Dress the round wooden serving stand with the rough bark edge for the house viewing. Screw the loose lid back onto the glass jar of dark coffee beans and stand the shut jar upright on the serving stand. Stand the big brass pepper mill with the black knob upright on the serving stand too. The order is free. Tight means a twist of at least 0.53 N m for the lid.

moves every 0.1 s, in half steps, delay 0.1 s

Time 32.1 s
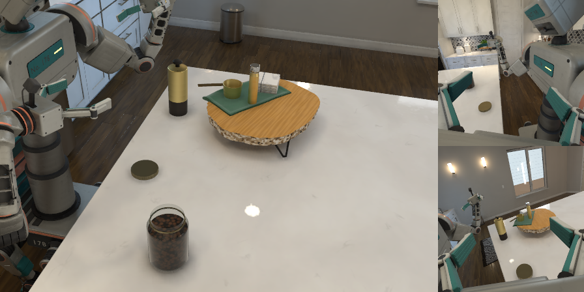C535 R420634496555507583584502445144e367711453 L428636639463507407411526537144e421709704

hold
L503504503502496499500
L511512507506492500495
L522530514517482500500
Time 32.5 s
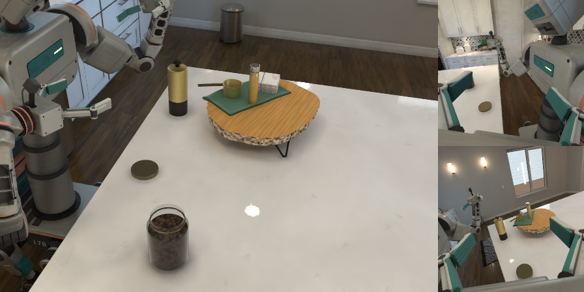C535 R420634496555507583584502445144e367711453 L429636639464507407411526537141e420709705

L536550523527470503496
L549568531536456504500
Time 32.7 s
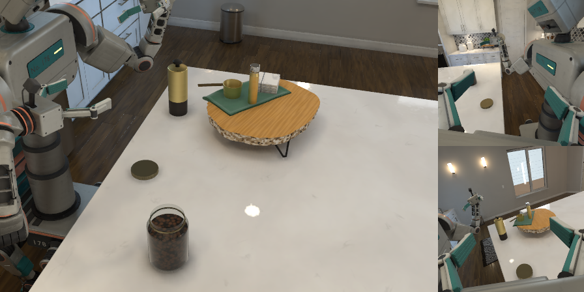C535 R420634496555507583584502445144e367711453 L431639640469512406409524533136e417708710

L560580536542448506496
L563586539546442509500e427472577
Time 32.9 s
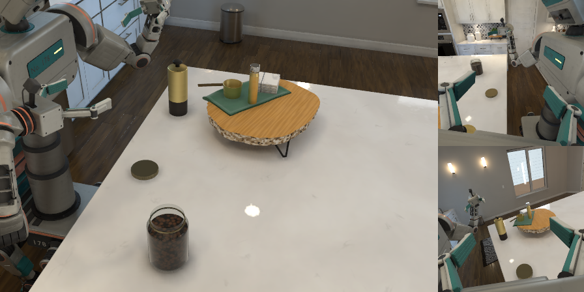C535 R420634496555507583584502445144e367711453 L435645643481521404405520523132e410706717

L563590541545440514496e432474565
L562592542543438519500e434482553
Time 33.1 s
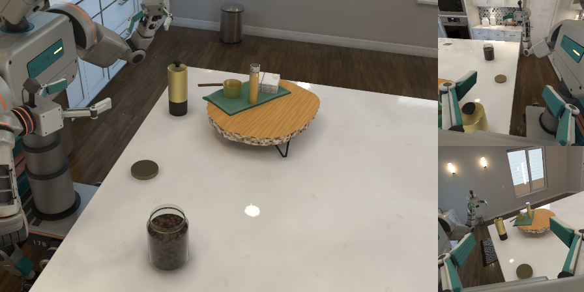C535 R420634496555507583584502445144e367711453 L441652646496533406401515509128e404704723

L560594543541436519496e439486545
R500500500 L555592540535436521500
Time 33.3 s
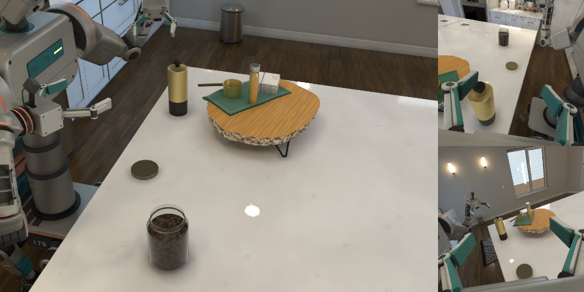C535 R420634496555507583584502445144e367711453 L446660650511545411401509493124e399703727

L547588536531440521500
L535572528523450517500
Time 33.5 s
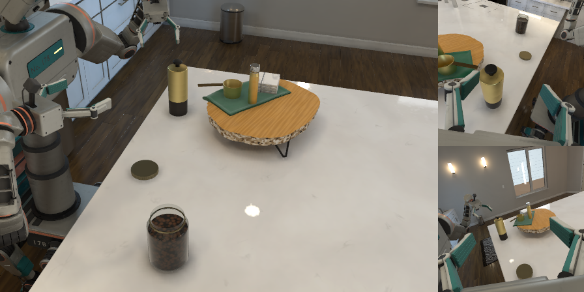C535 R420634496555507583584502445144e367711453 L450668653523554419403504475123e395703729

L526552520517464513500
L515530512511478507500
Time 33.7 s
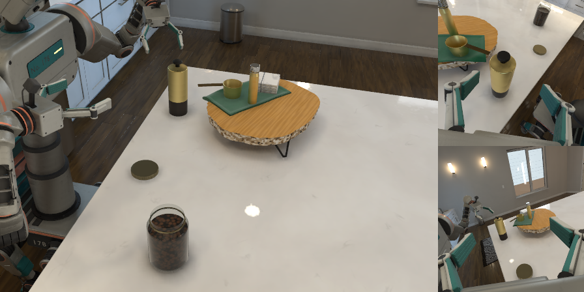C535 R420634496555507583584502445144e367711453 L453675655531561427408501461123e392703730

hold
L503506501
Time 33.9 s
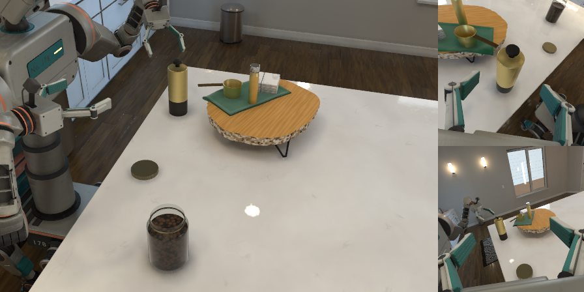C535 R420634496555507583584502445144e367711453 L455677656534564431410500456123e391703731

L501502502
hold
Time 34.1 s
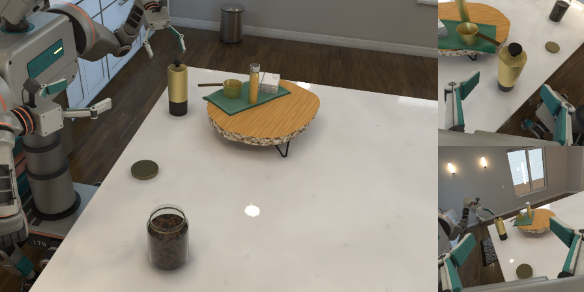C535 R420634496555507583584502445144e367711453 L455677656535564432411501455123e391703731

hold
L505508490
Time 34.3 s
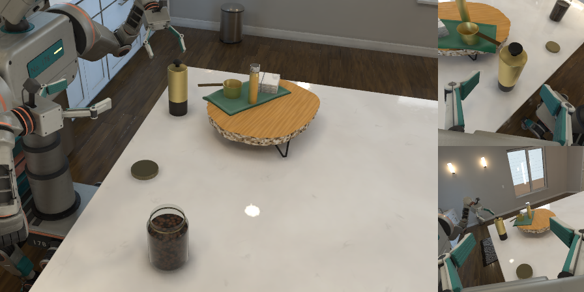C535 R420634496555507583584502445144e367711453 L455677656535564432411501455123e391703731

L510520480501500502496
L520538461
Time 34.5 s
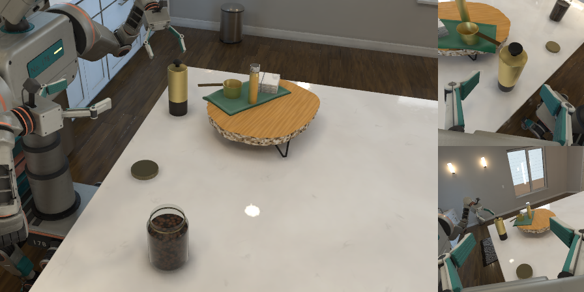C535 R420634496555507583584502445144e367711453 L455679655535564432411500455123e391703730

L529552445500500500494e514530474
L536564434
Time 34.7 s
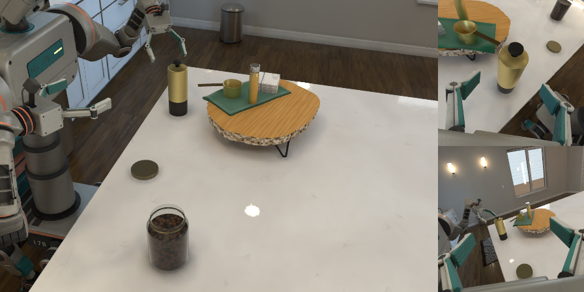C535 R420634496555507583584502445144e367711453 L458683651534565432411500455117e392705729

L539568429
L538570427
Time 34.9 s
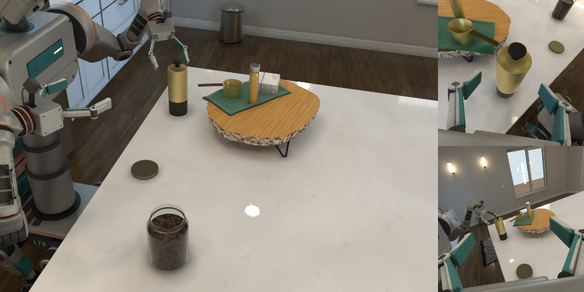C535 R420634496555507583584502445144e367711453 L461688645534565432411500455117e394708726

L535566430497500499497
L529552443
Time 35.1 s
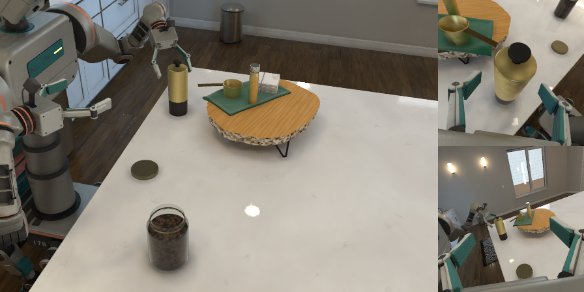C535 R420634496555507583584502445144e367711453 L464694639534565432411500455114e396710723

L522538460
L514522478
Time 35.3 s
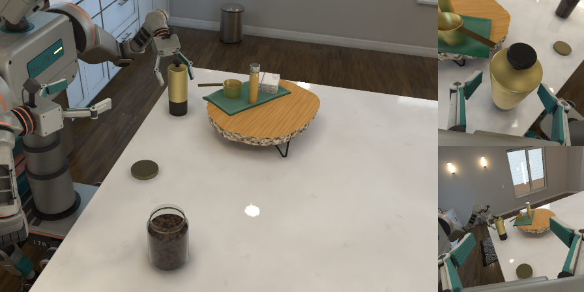C535 R420634496555507583584502445144e367711453 L466698635534564431410500456114e396712721

hold
hold
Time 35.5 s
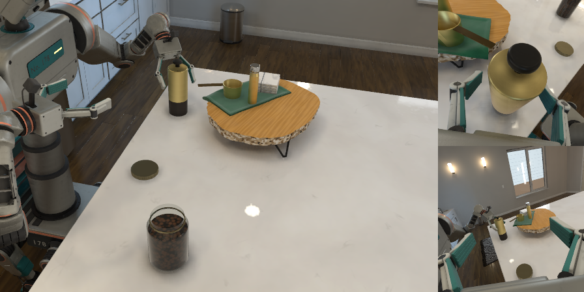C535 R420634496555507583584502445144e367711453 L467699634534564431410500455114e397713720

L500500500500500500460
L500500500500500500460
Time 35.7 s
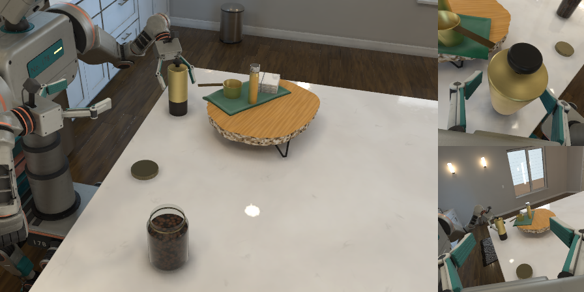C535 R420634496555507583584502445144e367711453 L467699634534564431411500455114e397713720

L500500500500500500460
L500500500500500500460
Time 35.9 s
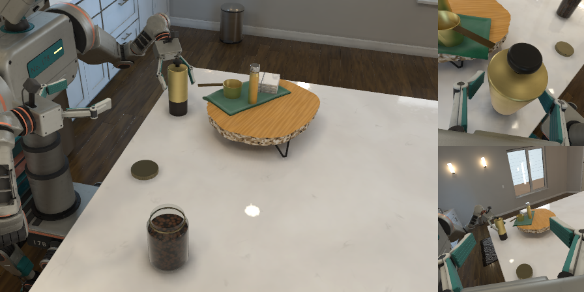C535 R420634496555507583584502445144e367711453 L467699634534564431411500455083e397713720

L500500500500500500460
L500500500502500499490
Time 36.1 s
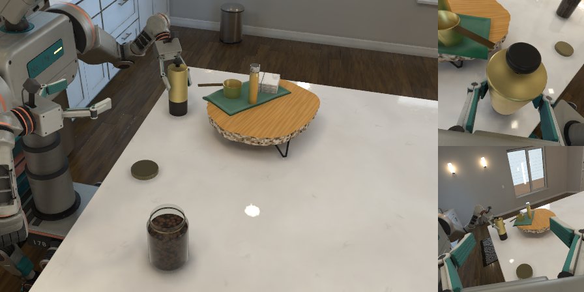C535 R420634496555507583584502445144e367711453 L467699634534564431410500455075e397713720

L500496500500500500490
L501482502500500500490e514494497
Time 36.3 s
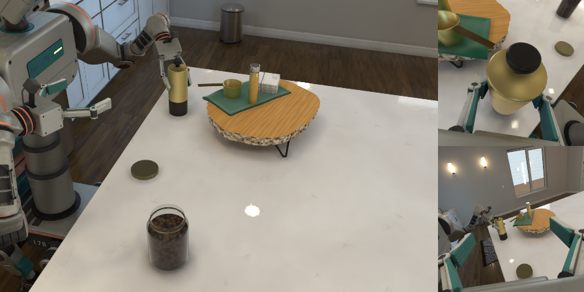C535 R420634496555507583584502445144e367711453 L467699634534564431410500455075e397713720

L501466502
L500450500
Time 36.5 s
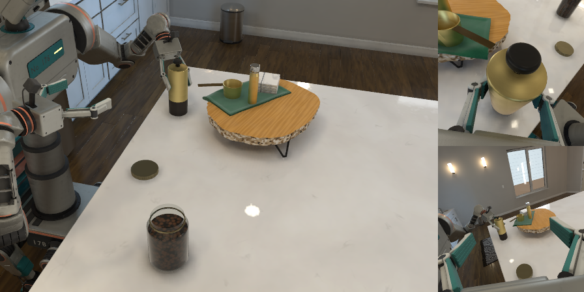C535 R420634496555507583584502445144e367711453 L467698634534564431410500455075e398713720

L498446501
L498458501
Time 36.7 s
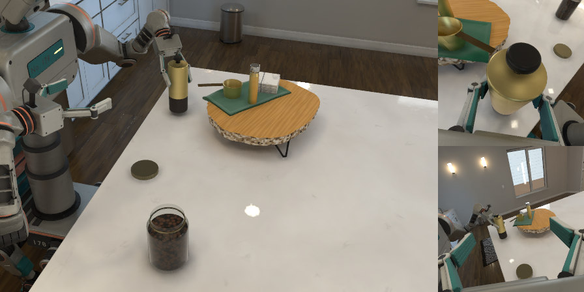C535 R420634496555507583584502445144e367711453 L467693634534564431410500455075e401710721

L499474503
hold
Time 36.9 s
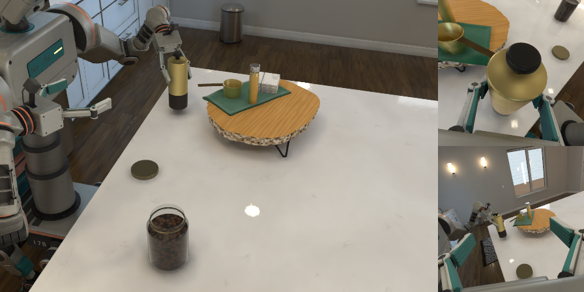C535 R420634496555507583584502445144e367711453 L467691634534564431410500455075e403708721

hold
hold
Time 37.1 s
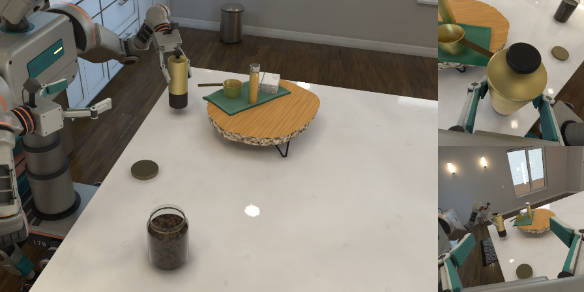C535 R420634496555507583584502445144e367711453 L467690634534564431410500455075e403708721

hold
L499488492500498500500
L498476482
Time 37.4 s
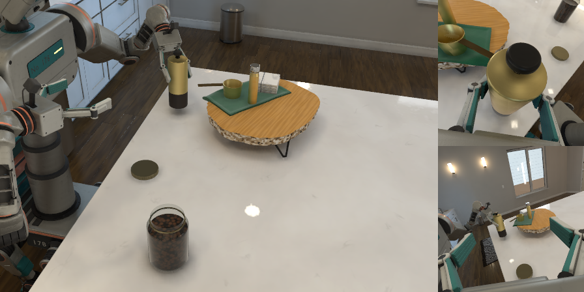C535 R420634496555507583584502445144e367711453 L467690634534564431411500455075e403708721

L499454462500494500500
L498434446500492500500e577464471
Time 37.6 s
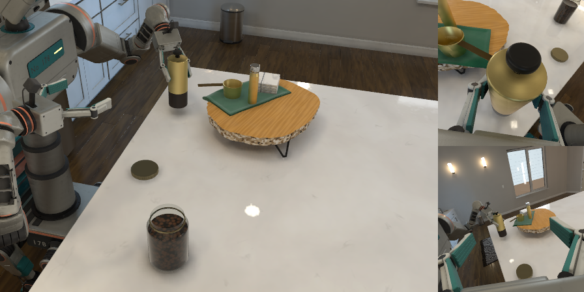C535 R420634496555507583584502445144e367711453 L467688631535564432411500454075e406706720

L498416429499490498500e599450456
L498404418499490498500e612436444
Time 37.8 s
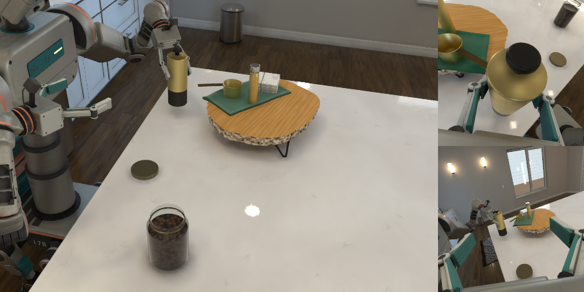C535 R420634496555507583584502445144e367711453 L467681625537565433412500452075e414702717

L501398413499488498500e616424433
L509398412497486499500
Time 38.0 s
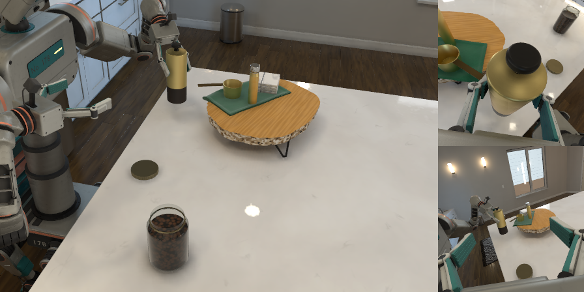C535 R420634496555507583584502445144e367711453 L467673618539564434414500449075e424696712

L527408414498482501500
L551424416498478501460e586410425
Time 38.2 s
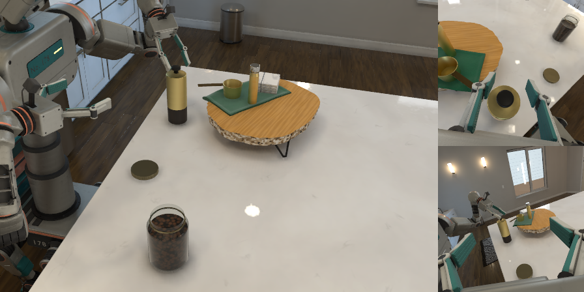C535 R420634496555507583583502445144e367711453 L468665611542564436417500445066e434688705

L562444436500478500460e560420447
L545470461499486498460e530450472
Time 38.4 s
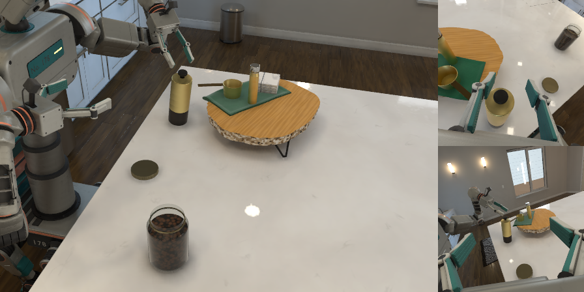C535 R420634496555507583583502445144e367711453 L474659604546565440421500439056e440680699

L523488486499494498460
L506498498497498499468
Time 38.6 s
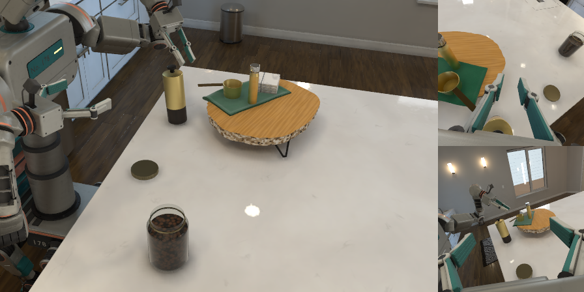C535 R420634496555507583584502445144e367711453 L476658602548565441422500437016e441677698

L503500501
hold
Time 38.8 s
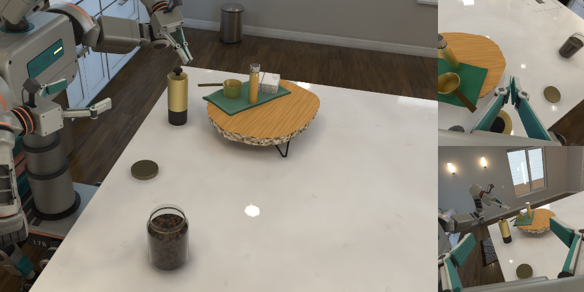C535 R420634496555507583584502445144e367711453 L476658602548564441423500437000e441678698

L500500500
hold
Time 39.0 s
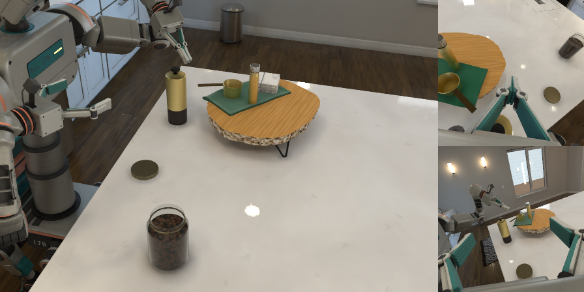C535 R420634496555507583584502445144e367711453 L476658602548564441423500437000e441678698

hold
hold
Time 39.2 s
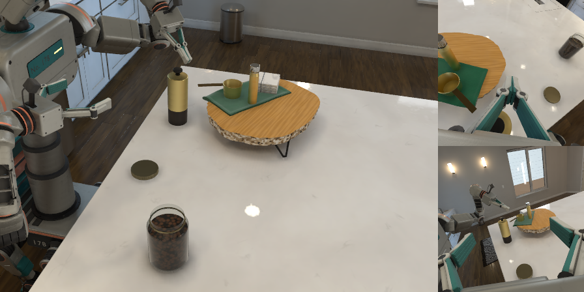C535 R420634496555507583584502445144e367711453 L476658602548564441423500437000e441678698

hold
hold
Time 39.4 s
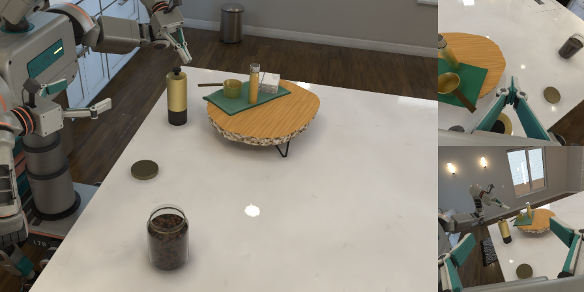C535 R420634496555507583584502445144e367711453 L476658602548564441423500437000e441678698

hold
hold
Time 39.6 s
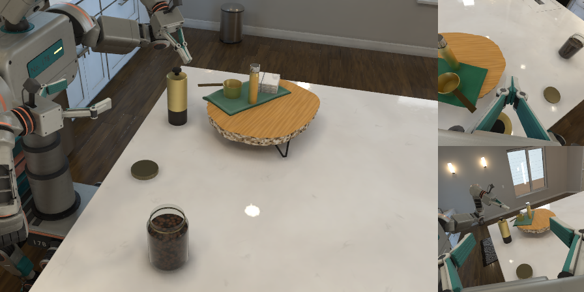C535 R420634496555507583584502445144e367711453 L476658602548564441423500437000e441678698

L493502509500500500540
L486506520502500499540
L475512537503500501540
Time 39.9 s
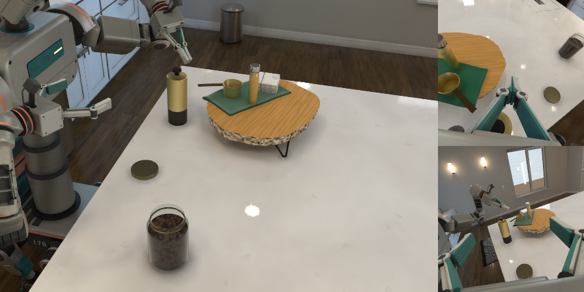C535 R420634496555507583584502445144e367711453 L476658603548564441423500437001e440678699

L469516549503500501540
L464520555501500502540
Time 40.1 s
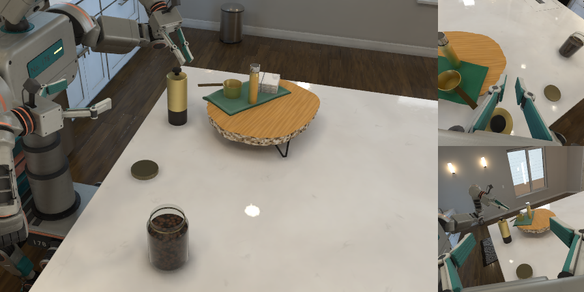C535 R420634496555507583584502445144e367711453 L474659606549565441423500437047e438679703

L463520558501500502540
L461520558501502502540
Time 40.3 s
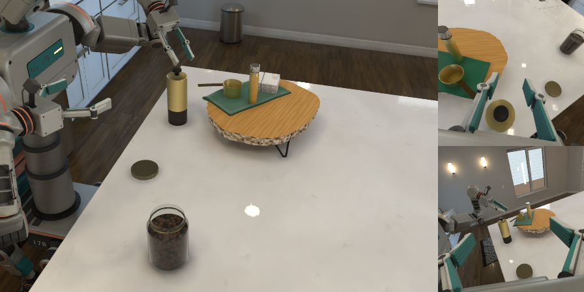C535 R420634496555507583584502445144e367711453 L471660611548565441423500437075e435681708

L462520556503502501525
L468516547e460518542
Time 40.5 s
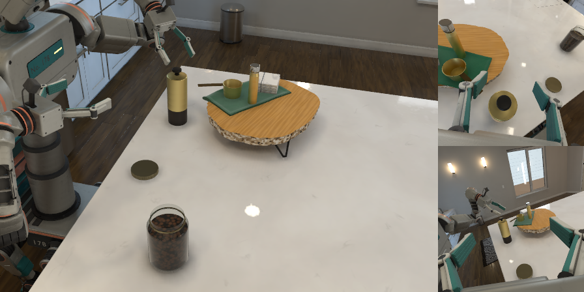C535 R420634496555507583584502445144e367711453 L467662616548565441422500437107e430682712

L475514537
L485508522
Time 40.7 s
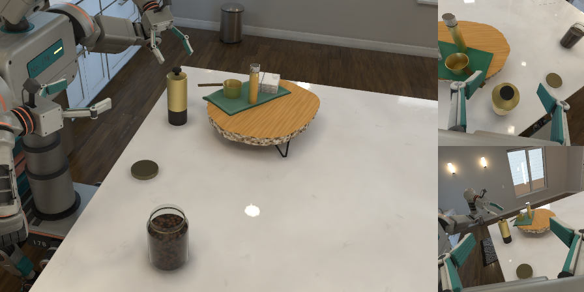C535 R420634496555507583584502445144e367711453 L465663620548565441422500437112e427684715

hold
hold
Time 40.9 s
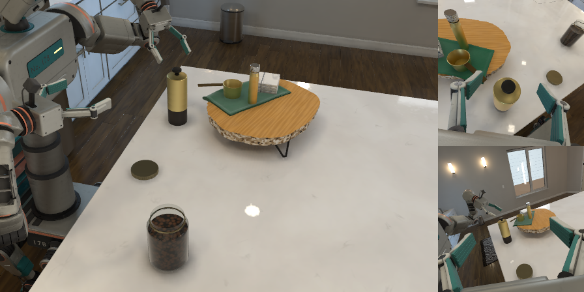C535 R420634496555507583584502445144e367711453 L463664622548565441422500437112e426684716

hold
hold
L502510499
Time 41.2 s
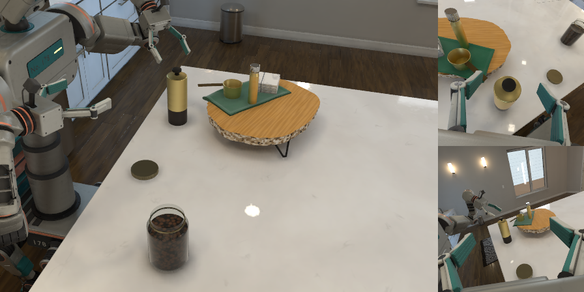C535 R420634496555507583584502445144e367711453 L463664622548566441422500437112e426684716

L503524497500500500496
L506546494
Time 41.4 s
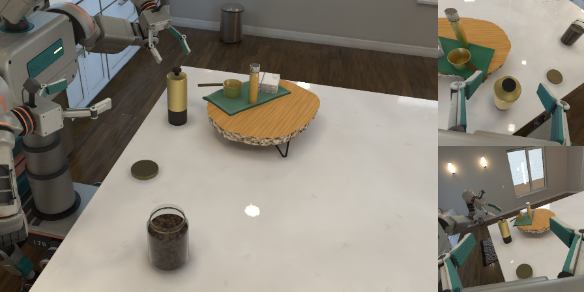C535 R420634496555507583584502445144e367711453 L463665622548566441422500437112e425685717

L509566488500500500494
L512580485
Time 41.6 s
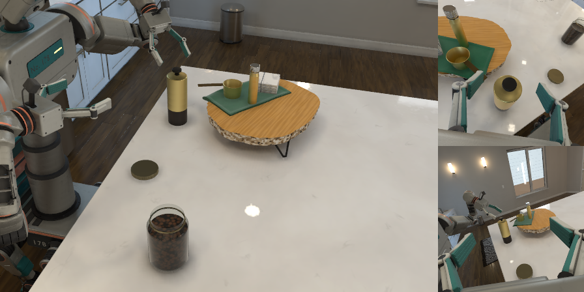C535 R420634496555507583584502445144e367711453 L464669621548566441422500437106e423688717

L512586485500500500497e465564497
L512586485
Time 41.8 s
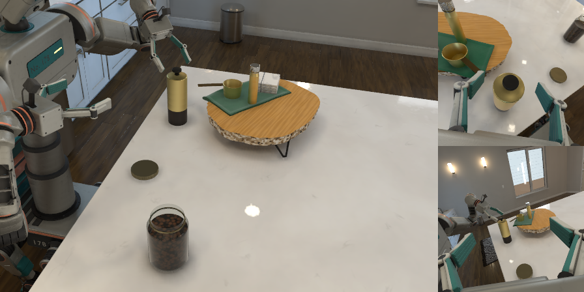C535 R420634496555507583584502445144e367711453 L465676620547566441422500437103e421693717

L510582486
L509568488
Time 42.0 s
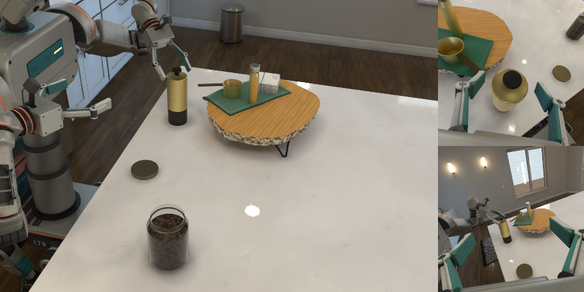C535 R420634496555507583584502445144e367711453 L466683619547566441422500437103e417699717

L506550492
hold
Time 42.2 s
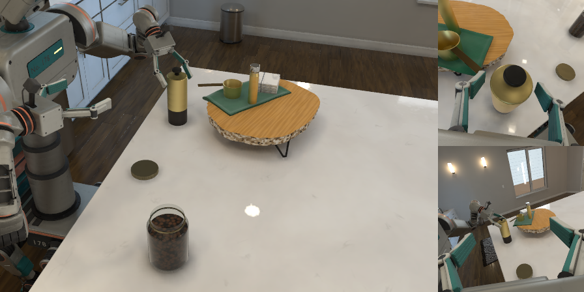C535 R420634496555507583584502445144e367711453 L467689618547566441422500437103e415702717

L502512499
hold
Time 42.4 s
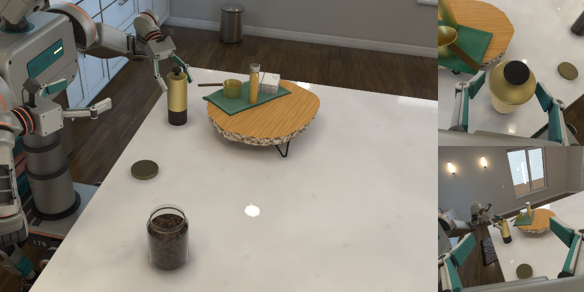C535 R420634496555507583584502445144e367711453 L467691617548565441422500437103e414702717

L500502500500500500460
L500500500500500500460
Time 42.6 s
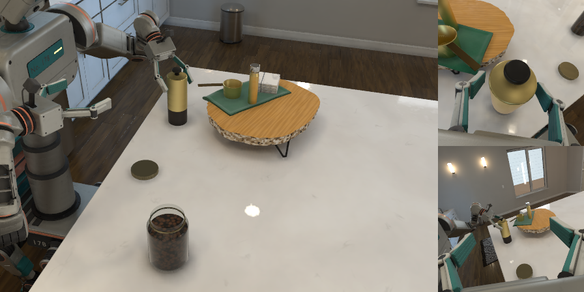C535 R420634496555507583584502445144e367711453 L467691617548565441422500437103e414702717

L500500500500500500460
L500500500500500500460
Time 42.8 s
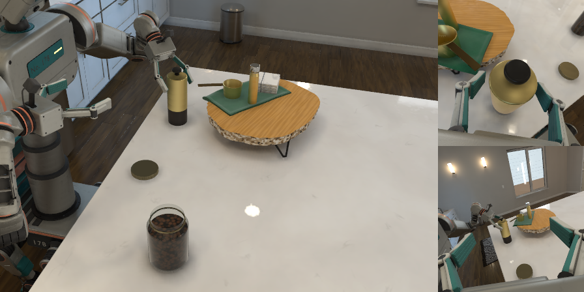C535 R420634496555507583584502445144e367711453 L467691617548565441422500437089e414702717

L500500500500500500460
L500500500500500500490
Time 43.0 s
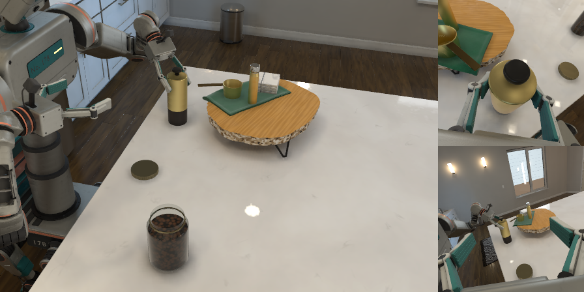C535 R420634496555507583584502445144e367711453 L467691617548565441422500437075e414702717

L500498500500500500490
L500482500500500500490
L500466500
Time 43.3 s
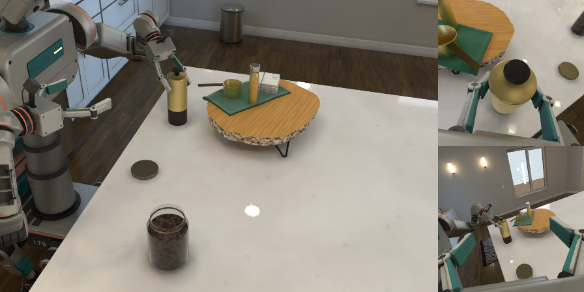C535 R420634496555507583584502445144e367711453 L467691617547566441422500437075e414702717

L500448500
L500446500
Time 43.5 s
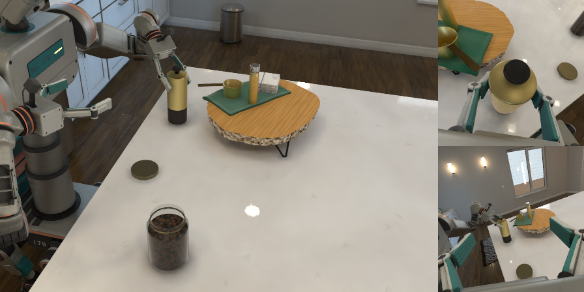C535 R420634496555507583584502445144e367711453 L467688617547566441422500437075e417700716

L499456503
hold
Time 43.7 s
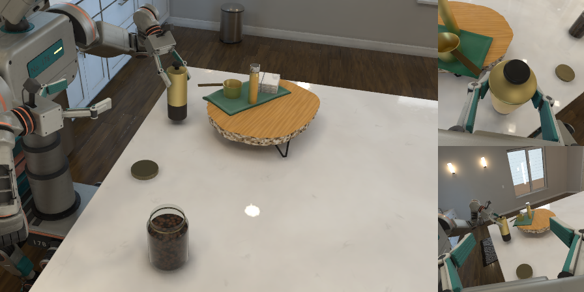C535 R420634496555507583584502445144e367711453 L467684617547566442422500437075e419697716

hold
hold
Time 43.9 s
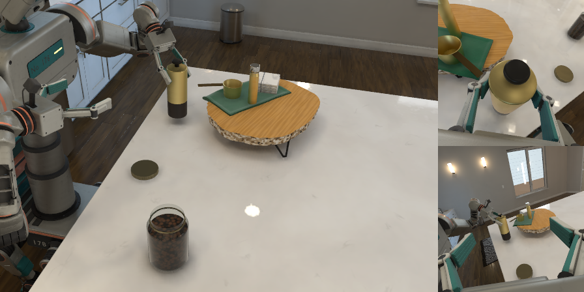C535 R420634496555507583584502445144e367711453 L467683618547566441422500437075e420696716

hold
L504486494500498500500
L510476486500496500500
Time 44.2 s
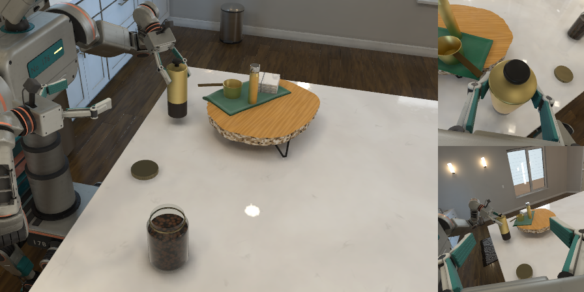C535 R420634496555507583584502445144e367711453 L467683617547566441422500437075e420696716

L521454469500494500500e556472459
L530436453500492500500
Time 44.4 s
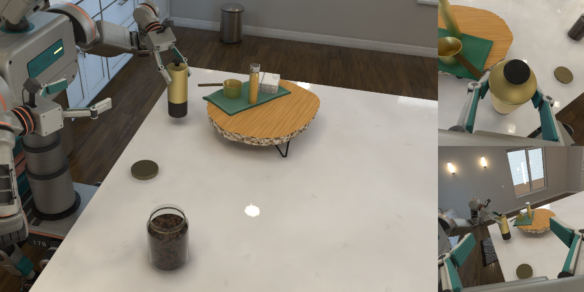C535 R420634496555507583584502445144e367711453 L468681616548566442423500436075e424694713

L540416439497490499500e587428433
L548408432497488499500e584406436
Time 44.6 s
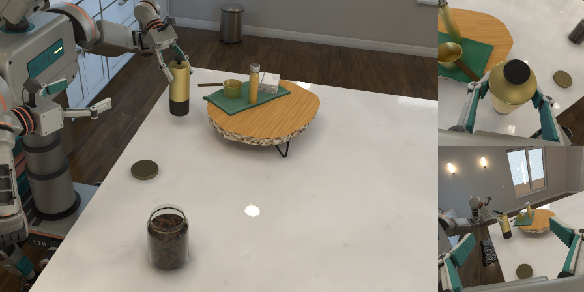C535 R420634496555507583584502445144e367711453 L471676612549566444424500434075e431689708

L559408434497486499500e573394442
L575414437497486499500e560392447
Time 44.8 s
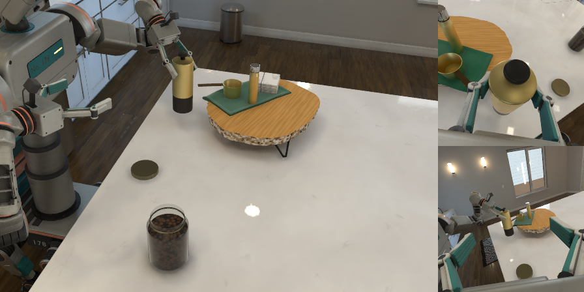C535 R420634496555507583583502445144e367711453 L475668606551566445427500432075e438680702

L591426446499484498500e547404454
L607440456499484498500e535414460
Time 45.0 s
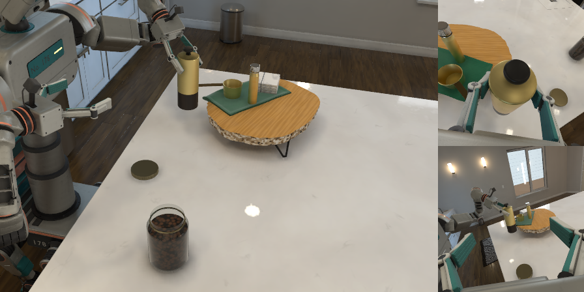C535 R420634496555507583583502445144e367711453 L482661601553566447430500429075e443671698

L618454467499484496500e526434461
L624466473497484499500e521442463
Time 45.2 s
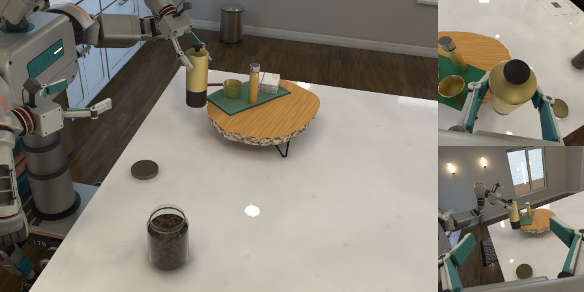C535 R420634496555507583583502445144e367711453 L491657597556566450433500425075e445665694

L627478481497484499500e519458459
L630484484499484498500e518460455
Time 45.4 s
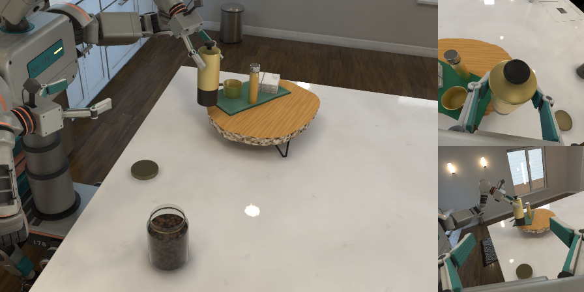C535 R420634496555507583583502445144e367711453 L502655594558566452437500423075e447660691

L630490490499484498500e516464456
L631494492499484498500
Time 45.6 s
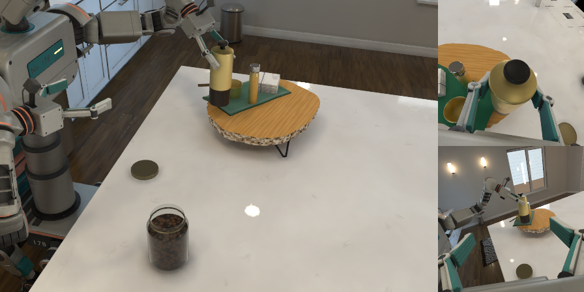C535 R420634496555507583583502445144e367711453 L513654593560566455440500420075e449657686

L630498496499484498500
L632500496499484498500e516470437
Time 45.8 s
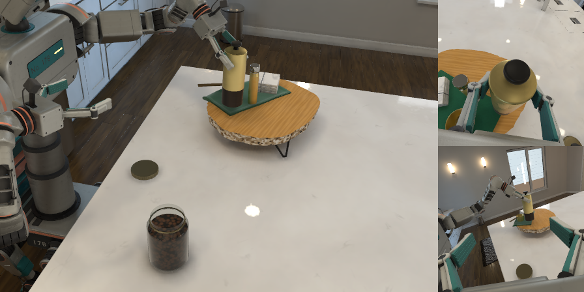C535 R420634496555507583583502445144e367711453 L524654592562566458444500417075e450655681

L632500496499484498500e513468430
L630498496499484498500e513466417
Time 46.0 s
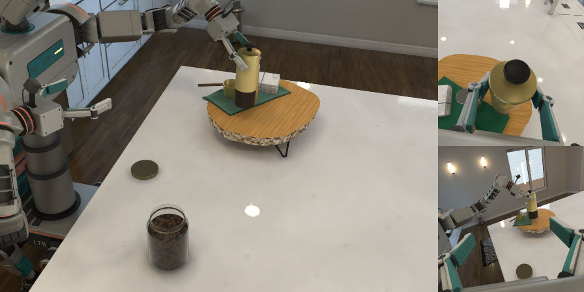C535 R420634496555507583583502445144e367711452 L535654592564566461448500415075e452652676

L628498497499486498500
L624506496499486498500
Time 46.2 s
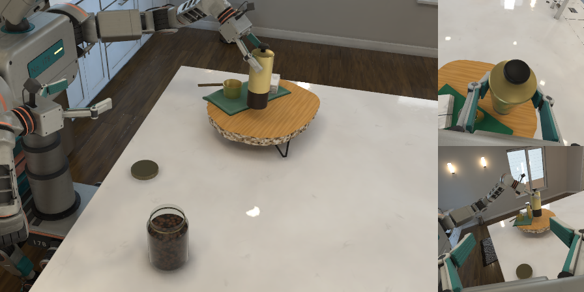C535 R420634496555507583583502445144e367711453 L547654591565566463452500413075e453649668

Re500502500 L607518496499488498500e501470402
L582532497499490498500e500478422
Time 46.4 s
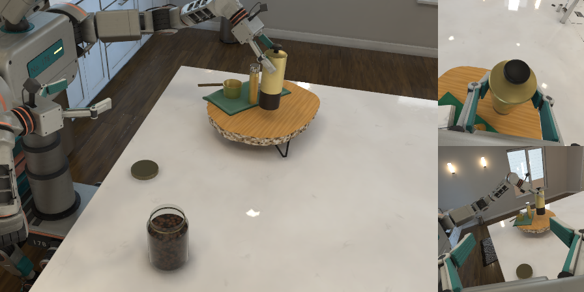C535 R420634496555507583583502445144e367711453 L557655591567566466455499411075e453646658

L547540500
L522544501501496497500
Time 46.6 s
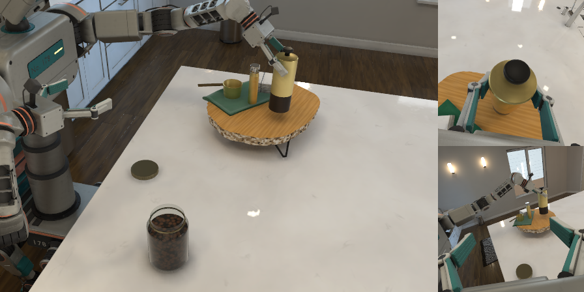C535 R420634496555507583583502445144e367711453 L564658590568566467457499410075e453645653

L507542502
L500536500
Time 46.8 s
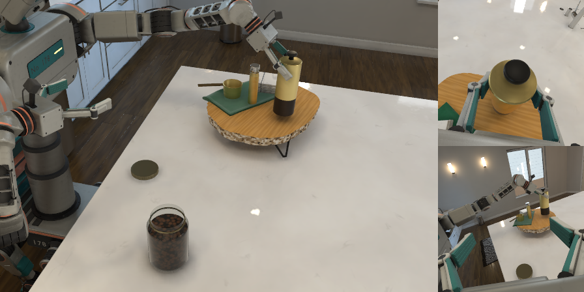C535 R420634496555507583584502445144e367711453 L566662590568566468458500409075e453648653

L498518501
hold
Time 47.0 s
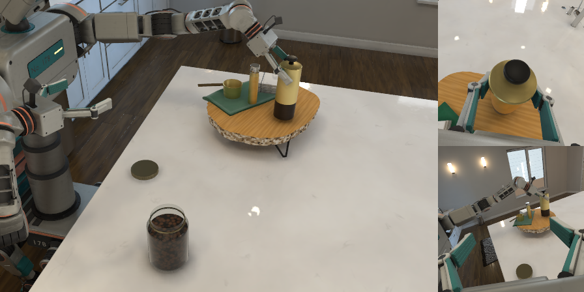C535 R420634496555507583584502445144e367711453 L566665590569566469458500409075e453649654

hold
L498496501
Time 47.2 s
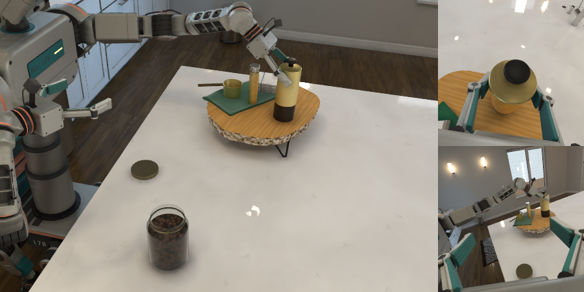C535 R420634496555507583584502445144e367711453 L566666590569566469458500409075e453650654

hold
hold
hold
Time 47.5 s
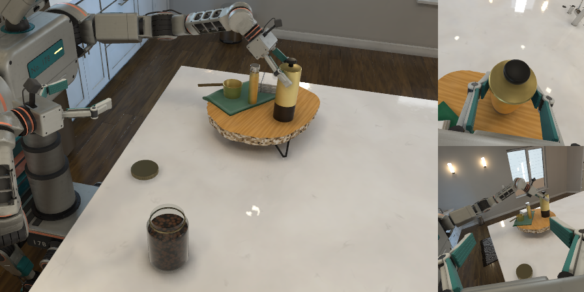C535 R420634496555507583584502445144e367711453 L566666590569566469458500409075e453650654

hold
hold
L496494499
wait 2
L498494501
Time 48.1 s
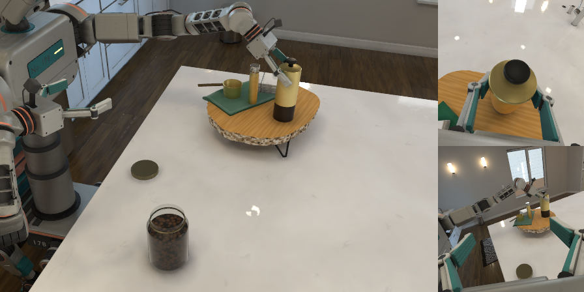C535 R420634496555507583584502445144e367711453 L566666590569566469458500409075e453650654

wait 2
L498498501500500500536
L498498501
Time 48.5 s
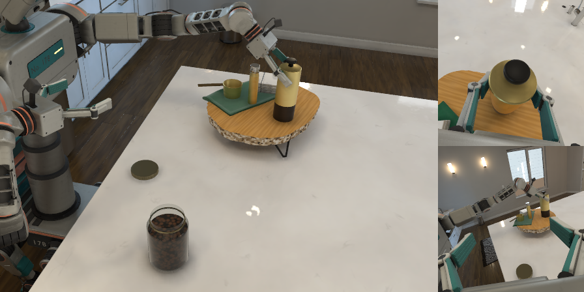C535 R420634496555507583584502445144e367711453 L566666590569566469458500409075e453650654

hold
hold
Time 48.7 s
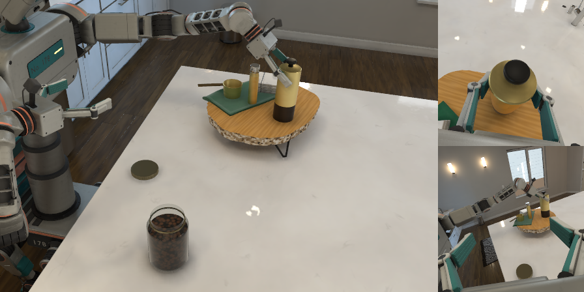C535 R420634496555507583584502445144e367711453 L566665590569565469458500409091e453649654

hold
hold
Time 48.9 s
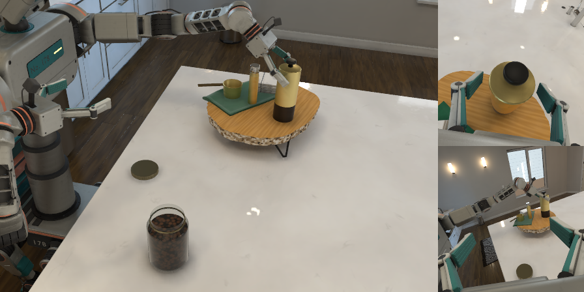C535 R420634496555507583584502445144e367711453 L566666590569566469458500409111e453649654

L497500503
L486488507
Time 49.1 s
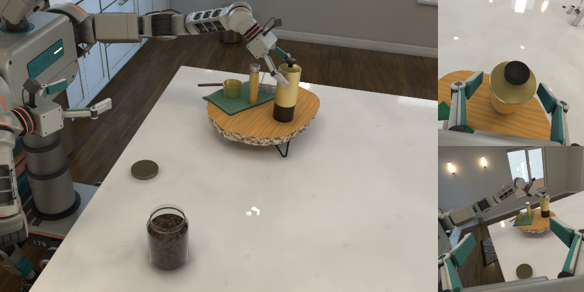C535 R420634496555507583584502445144e367711453 L566666590569566469458500409112e453649654

L469470513
L449450522
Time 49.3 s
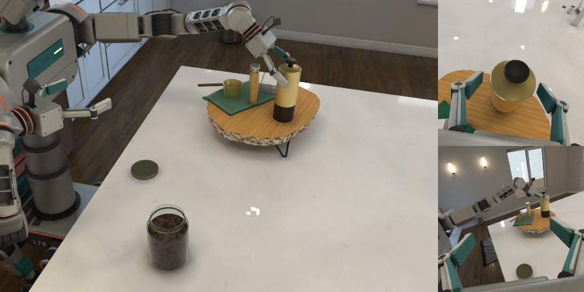C535 R420634496555507583584502445144e367711453 L564664591569566469458500409112e453649657

L425438527501498502500
L403434526501494504500
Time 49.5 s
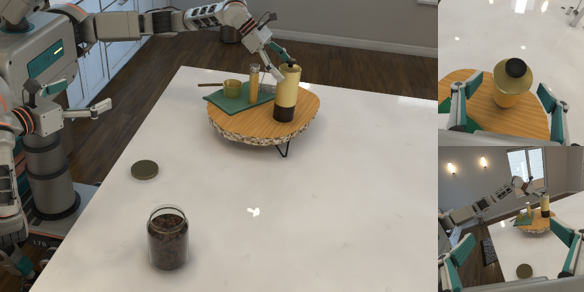C535 R420634496555507583584502445144e367711453 L558659594569565469459500409112e453648664

L388454508504484511500
L383490480505472520500e488440519
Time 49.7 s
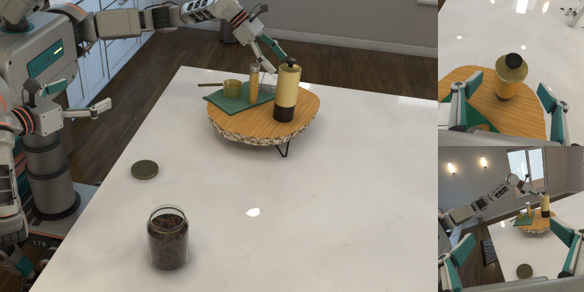C535 R420634496555507583584502445144e367711453 L549654595569567472462500408112e452645670

R502506495500502500500 L383524452507464525503e489426481
R506514487498506501500 L386546441508458529500e489422451
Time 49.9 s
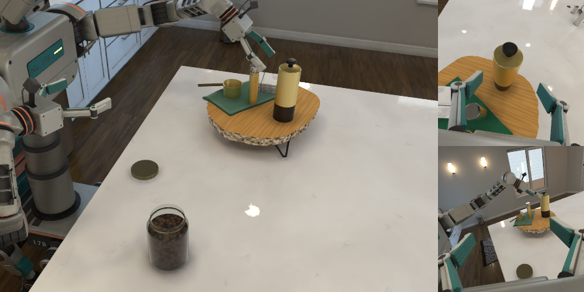C535 R420634496555507583583502445144e367711453 L539655592567571479471500404112e451640670

R513530472497512503500 L388554436506456530500
R522552454493518505500 L388556436504454530500e491448416
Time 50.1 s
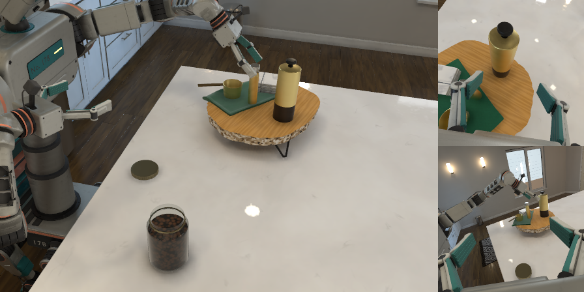C535 R421636495557508582582502443144e365712453 L530659587563577489483500401115e450634665

R531570438491526505500 L389558433502456531500e489454410
R537586425490530508500 L389558433500456530500
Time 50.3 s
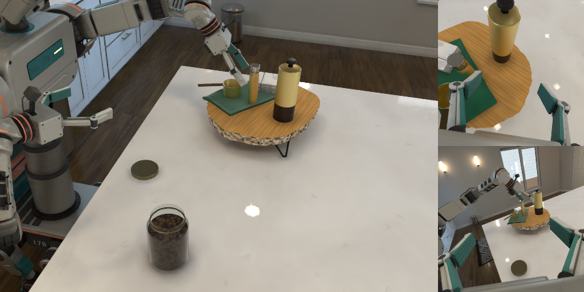C535 R423641490562510578578502438144e360715452 L521664581557582497496499400115e450630658

R539594418490534508500 L390560435500456530500
R540598416491536510500e429538510 L391562437497456529500
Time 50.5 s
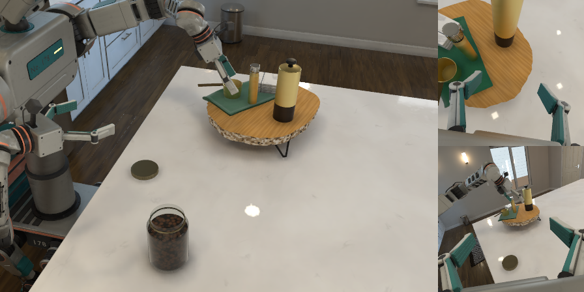C535 R426649483569514571572501430144e353718452 L511669576550586504509499400115e449628651

R542600415491536510500e436536516 L391562437495458527503
R541600418491538512500e442536521 L391564437495458527500
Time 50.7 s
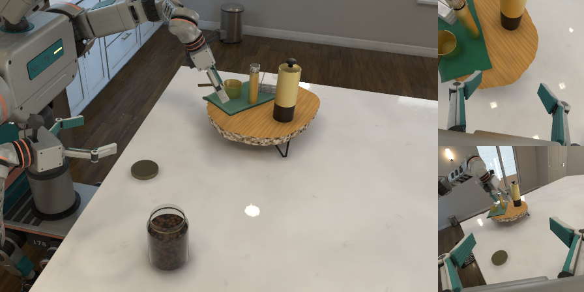C535 R430658476575517563564501423144e347721454 L502674570542590509522499402115e448629644

R540602420491538512500e444534526 L391566439492458526504
R539606425491540512500e448538533 L391568439492460524500
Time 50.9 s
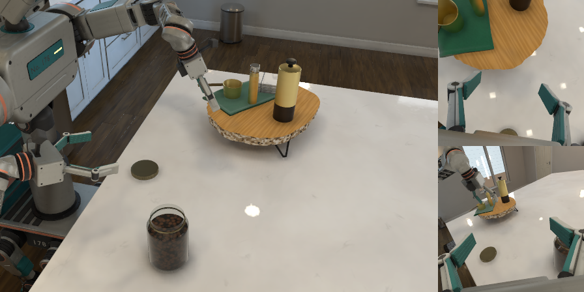C535 R434666469581521555555502417144e343724456 L493680565534593512534500406119e448631638

R538610427491542512500e453542542 L392570441489460523500
R535612432493544511500e459546551 L392572441488460521500
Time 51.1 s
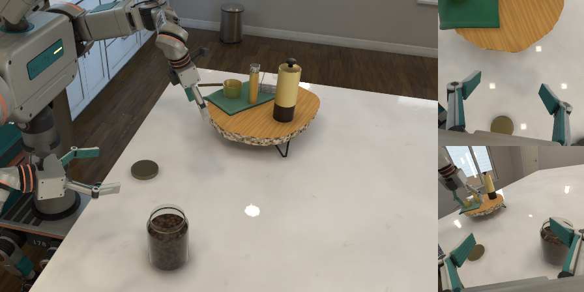C535 R437675463586525544545501411144e339728459 L483686560526596513545500411119e447634633

R534616439495546510500e461550565 L393572443488460521500
R532620446495548510500e466554578 L393574443486462520500
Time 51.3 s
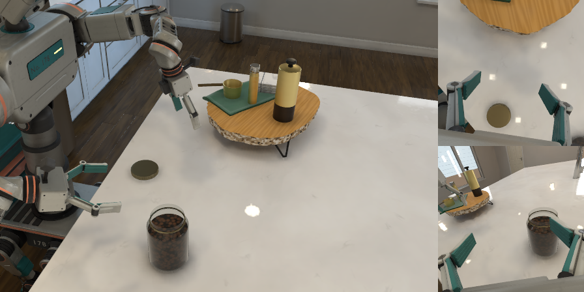C535 R440685457590528532534501406144e335732464 L474692555519597512555500417119e448639629

R529620456497548510500e472554588 L393574444486462520503
R525614463497546510500e480550594 L395576444483462519500e499576473
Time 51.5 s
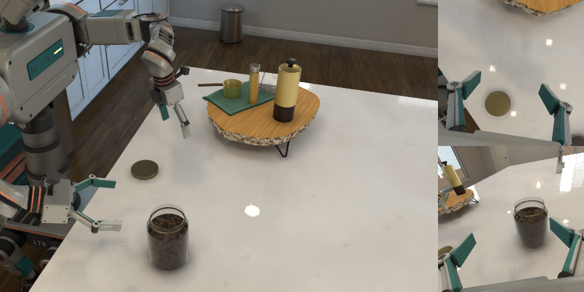C535 R443695453593530519520501402144e333737471 L465698550513599510565500424119e448646627

R520596472498540507500 L398572445484462516500
R514570478498530505500 L402568446484464514500e495568480
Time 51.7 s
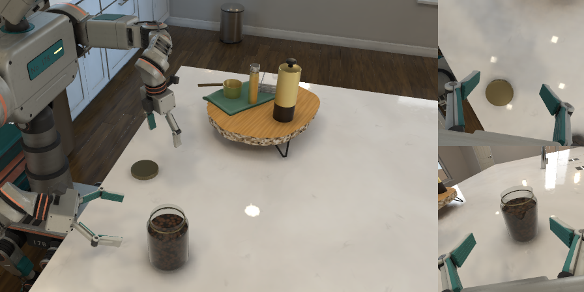C535 R444704450594533508508500400144e331740479 L457704545507600507573500431122e447652624

R509544488499520503500 L416558455485468512500e495562487
R504520494499510503500 L437542467488478508500
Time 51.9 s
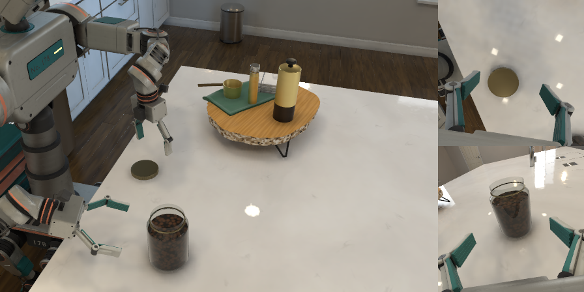C535 R445709449594534501501500400144e331742484 L449710541503600503579500439122e447657623

L463526479492486507500
hold
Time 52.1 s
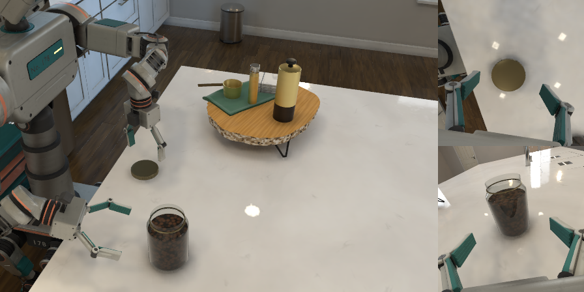C535 R446710449594534499499500400144e331742485 L445712539501600501582500443122e447661622

L494506496
hold
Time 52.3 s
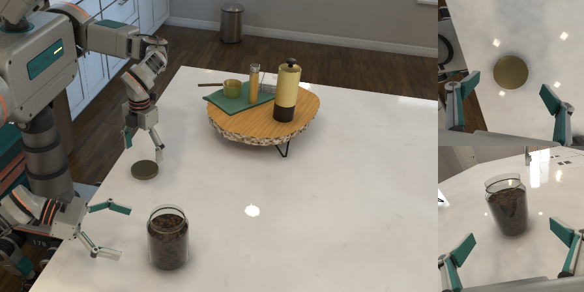C535 R446710448594534499499500400144e331742484 L444713538500600500583500444122e446661622

L500500500500500500500
L500500500
R502502499
R511504500 L500506500
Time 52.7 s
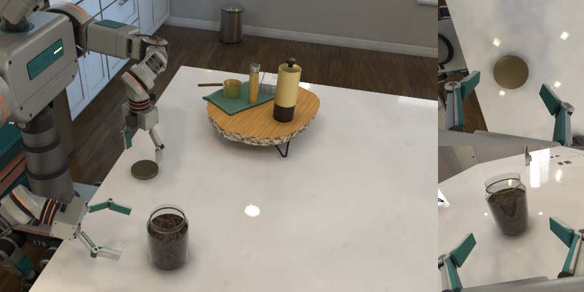C535 R446710449594534499499500400144e331742484 L444713538500600500583500444122e446662622

R523510500 L500512500500500500497
R547516500 L498524501
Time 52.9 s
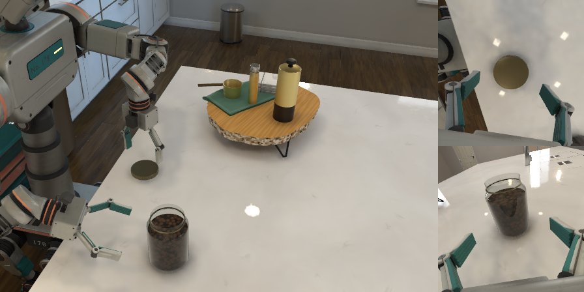C535 R446710449594534499499500400144e332742484 L444713538500600500583500444122e446662622

R568524499 L498534501
R583528500 L499544503500500500495
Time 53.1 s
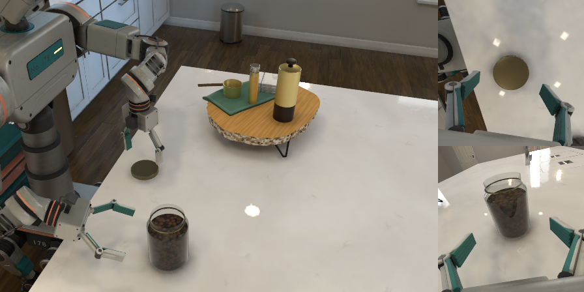C535 R450711449594534499499500400144e335742485 L444716538500600500583500444119e446664622

R589532500e567498515 L501550502500500500496
R589532500 L500552500
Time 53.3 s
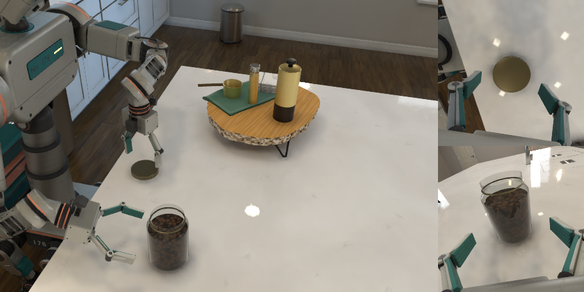C535 R458714448594534499500500400144e340742485 L444719539500600500583500444115e446666622

R585530502 L500546500
R568526501 L500536500
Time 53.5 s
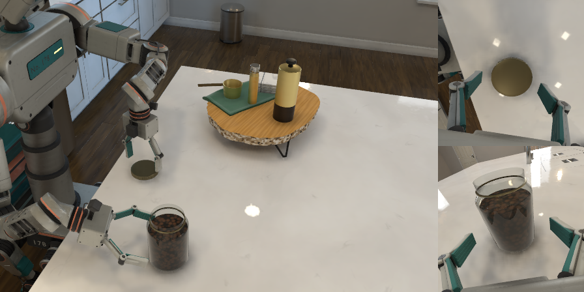C535 R465717449594534500500500400144e346742486 L444724539500600500583500444115e446669623

R549518500 L500524500
R527510499
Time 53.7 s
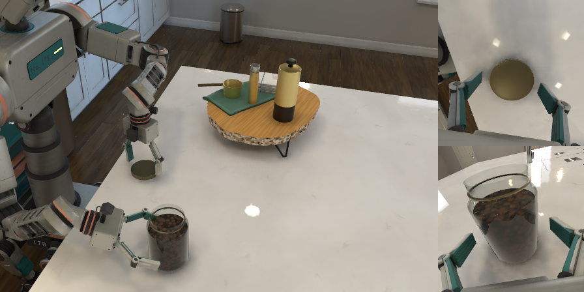C535 R471719449594534500500500400144e350741487 L444727539500600500583500444115e446671623

hold
L500502500
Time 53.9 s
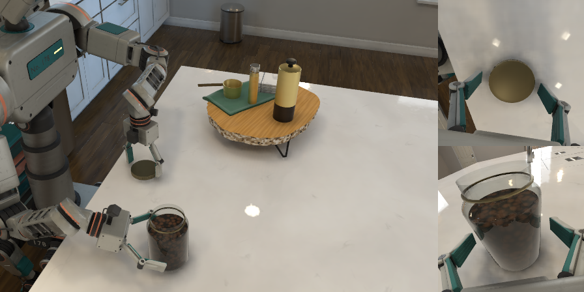C535 R473720449594534500500500400144e351741487 L444728539500600500583500444115e446671623

R500500500500500500460 L500500500500500500460
R500500500500500500460 L500500500500500500460
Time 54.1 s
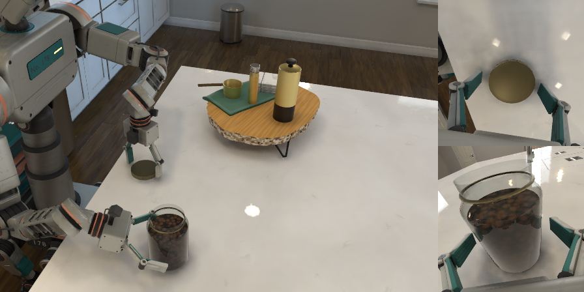C535 R474720448594534499499500400144e351741487 L444728539500600500583500444115e446671623

R500500500500500500460 L500500500500500500460
R500500500500500500460 L500500500500500500460
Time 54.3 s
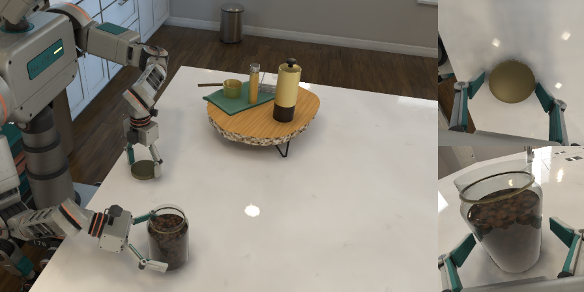C535 R474720449594534499500500400131e351741487 L444728539500600500583500444090e446671623

R500500500500500500460 L500500500500500500490
R500500500500500500490 L500500500500500500490
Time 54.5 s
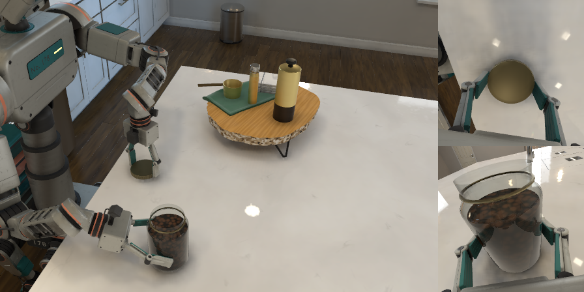C535 R474720449594534499499500400104e351741487 L444728539500600500583500444090e446671623

R500500500500500500490 L500500500500500500490
R500500500500500500490
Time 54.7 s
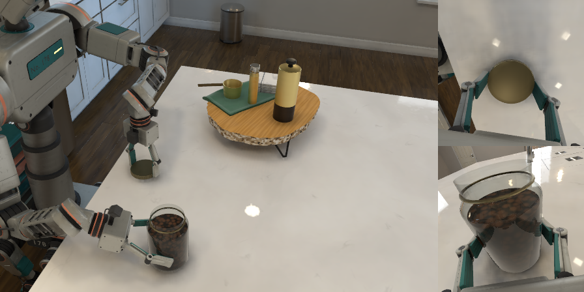C535 R474720449594534499499500400104e351741487 L444728539500600500583500444090e446671623

R500496500 L500498500
R500482500e498496484 L500482500
R500466500e496488465 L500466500
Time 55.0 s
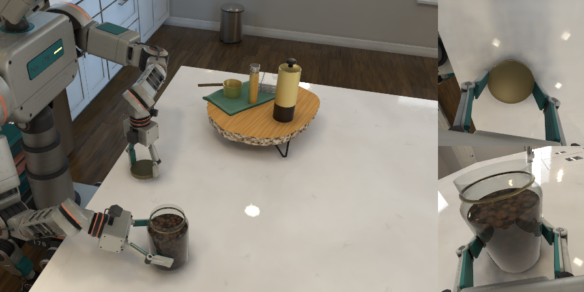C535 R474720449594534499499500400104e351741487 L444728539500600500583500444090e446671623

R500448500e499484456 L500452500
R498444501e498480452 L498452501
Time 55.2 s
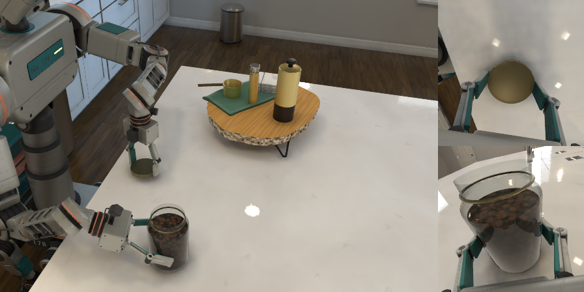C535 R474717448594535499499500400104e350739483 L444725539500600500583500444090e446668623

R498458501e496486465 L498466501
R497476499
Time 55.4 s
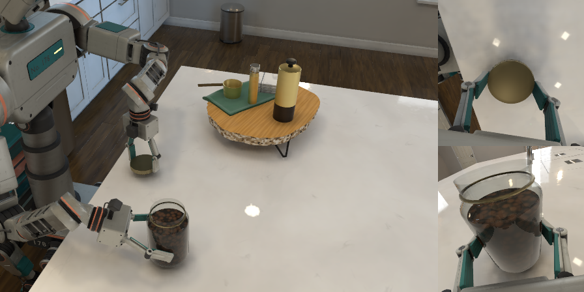C535 R474713449594535499499500400104e350738479 L444720539500600500583500444090e446666622

hold
hold
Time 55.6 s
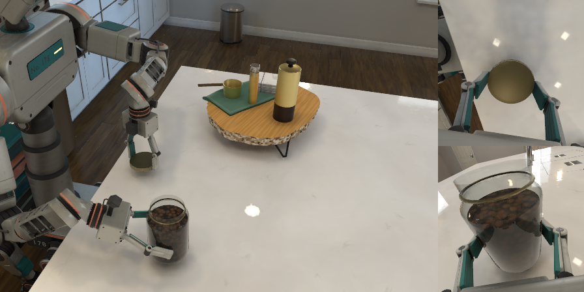C535 R474711448594535499499500400104e350738478 L444719539500600500583500444090e446665622

L500498500
hold
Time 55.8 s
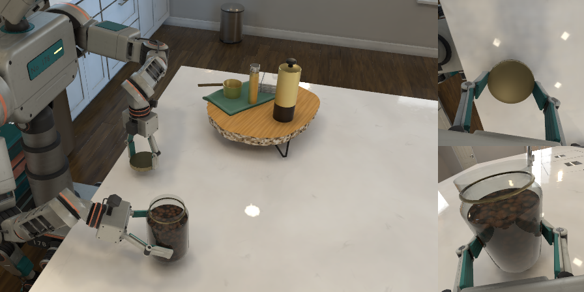C535 R474711448594535499499500400104e350738478 L444719539500600500583500444090e446665622

R500496506 L500496500
R502492518499498498500 L499494503500498500500
R505488545499496498500 L499486503500494500500
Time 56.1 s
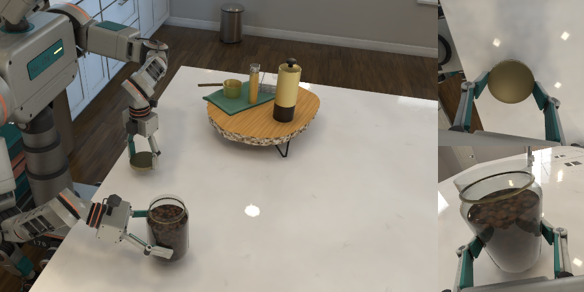C535 R474711449594534500500500400104e350738479 L444719538500600500583500444090e446665622

R509484573500492500500 L500476506500488500500
R513480602500488500500 L501464510500484500500
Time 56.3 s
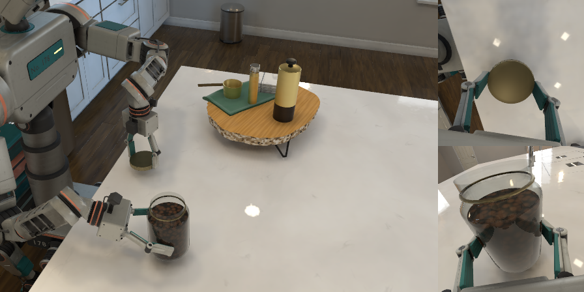C535 R474710452594534501501500400104e350738480 L444718539500600500584500446090e446664622

R515474620500486500500e508500504 L504456518500480500500
R516472630502484499500e496486470 L504448524500476500500
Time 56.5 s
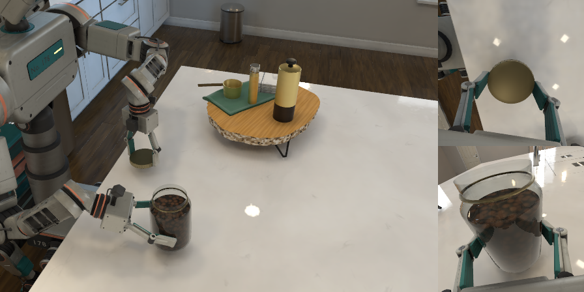C535 R475709461594534504504500400104e351738481 L444715540500600500587500450090e447662623

R518472634502484499500e487466426 L506442530500472500500
R516474634499482498500e489446398 L505436532500468500500
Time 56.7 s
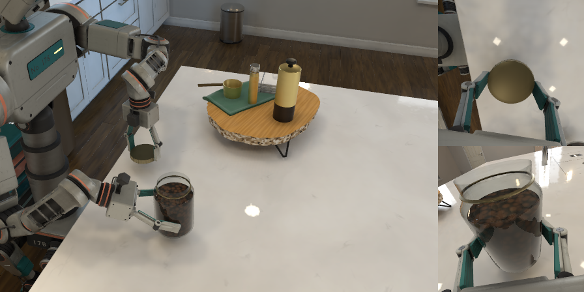C535 R477707472594534508508500400104e351736476 L444710542500600500590500457090e448660625

R515476637499480498500e502428385 L506432536500466500500e511452532
R515482637500476500500e518430407 L508430540500462500500e510448535
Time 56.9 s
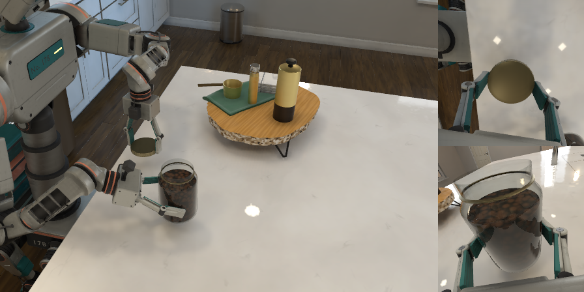C535 R479705484593534512513500401104e351731467 L445705544500600500594500465090e449657628

R514484635502472499500e537450449 L509426543501460502500
R514490635502468499500 L509428543501458502500
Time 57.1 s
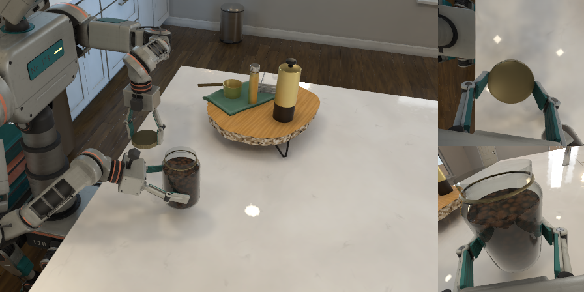C535 R480703496592534518519499402104e353726461 L446699548501600500597499476090e450652631

R516494634502464499500 L509430543501458502500
R518498634500460500500 L508432540500456500500
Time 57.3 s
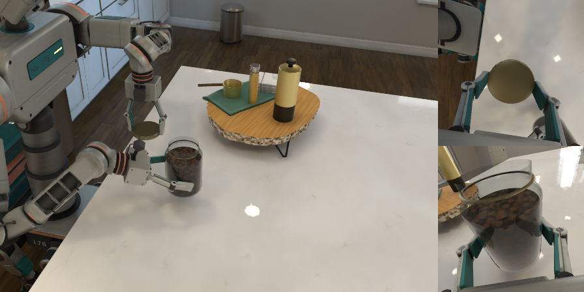C535 R481703507590534527528500404104e358725462 L447693551500600500599500488090e450649634

R516502628500458500500e540492511 L507434538500456500500e502452529
R515506620500456500500e551488518 L508440533502456499500e499452528
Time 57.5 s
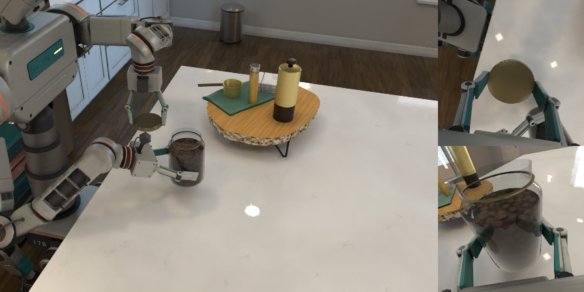C535 R483703518586535537539500408104e362724464 L447687555500600499600500501090e451646636

R513510608502454499500 L506446530502456499500e498456524
R513514602502452499500 L512456521500456500500
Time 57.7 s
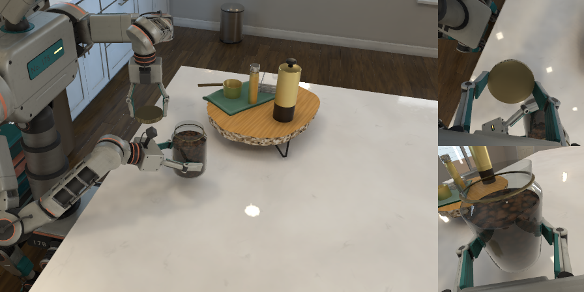C535 R484704529581535548551500414104e367723465 L448682558500600500599500514090e450642639

R513518595502452499500 L524464513500456500500
R512524589501456497500 L540474501501458502500
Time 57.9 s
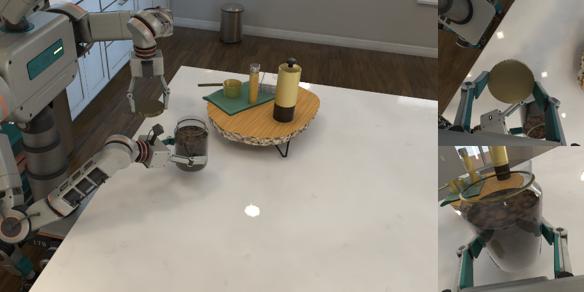C535 R485706537573535559563500422104e371721466 L449678559500600500596500527090e450640640

R510534577499462498500 L562484489500460500500
R507544557499472498500 L579492478500462500500
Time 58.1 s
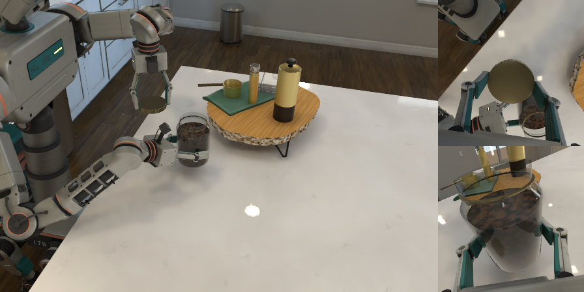C535 R486708545565534568572500431104e375720468 L453676559500600500592500539090e450638639

R503550533 L594496471499464498500
R501546515502492499500 L601502468499468498500
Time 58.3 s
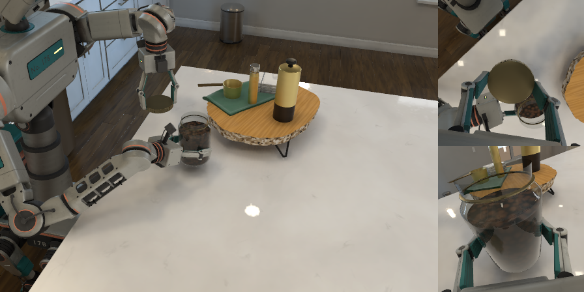C535 R487712550559535573578499437104e376721470 L460676557499600500587501549090e449637635

R499540504 L603510468499472498500
R500528500 L599522469499474496500
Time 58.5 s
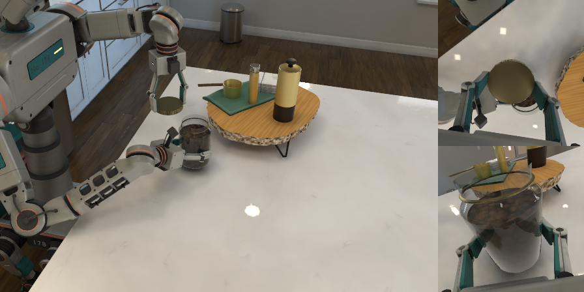C535 R487717551558534574579500438104e375722471 L468676555499600500582501557090e447636631

L590534472499478496500
L573538478499484496500
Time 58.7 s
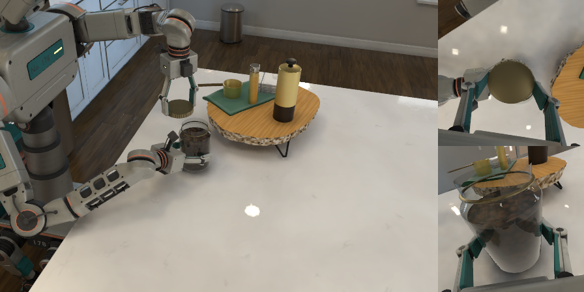C535 R487719551558534574579500439104e375723471 L477678552499600500577501563090e445636625

L550536486499490496500
L529526492
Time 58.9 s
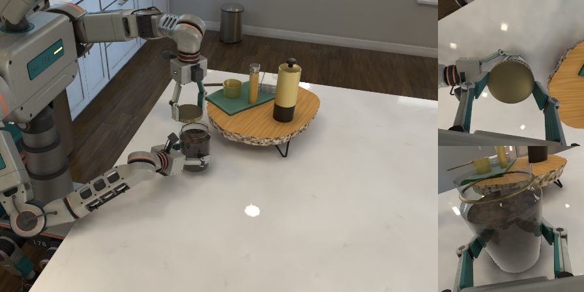C535 R487720551558534574579500439104e374723471 L483681550499600500574501567090e444638621

L513514495499498498500
hold
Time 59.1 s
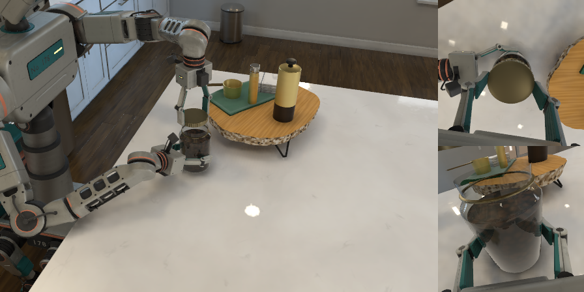C535 R487720551558534574579500439104e374723471 L485683550500600500573500568090e444639620

hold
hold
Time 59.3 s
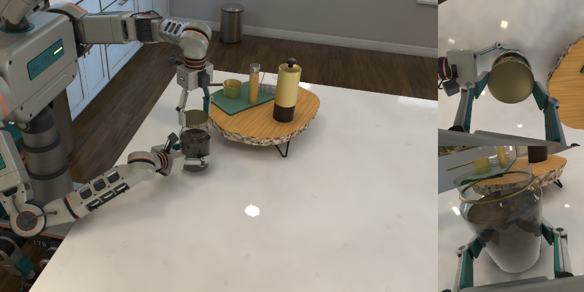C535 R487720551558534574579500439104e374723471 L485683550500600500573500568090e444639620

R500498500
L500502500
L502510499
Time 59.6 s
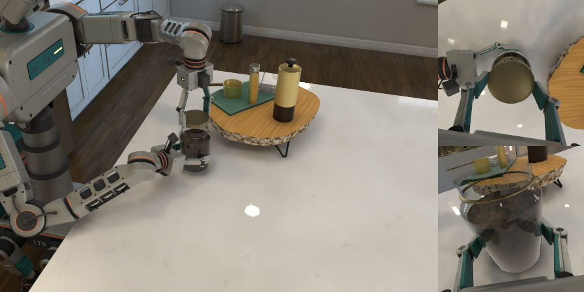C535 R487720551558534574579500439104e375723471 L485683550500600500573500568090e444639620

L502522499
L502530499
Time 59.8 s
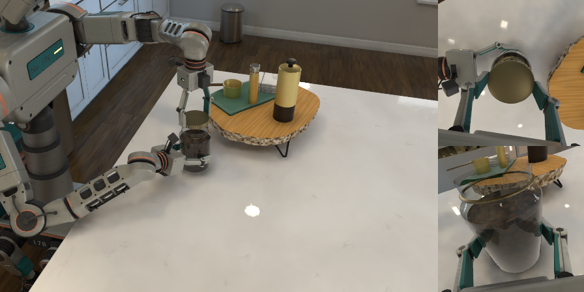C535 R487720551558534574579500439104e375723471 L486685549500600500573500568090e444640620

L502534499
L502530499
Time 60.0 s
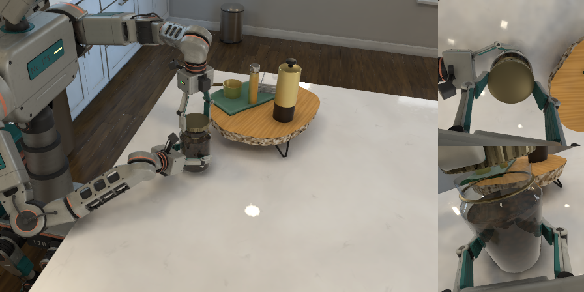C535 R487720551558534574579500439104e375723471 L486688549500600500573500568090e445642620

L500526500500506500500
L500516500500542500500
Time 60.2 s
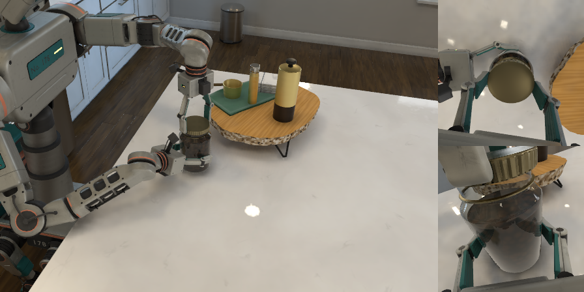C535 R487720551558534574579500439104e375722471 L486690549500600500574500567091e445643621

L498510501500584500500
L500508500500614500500
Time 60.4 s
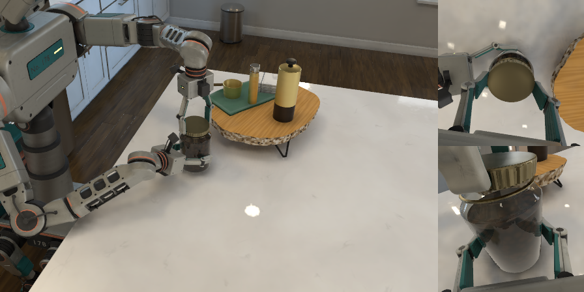C535 R487720551558534574579500439104e375723471 L486691549500600500585500552089e445643621

L501504502500628500490e501494504
L503502501501630497490
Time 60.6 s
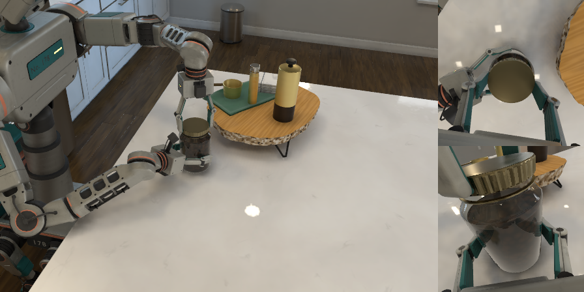C535 R487720551558534574579499438104e375722471 L486691549499600500598501518090e445642621

L502502499501632497490
L502502499501632497500
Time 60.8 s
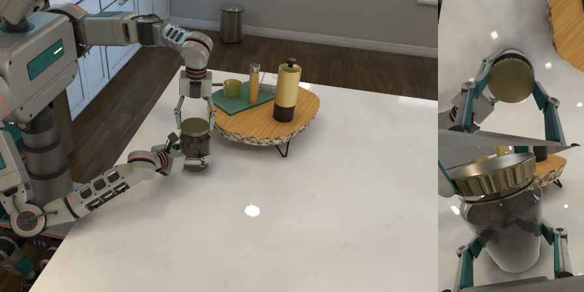C535 R487720551558535574579499438104e375723471 L486691549499600500598501481089e445641621

L502502499499634498500
L502500499499634496500
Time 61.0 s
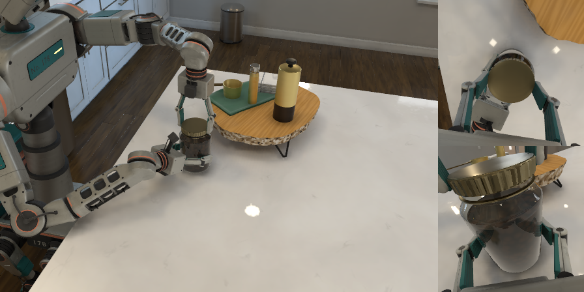C535 R487720551558535574579500438104e375723471 L486691549499600501583501445089e444640621

L502500499499632496500
L502500499499632496500
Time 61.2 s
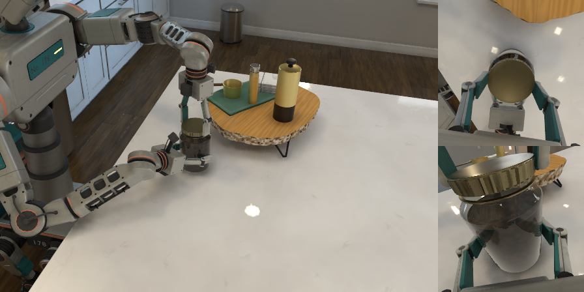C535 R487720551558535574579499438104e375723471 L486691549499600501556501417089e444639621

L502500499497632499500
L502500499497632499500
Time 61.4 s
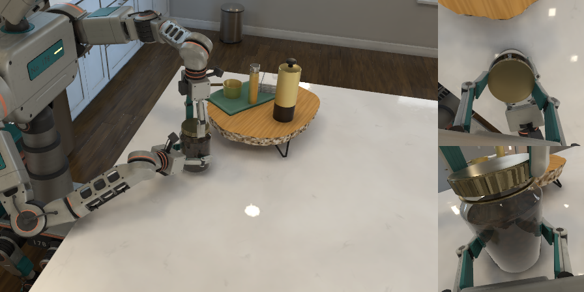C535 R487720551558535574579500438104e375723471 L486691549499600501521501402089e444637621

L502500499497632499500
L501500497497632499500
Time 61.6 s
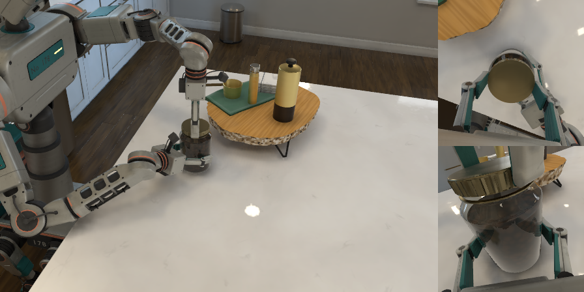C535 R487720551558535574579500438104e375722471 L486691550500600501483501401089e444636621

L501498497498632501500e499496504
L502498499498632501500
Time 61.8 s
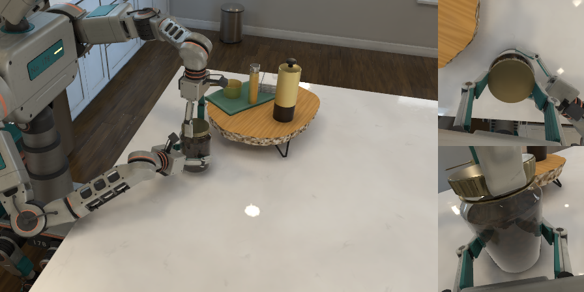C535 R487720551558535574579500438104e375722471 L486692550500600501447501415089e444635622

L502498499498632501500
L500498500498632501500
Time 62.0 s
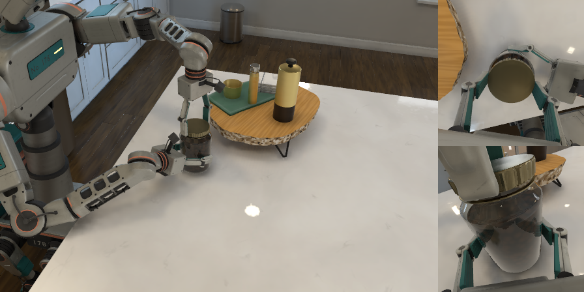C535 R487720550558535574579500438104e375722471 L486692549500600501419501441089e444635622

L499498498498632501500
L499498498500632500500
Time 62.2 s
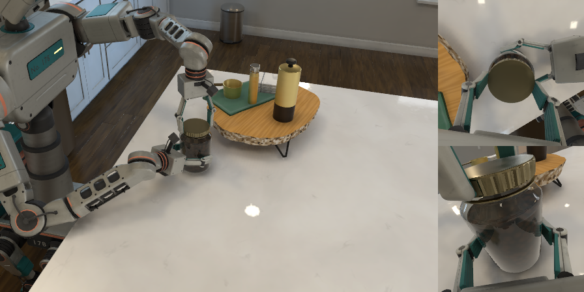C535 R487720551558535574579501438104e375722471 L486692550500600500403500476089e444634622

L499498498500632500500
L499498498500632500500
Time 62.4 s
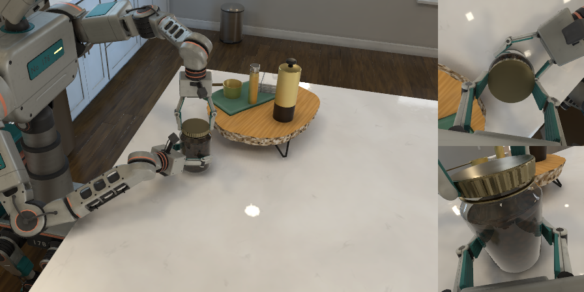C535 R487720551558534574579501438104e375723471 L486692549500600500401500514089e443633622

L499498498501632502500
L500498500501632502500
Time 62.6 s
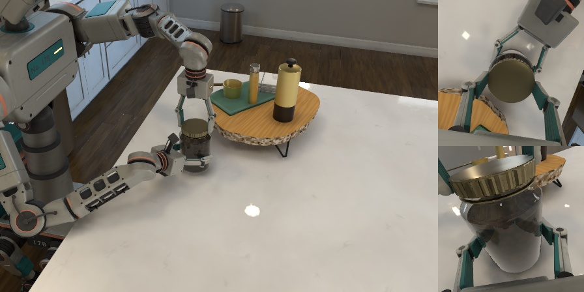C535 R487720551558534574579501438104e374723471 L486692549500600500414500550089e443633622

L497498499500624500500
L497496499500590500500
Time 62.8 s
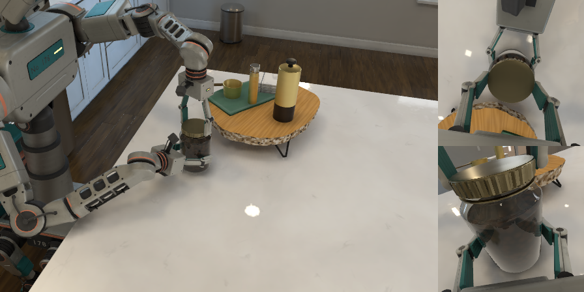C535 R487720551559534573578501437104e374723472 L486692549500600500437500577089e443632622

L498496501500552500500
hold
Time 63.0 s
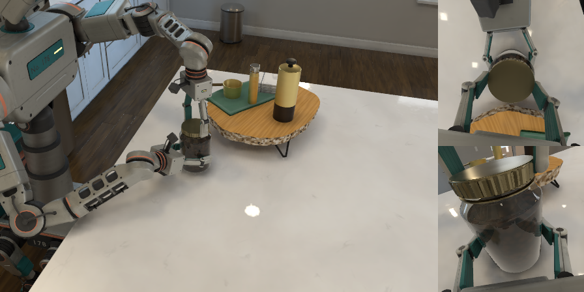C535 R487719551561534572576500435104e374724472 L486691549500600500451500587090e443632622

hold
L497498499
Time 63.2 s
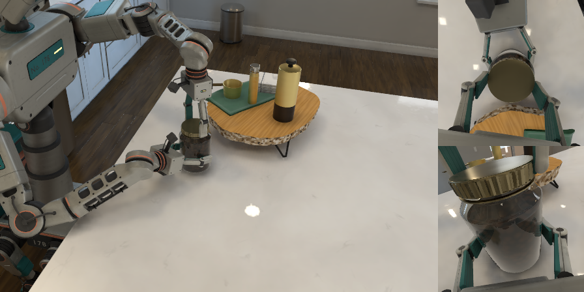C535 R487720550561533572577500436104e373724472 L486691549500600500452500588090e443632622

L497498499500510500500
hold
hold
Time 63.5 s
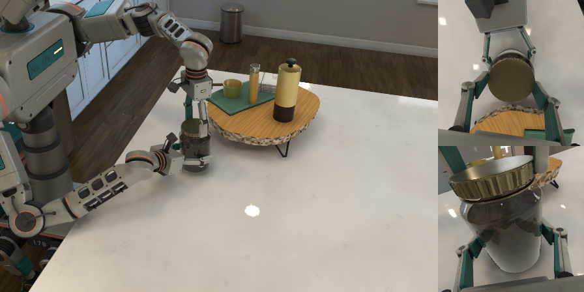C535 R487720550561533572577500436104e373724472 L486692549500600500453500588090e442632621

L498498501
L498498501500508500534
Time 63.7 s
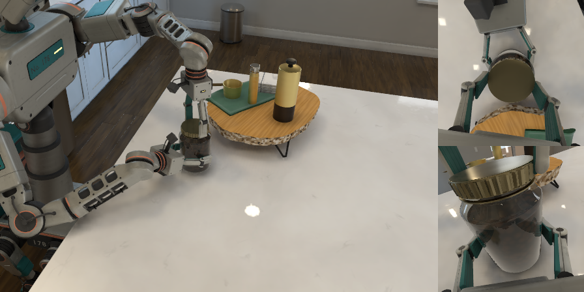C535 R487720550560533572577500436104e373724472 L486692549500600500453500588090e442632621

hold
L498498501
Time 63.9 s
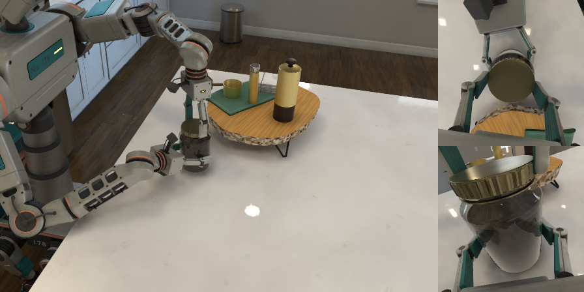C535 R487720550560533572577500436104e373724472 L486692549500600500453500588090e442632622

hold
hold
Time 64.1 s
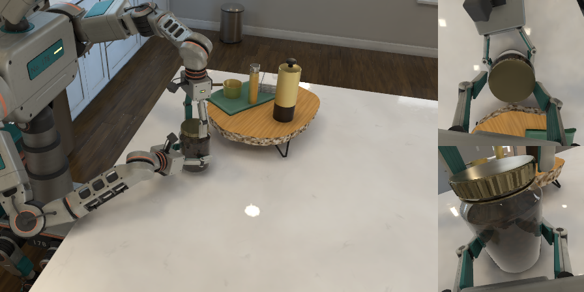C535 R487720551558534574579500439104e375722471 L486691549500600500455500589118e442631622

hold
L500494500497500499500
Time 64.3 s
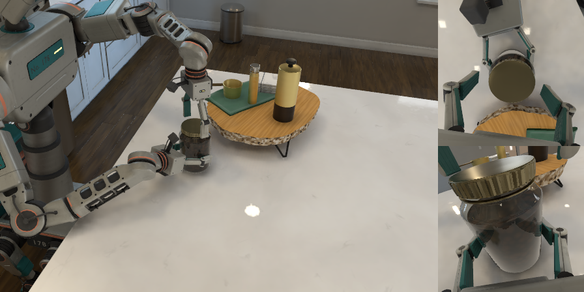C535 R487720551558534574579500439104e375722471 L486691549500600500456500590125e442631622

L500484500497500497500e505498513
R500490500 L500460500493500492500
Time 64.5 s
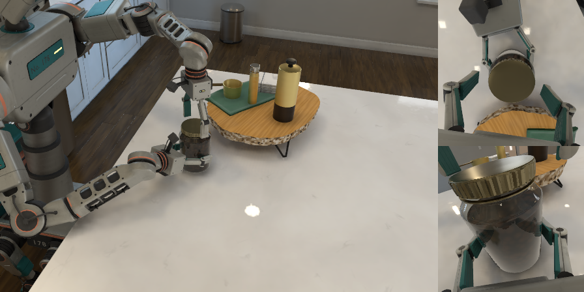C535 R487720551558534574579500439104e375723471 L486691549501600500456501590125e443631623

R500476500 L498434501489498487500
R504450499 L493410509483492481500
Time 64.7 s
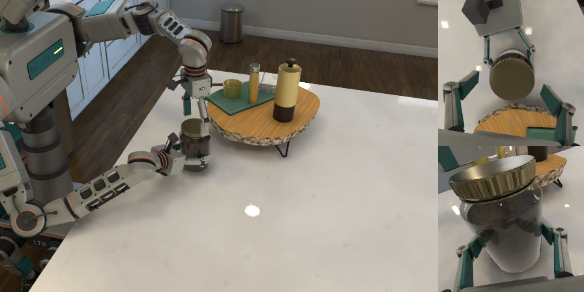C535 R487720551558534574579500439104e375722471 L486688549503600498456503590125e443629626

R512420498500502500500e532474495 L479396524474482475500
R528398494500504500500 L465396540467470473500
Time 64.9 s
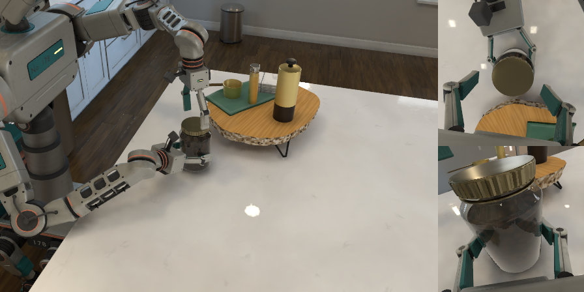C535 R487716551558534574579500439104e377720470 L486680550509599493454511588125e444624633

R550384491500508500500 L457402551463462473500
R571382490500510500500 L450408558460458476500
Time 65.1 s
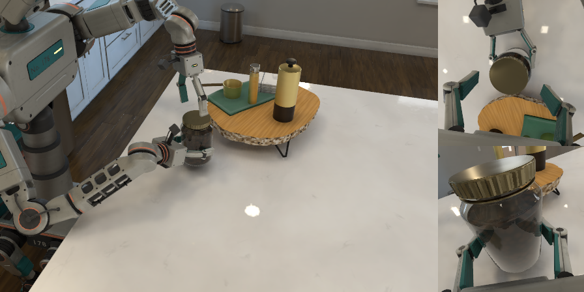C535 R490707550559534573578500438104e382716470 L483671553519597484448523582125e445621646

R583386494499512498500 L447414561457458479500
R592400514501514497500 L445414562455458482500e494498627
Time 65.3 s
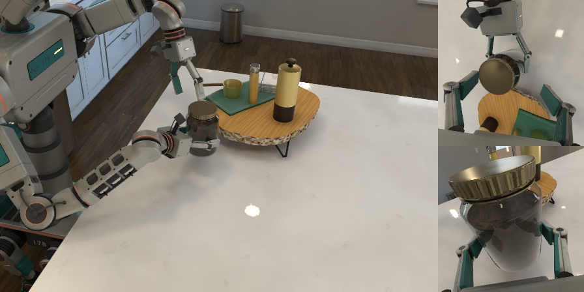C535 R496697549561535572576500435104e389710471 L479663558529593476441537572125e445619659

R598418542501514497500 L446416564454460484500
R601442568502514499500 L449418560455462486500
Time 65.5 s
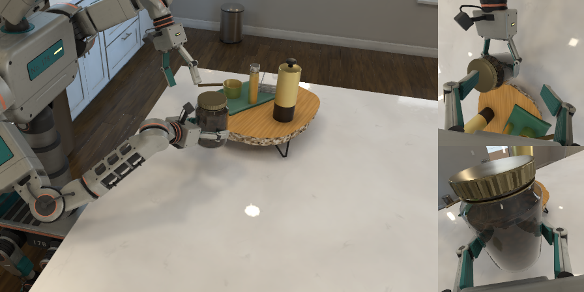C535 R504689550563534569574500433104e396705476 L474656564537587468435549558125e445619669

R600464585499516498500e575456599 L452422557455464488500
R596482598499516498500e567462610 L458434549461470491500
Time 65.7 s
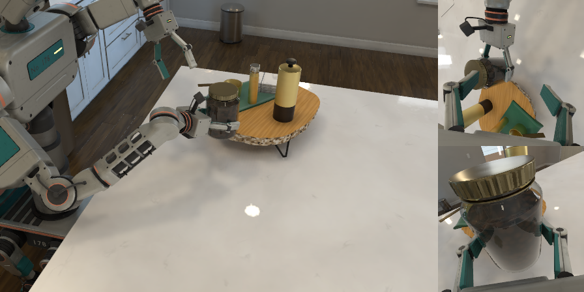C535 R513684556566534567571501430104e403700483 L470649569545580461432559543125e443620677

R592492605499514498500e559464617 L468450535470480494500
R585504602499512498500 L480470522480488497500
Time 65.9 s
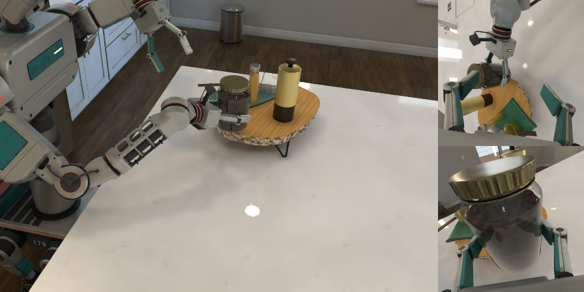C535 R521683565569534564568500427104e409697493 L467643573551574456431566530125e442620683

R574520588499512498500 L491484510
R552536564
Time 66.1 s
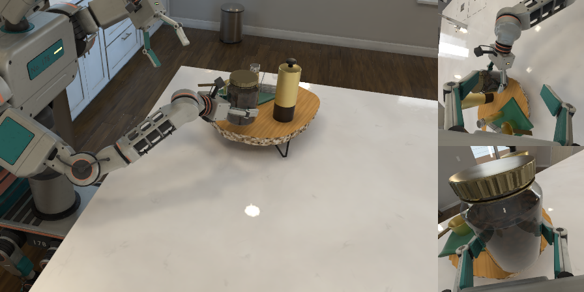C535 R529684573570535562566500425104e412694502 L465641575553571454430568524125e441620685

R529546539
R512548515
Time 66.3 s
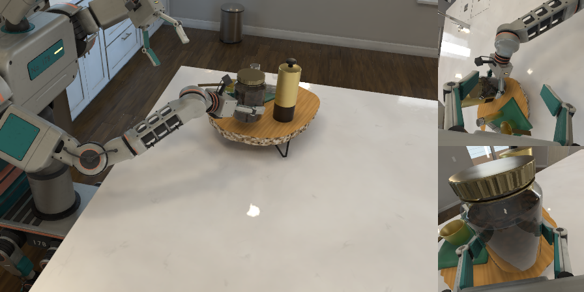C535 R533687579572535560564500423104e413693507 L465641575553570453430568523125e441620685

R503546503
R499534503
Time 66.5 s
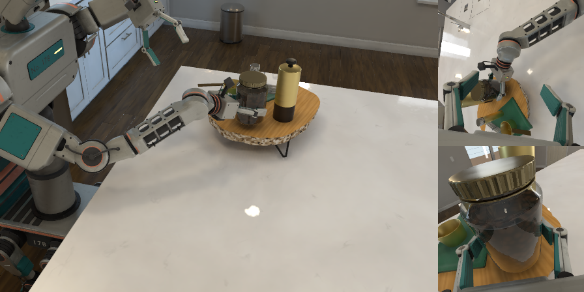C535 R534691580573534560564500423104e413695508 L465640575553570453430568523125e441620685

R499518503 L498500501
hold
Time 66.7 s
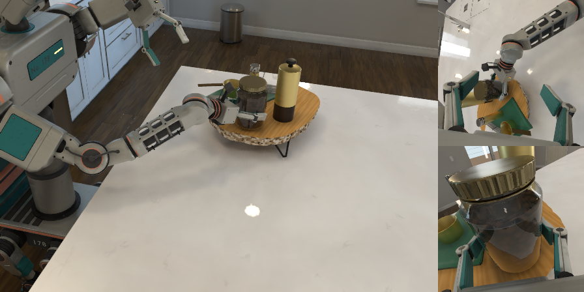C535 R534694580573534560564500423104e412696509 L465641575553571453430568523125e441620685

hold
hold
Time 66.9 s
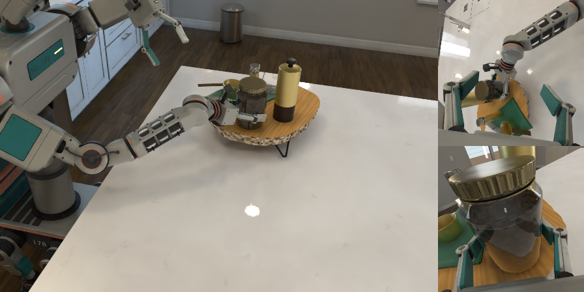C535 R534695580573534560564500423104e412696509 L465641575553571453430568523125e441620685

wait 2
R499500498500502500537
hold
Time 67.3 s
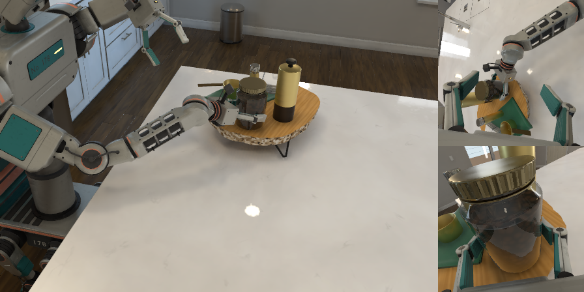C535 R534695580573534560563500423104e412696509 L465641575553571453430568523125e441620685

hold
hold
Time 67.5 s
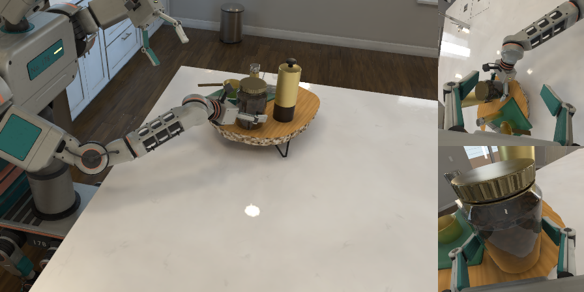C535 R534694580573534559563500422141e412696509 L465640575553570453430568523125e441620685

R500504500
hold
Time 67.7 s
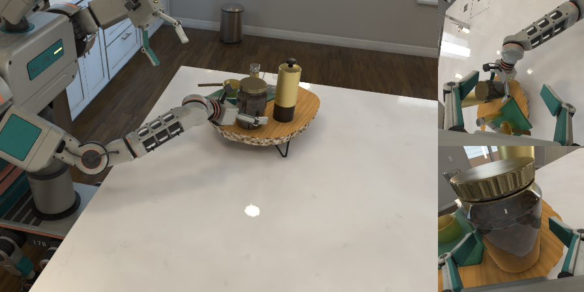C535 R534695580573534559563500422141e412696509 L465641575553571453430568523125e441620685

R495498498
R486494490
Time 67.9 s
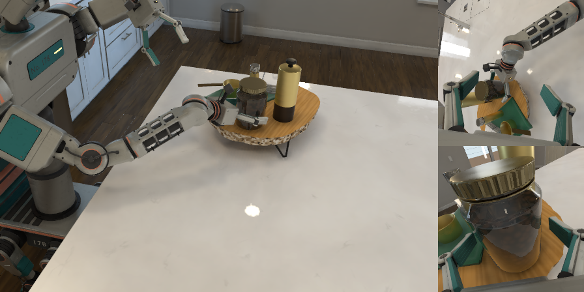C535 R534695580573534559563500422141e412696509 L465641575553571453430568523125e441620685

R470486477
R451478458
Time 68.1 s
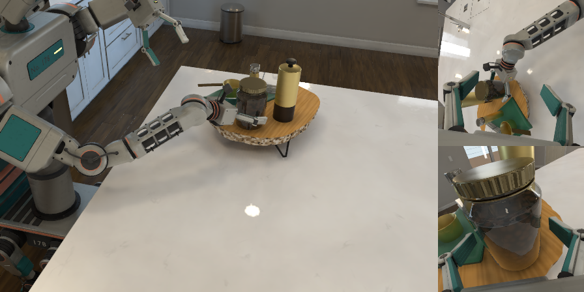C535 R532694579573534559563500422141e411698506 L465641575553570453430568523125e441620685

R431468442
R416462432
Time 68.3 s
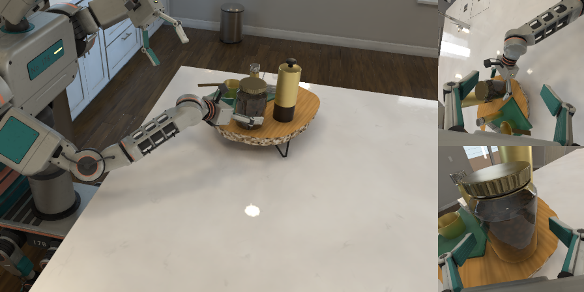C535 R527691574573534559563500422141e409700500 L465640575553570453430568523125e441620685

R411460430e459528413
R414460431
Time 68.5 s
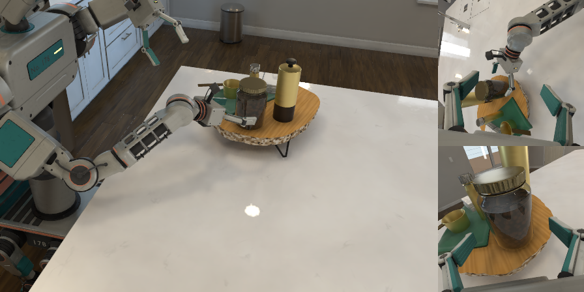C535 R519688568574534559562499422141e405703492 L465640575553570453430568523125e441621685

R427466443
R447474457
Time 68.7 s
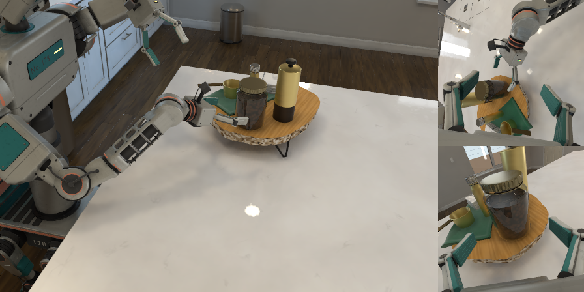C535 R513685563574534559562499422141e402705486 L465640575553570453430568523125e441621685

R468484475
R485492488
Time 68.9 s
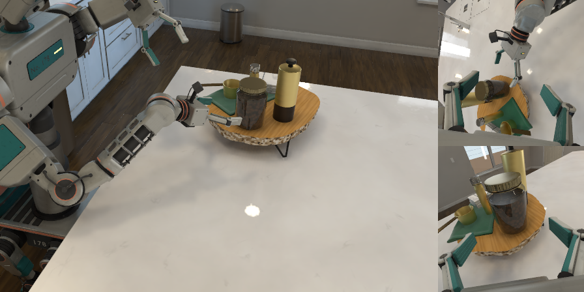C535 R509683560573534559563500422141e400705483 L465640575553570453430568523125e441621685

hold
hold
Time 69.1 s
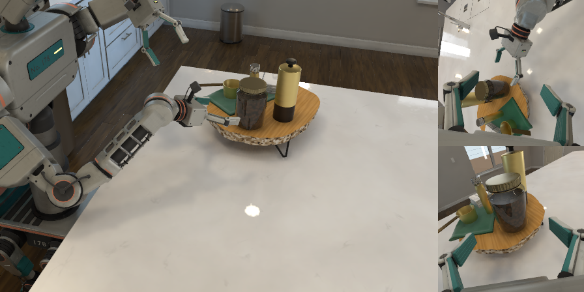C535 R509683559573534559563500422141e400705482 L465640575553570453430568523125e441620685

hold
hold
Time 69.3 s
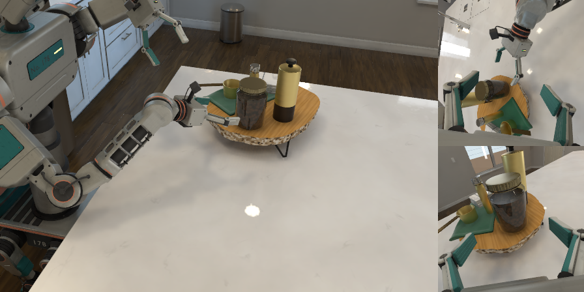C535 R508683559573534559563500422141e400705482 L465640575553570453430568523125e441620685

R500500500
hold
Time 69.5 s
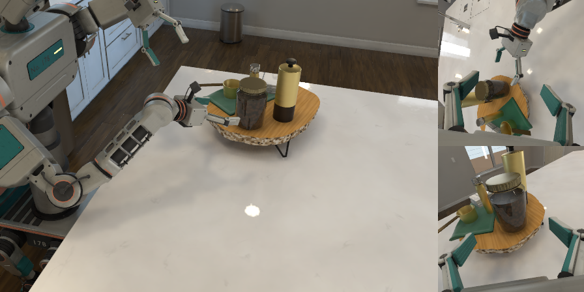C535 R508683559573534559563500422141e400705482 L465640575553570453430568523125e441620685

hold
hold
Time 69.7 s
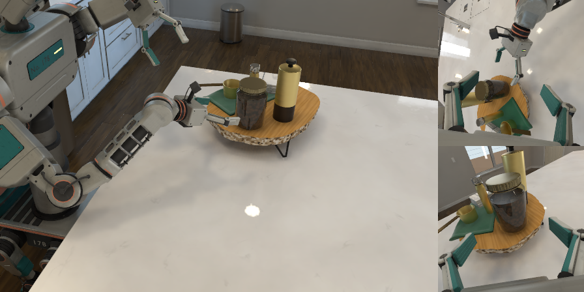C535 R508683559573534559563500422141e400705482 L465640575553570453430568523125e441620685

hold
hold
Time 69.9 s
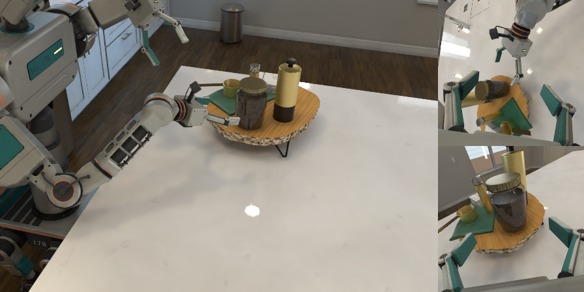C535 R508683559573534559563500422141e400705482 L465640575553570453430568523125e441620685

done
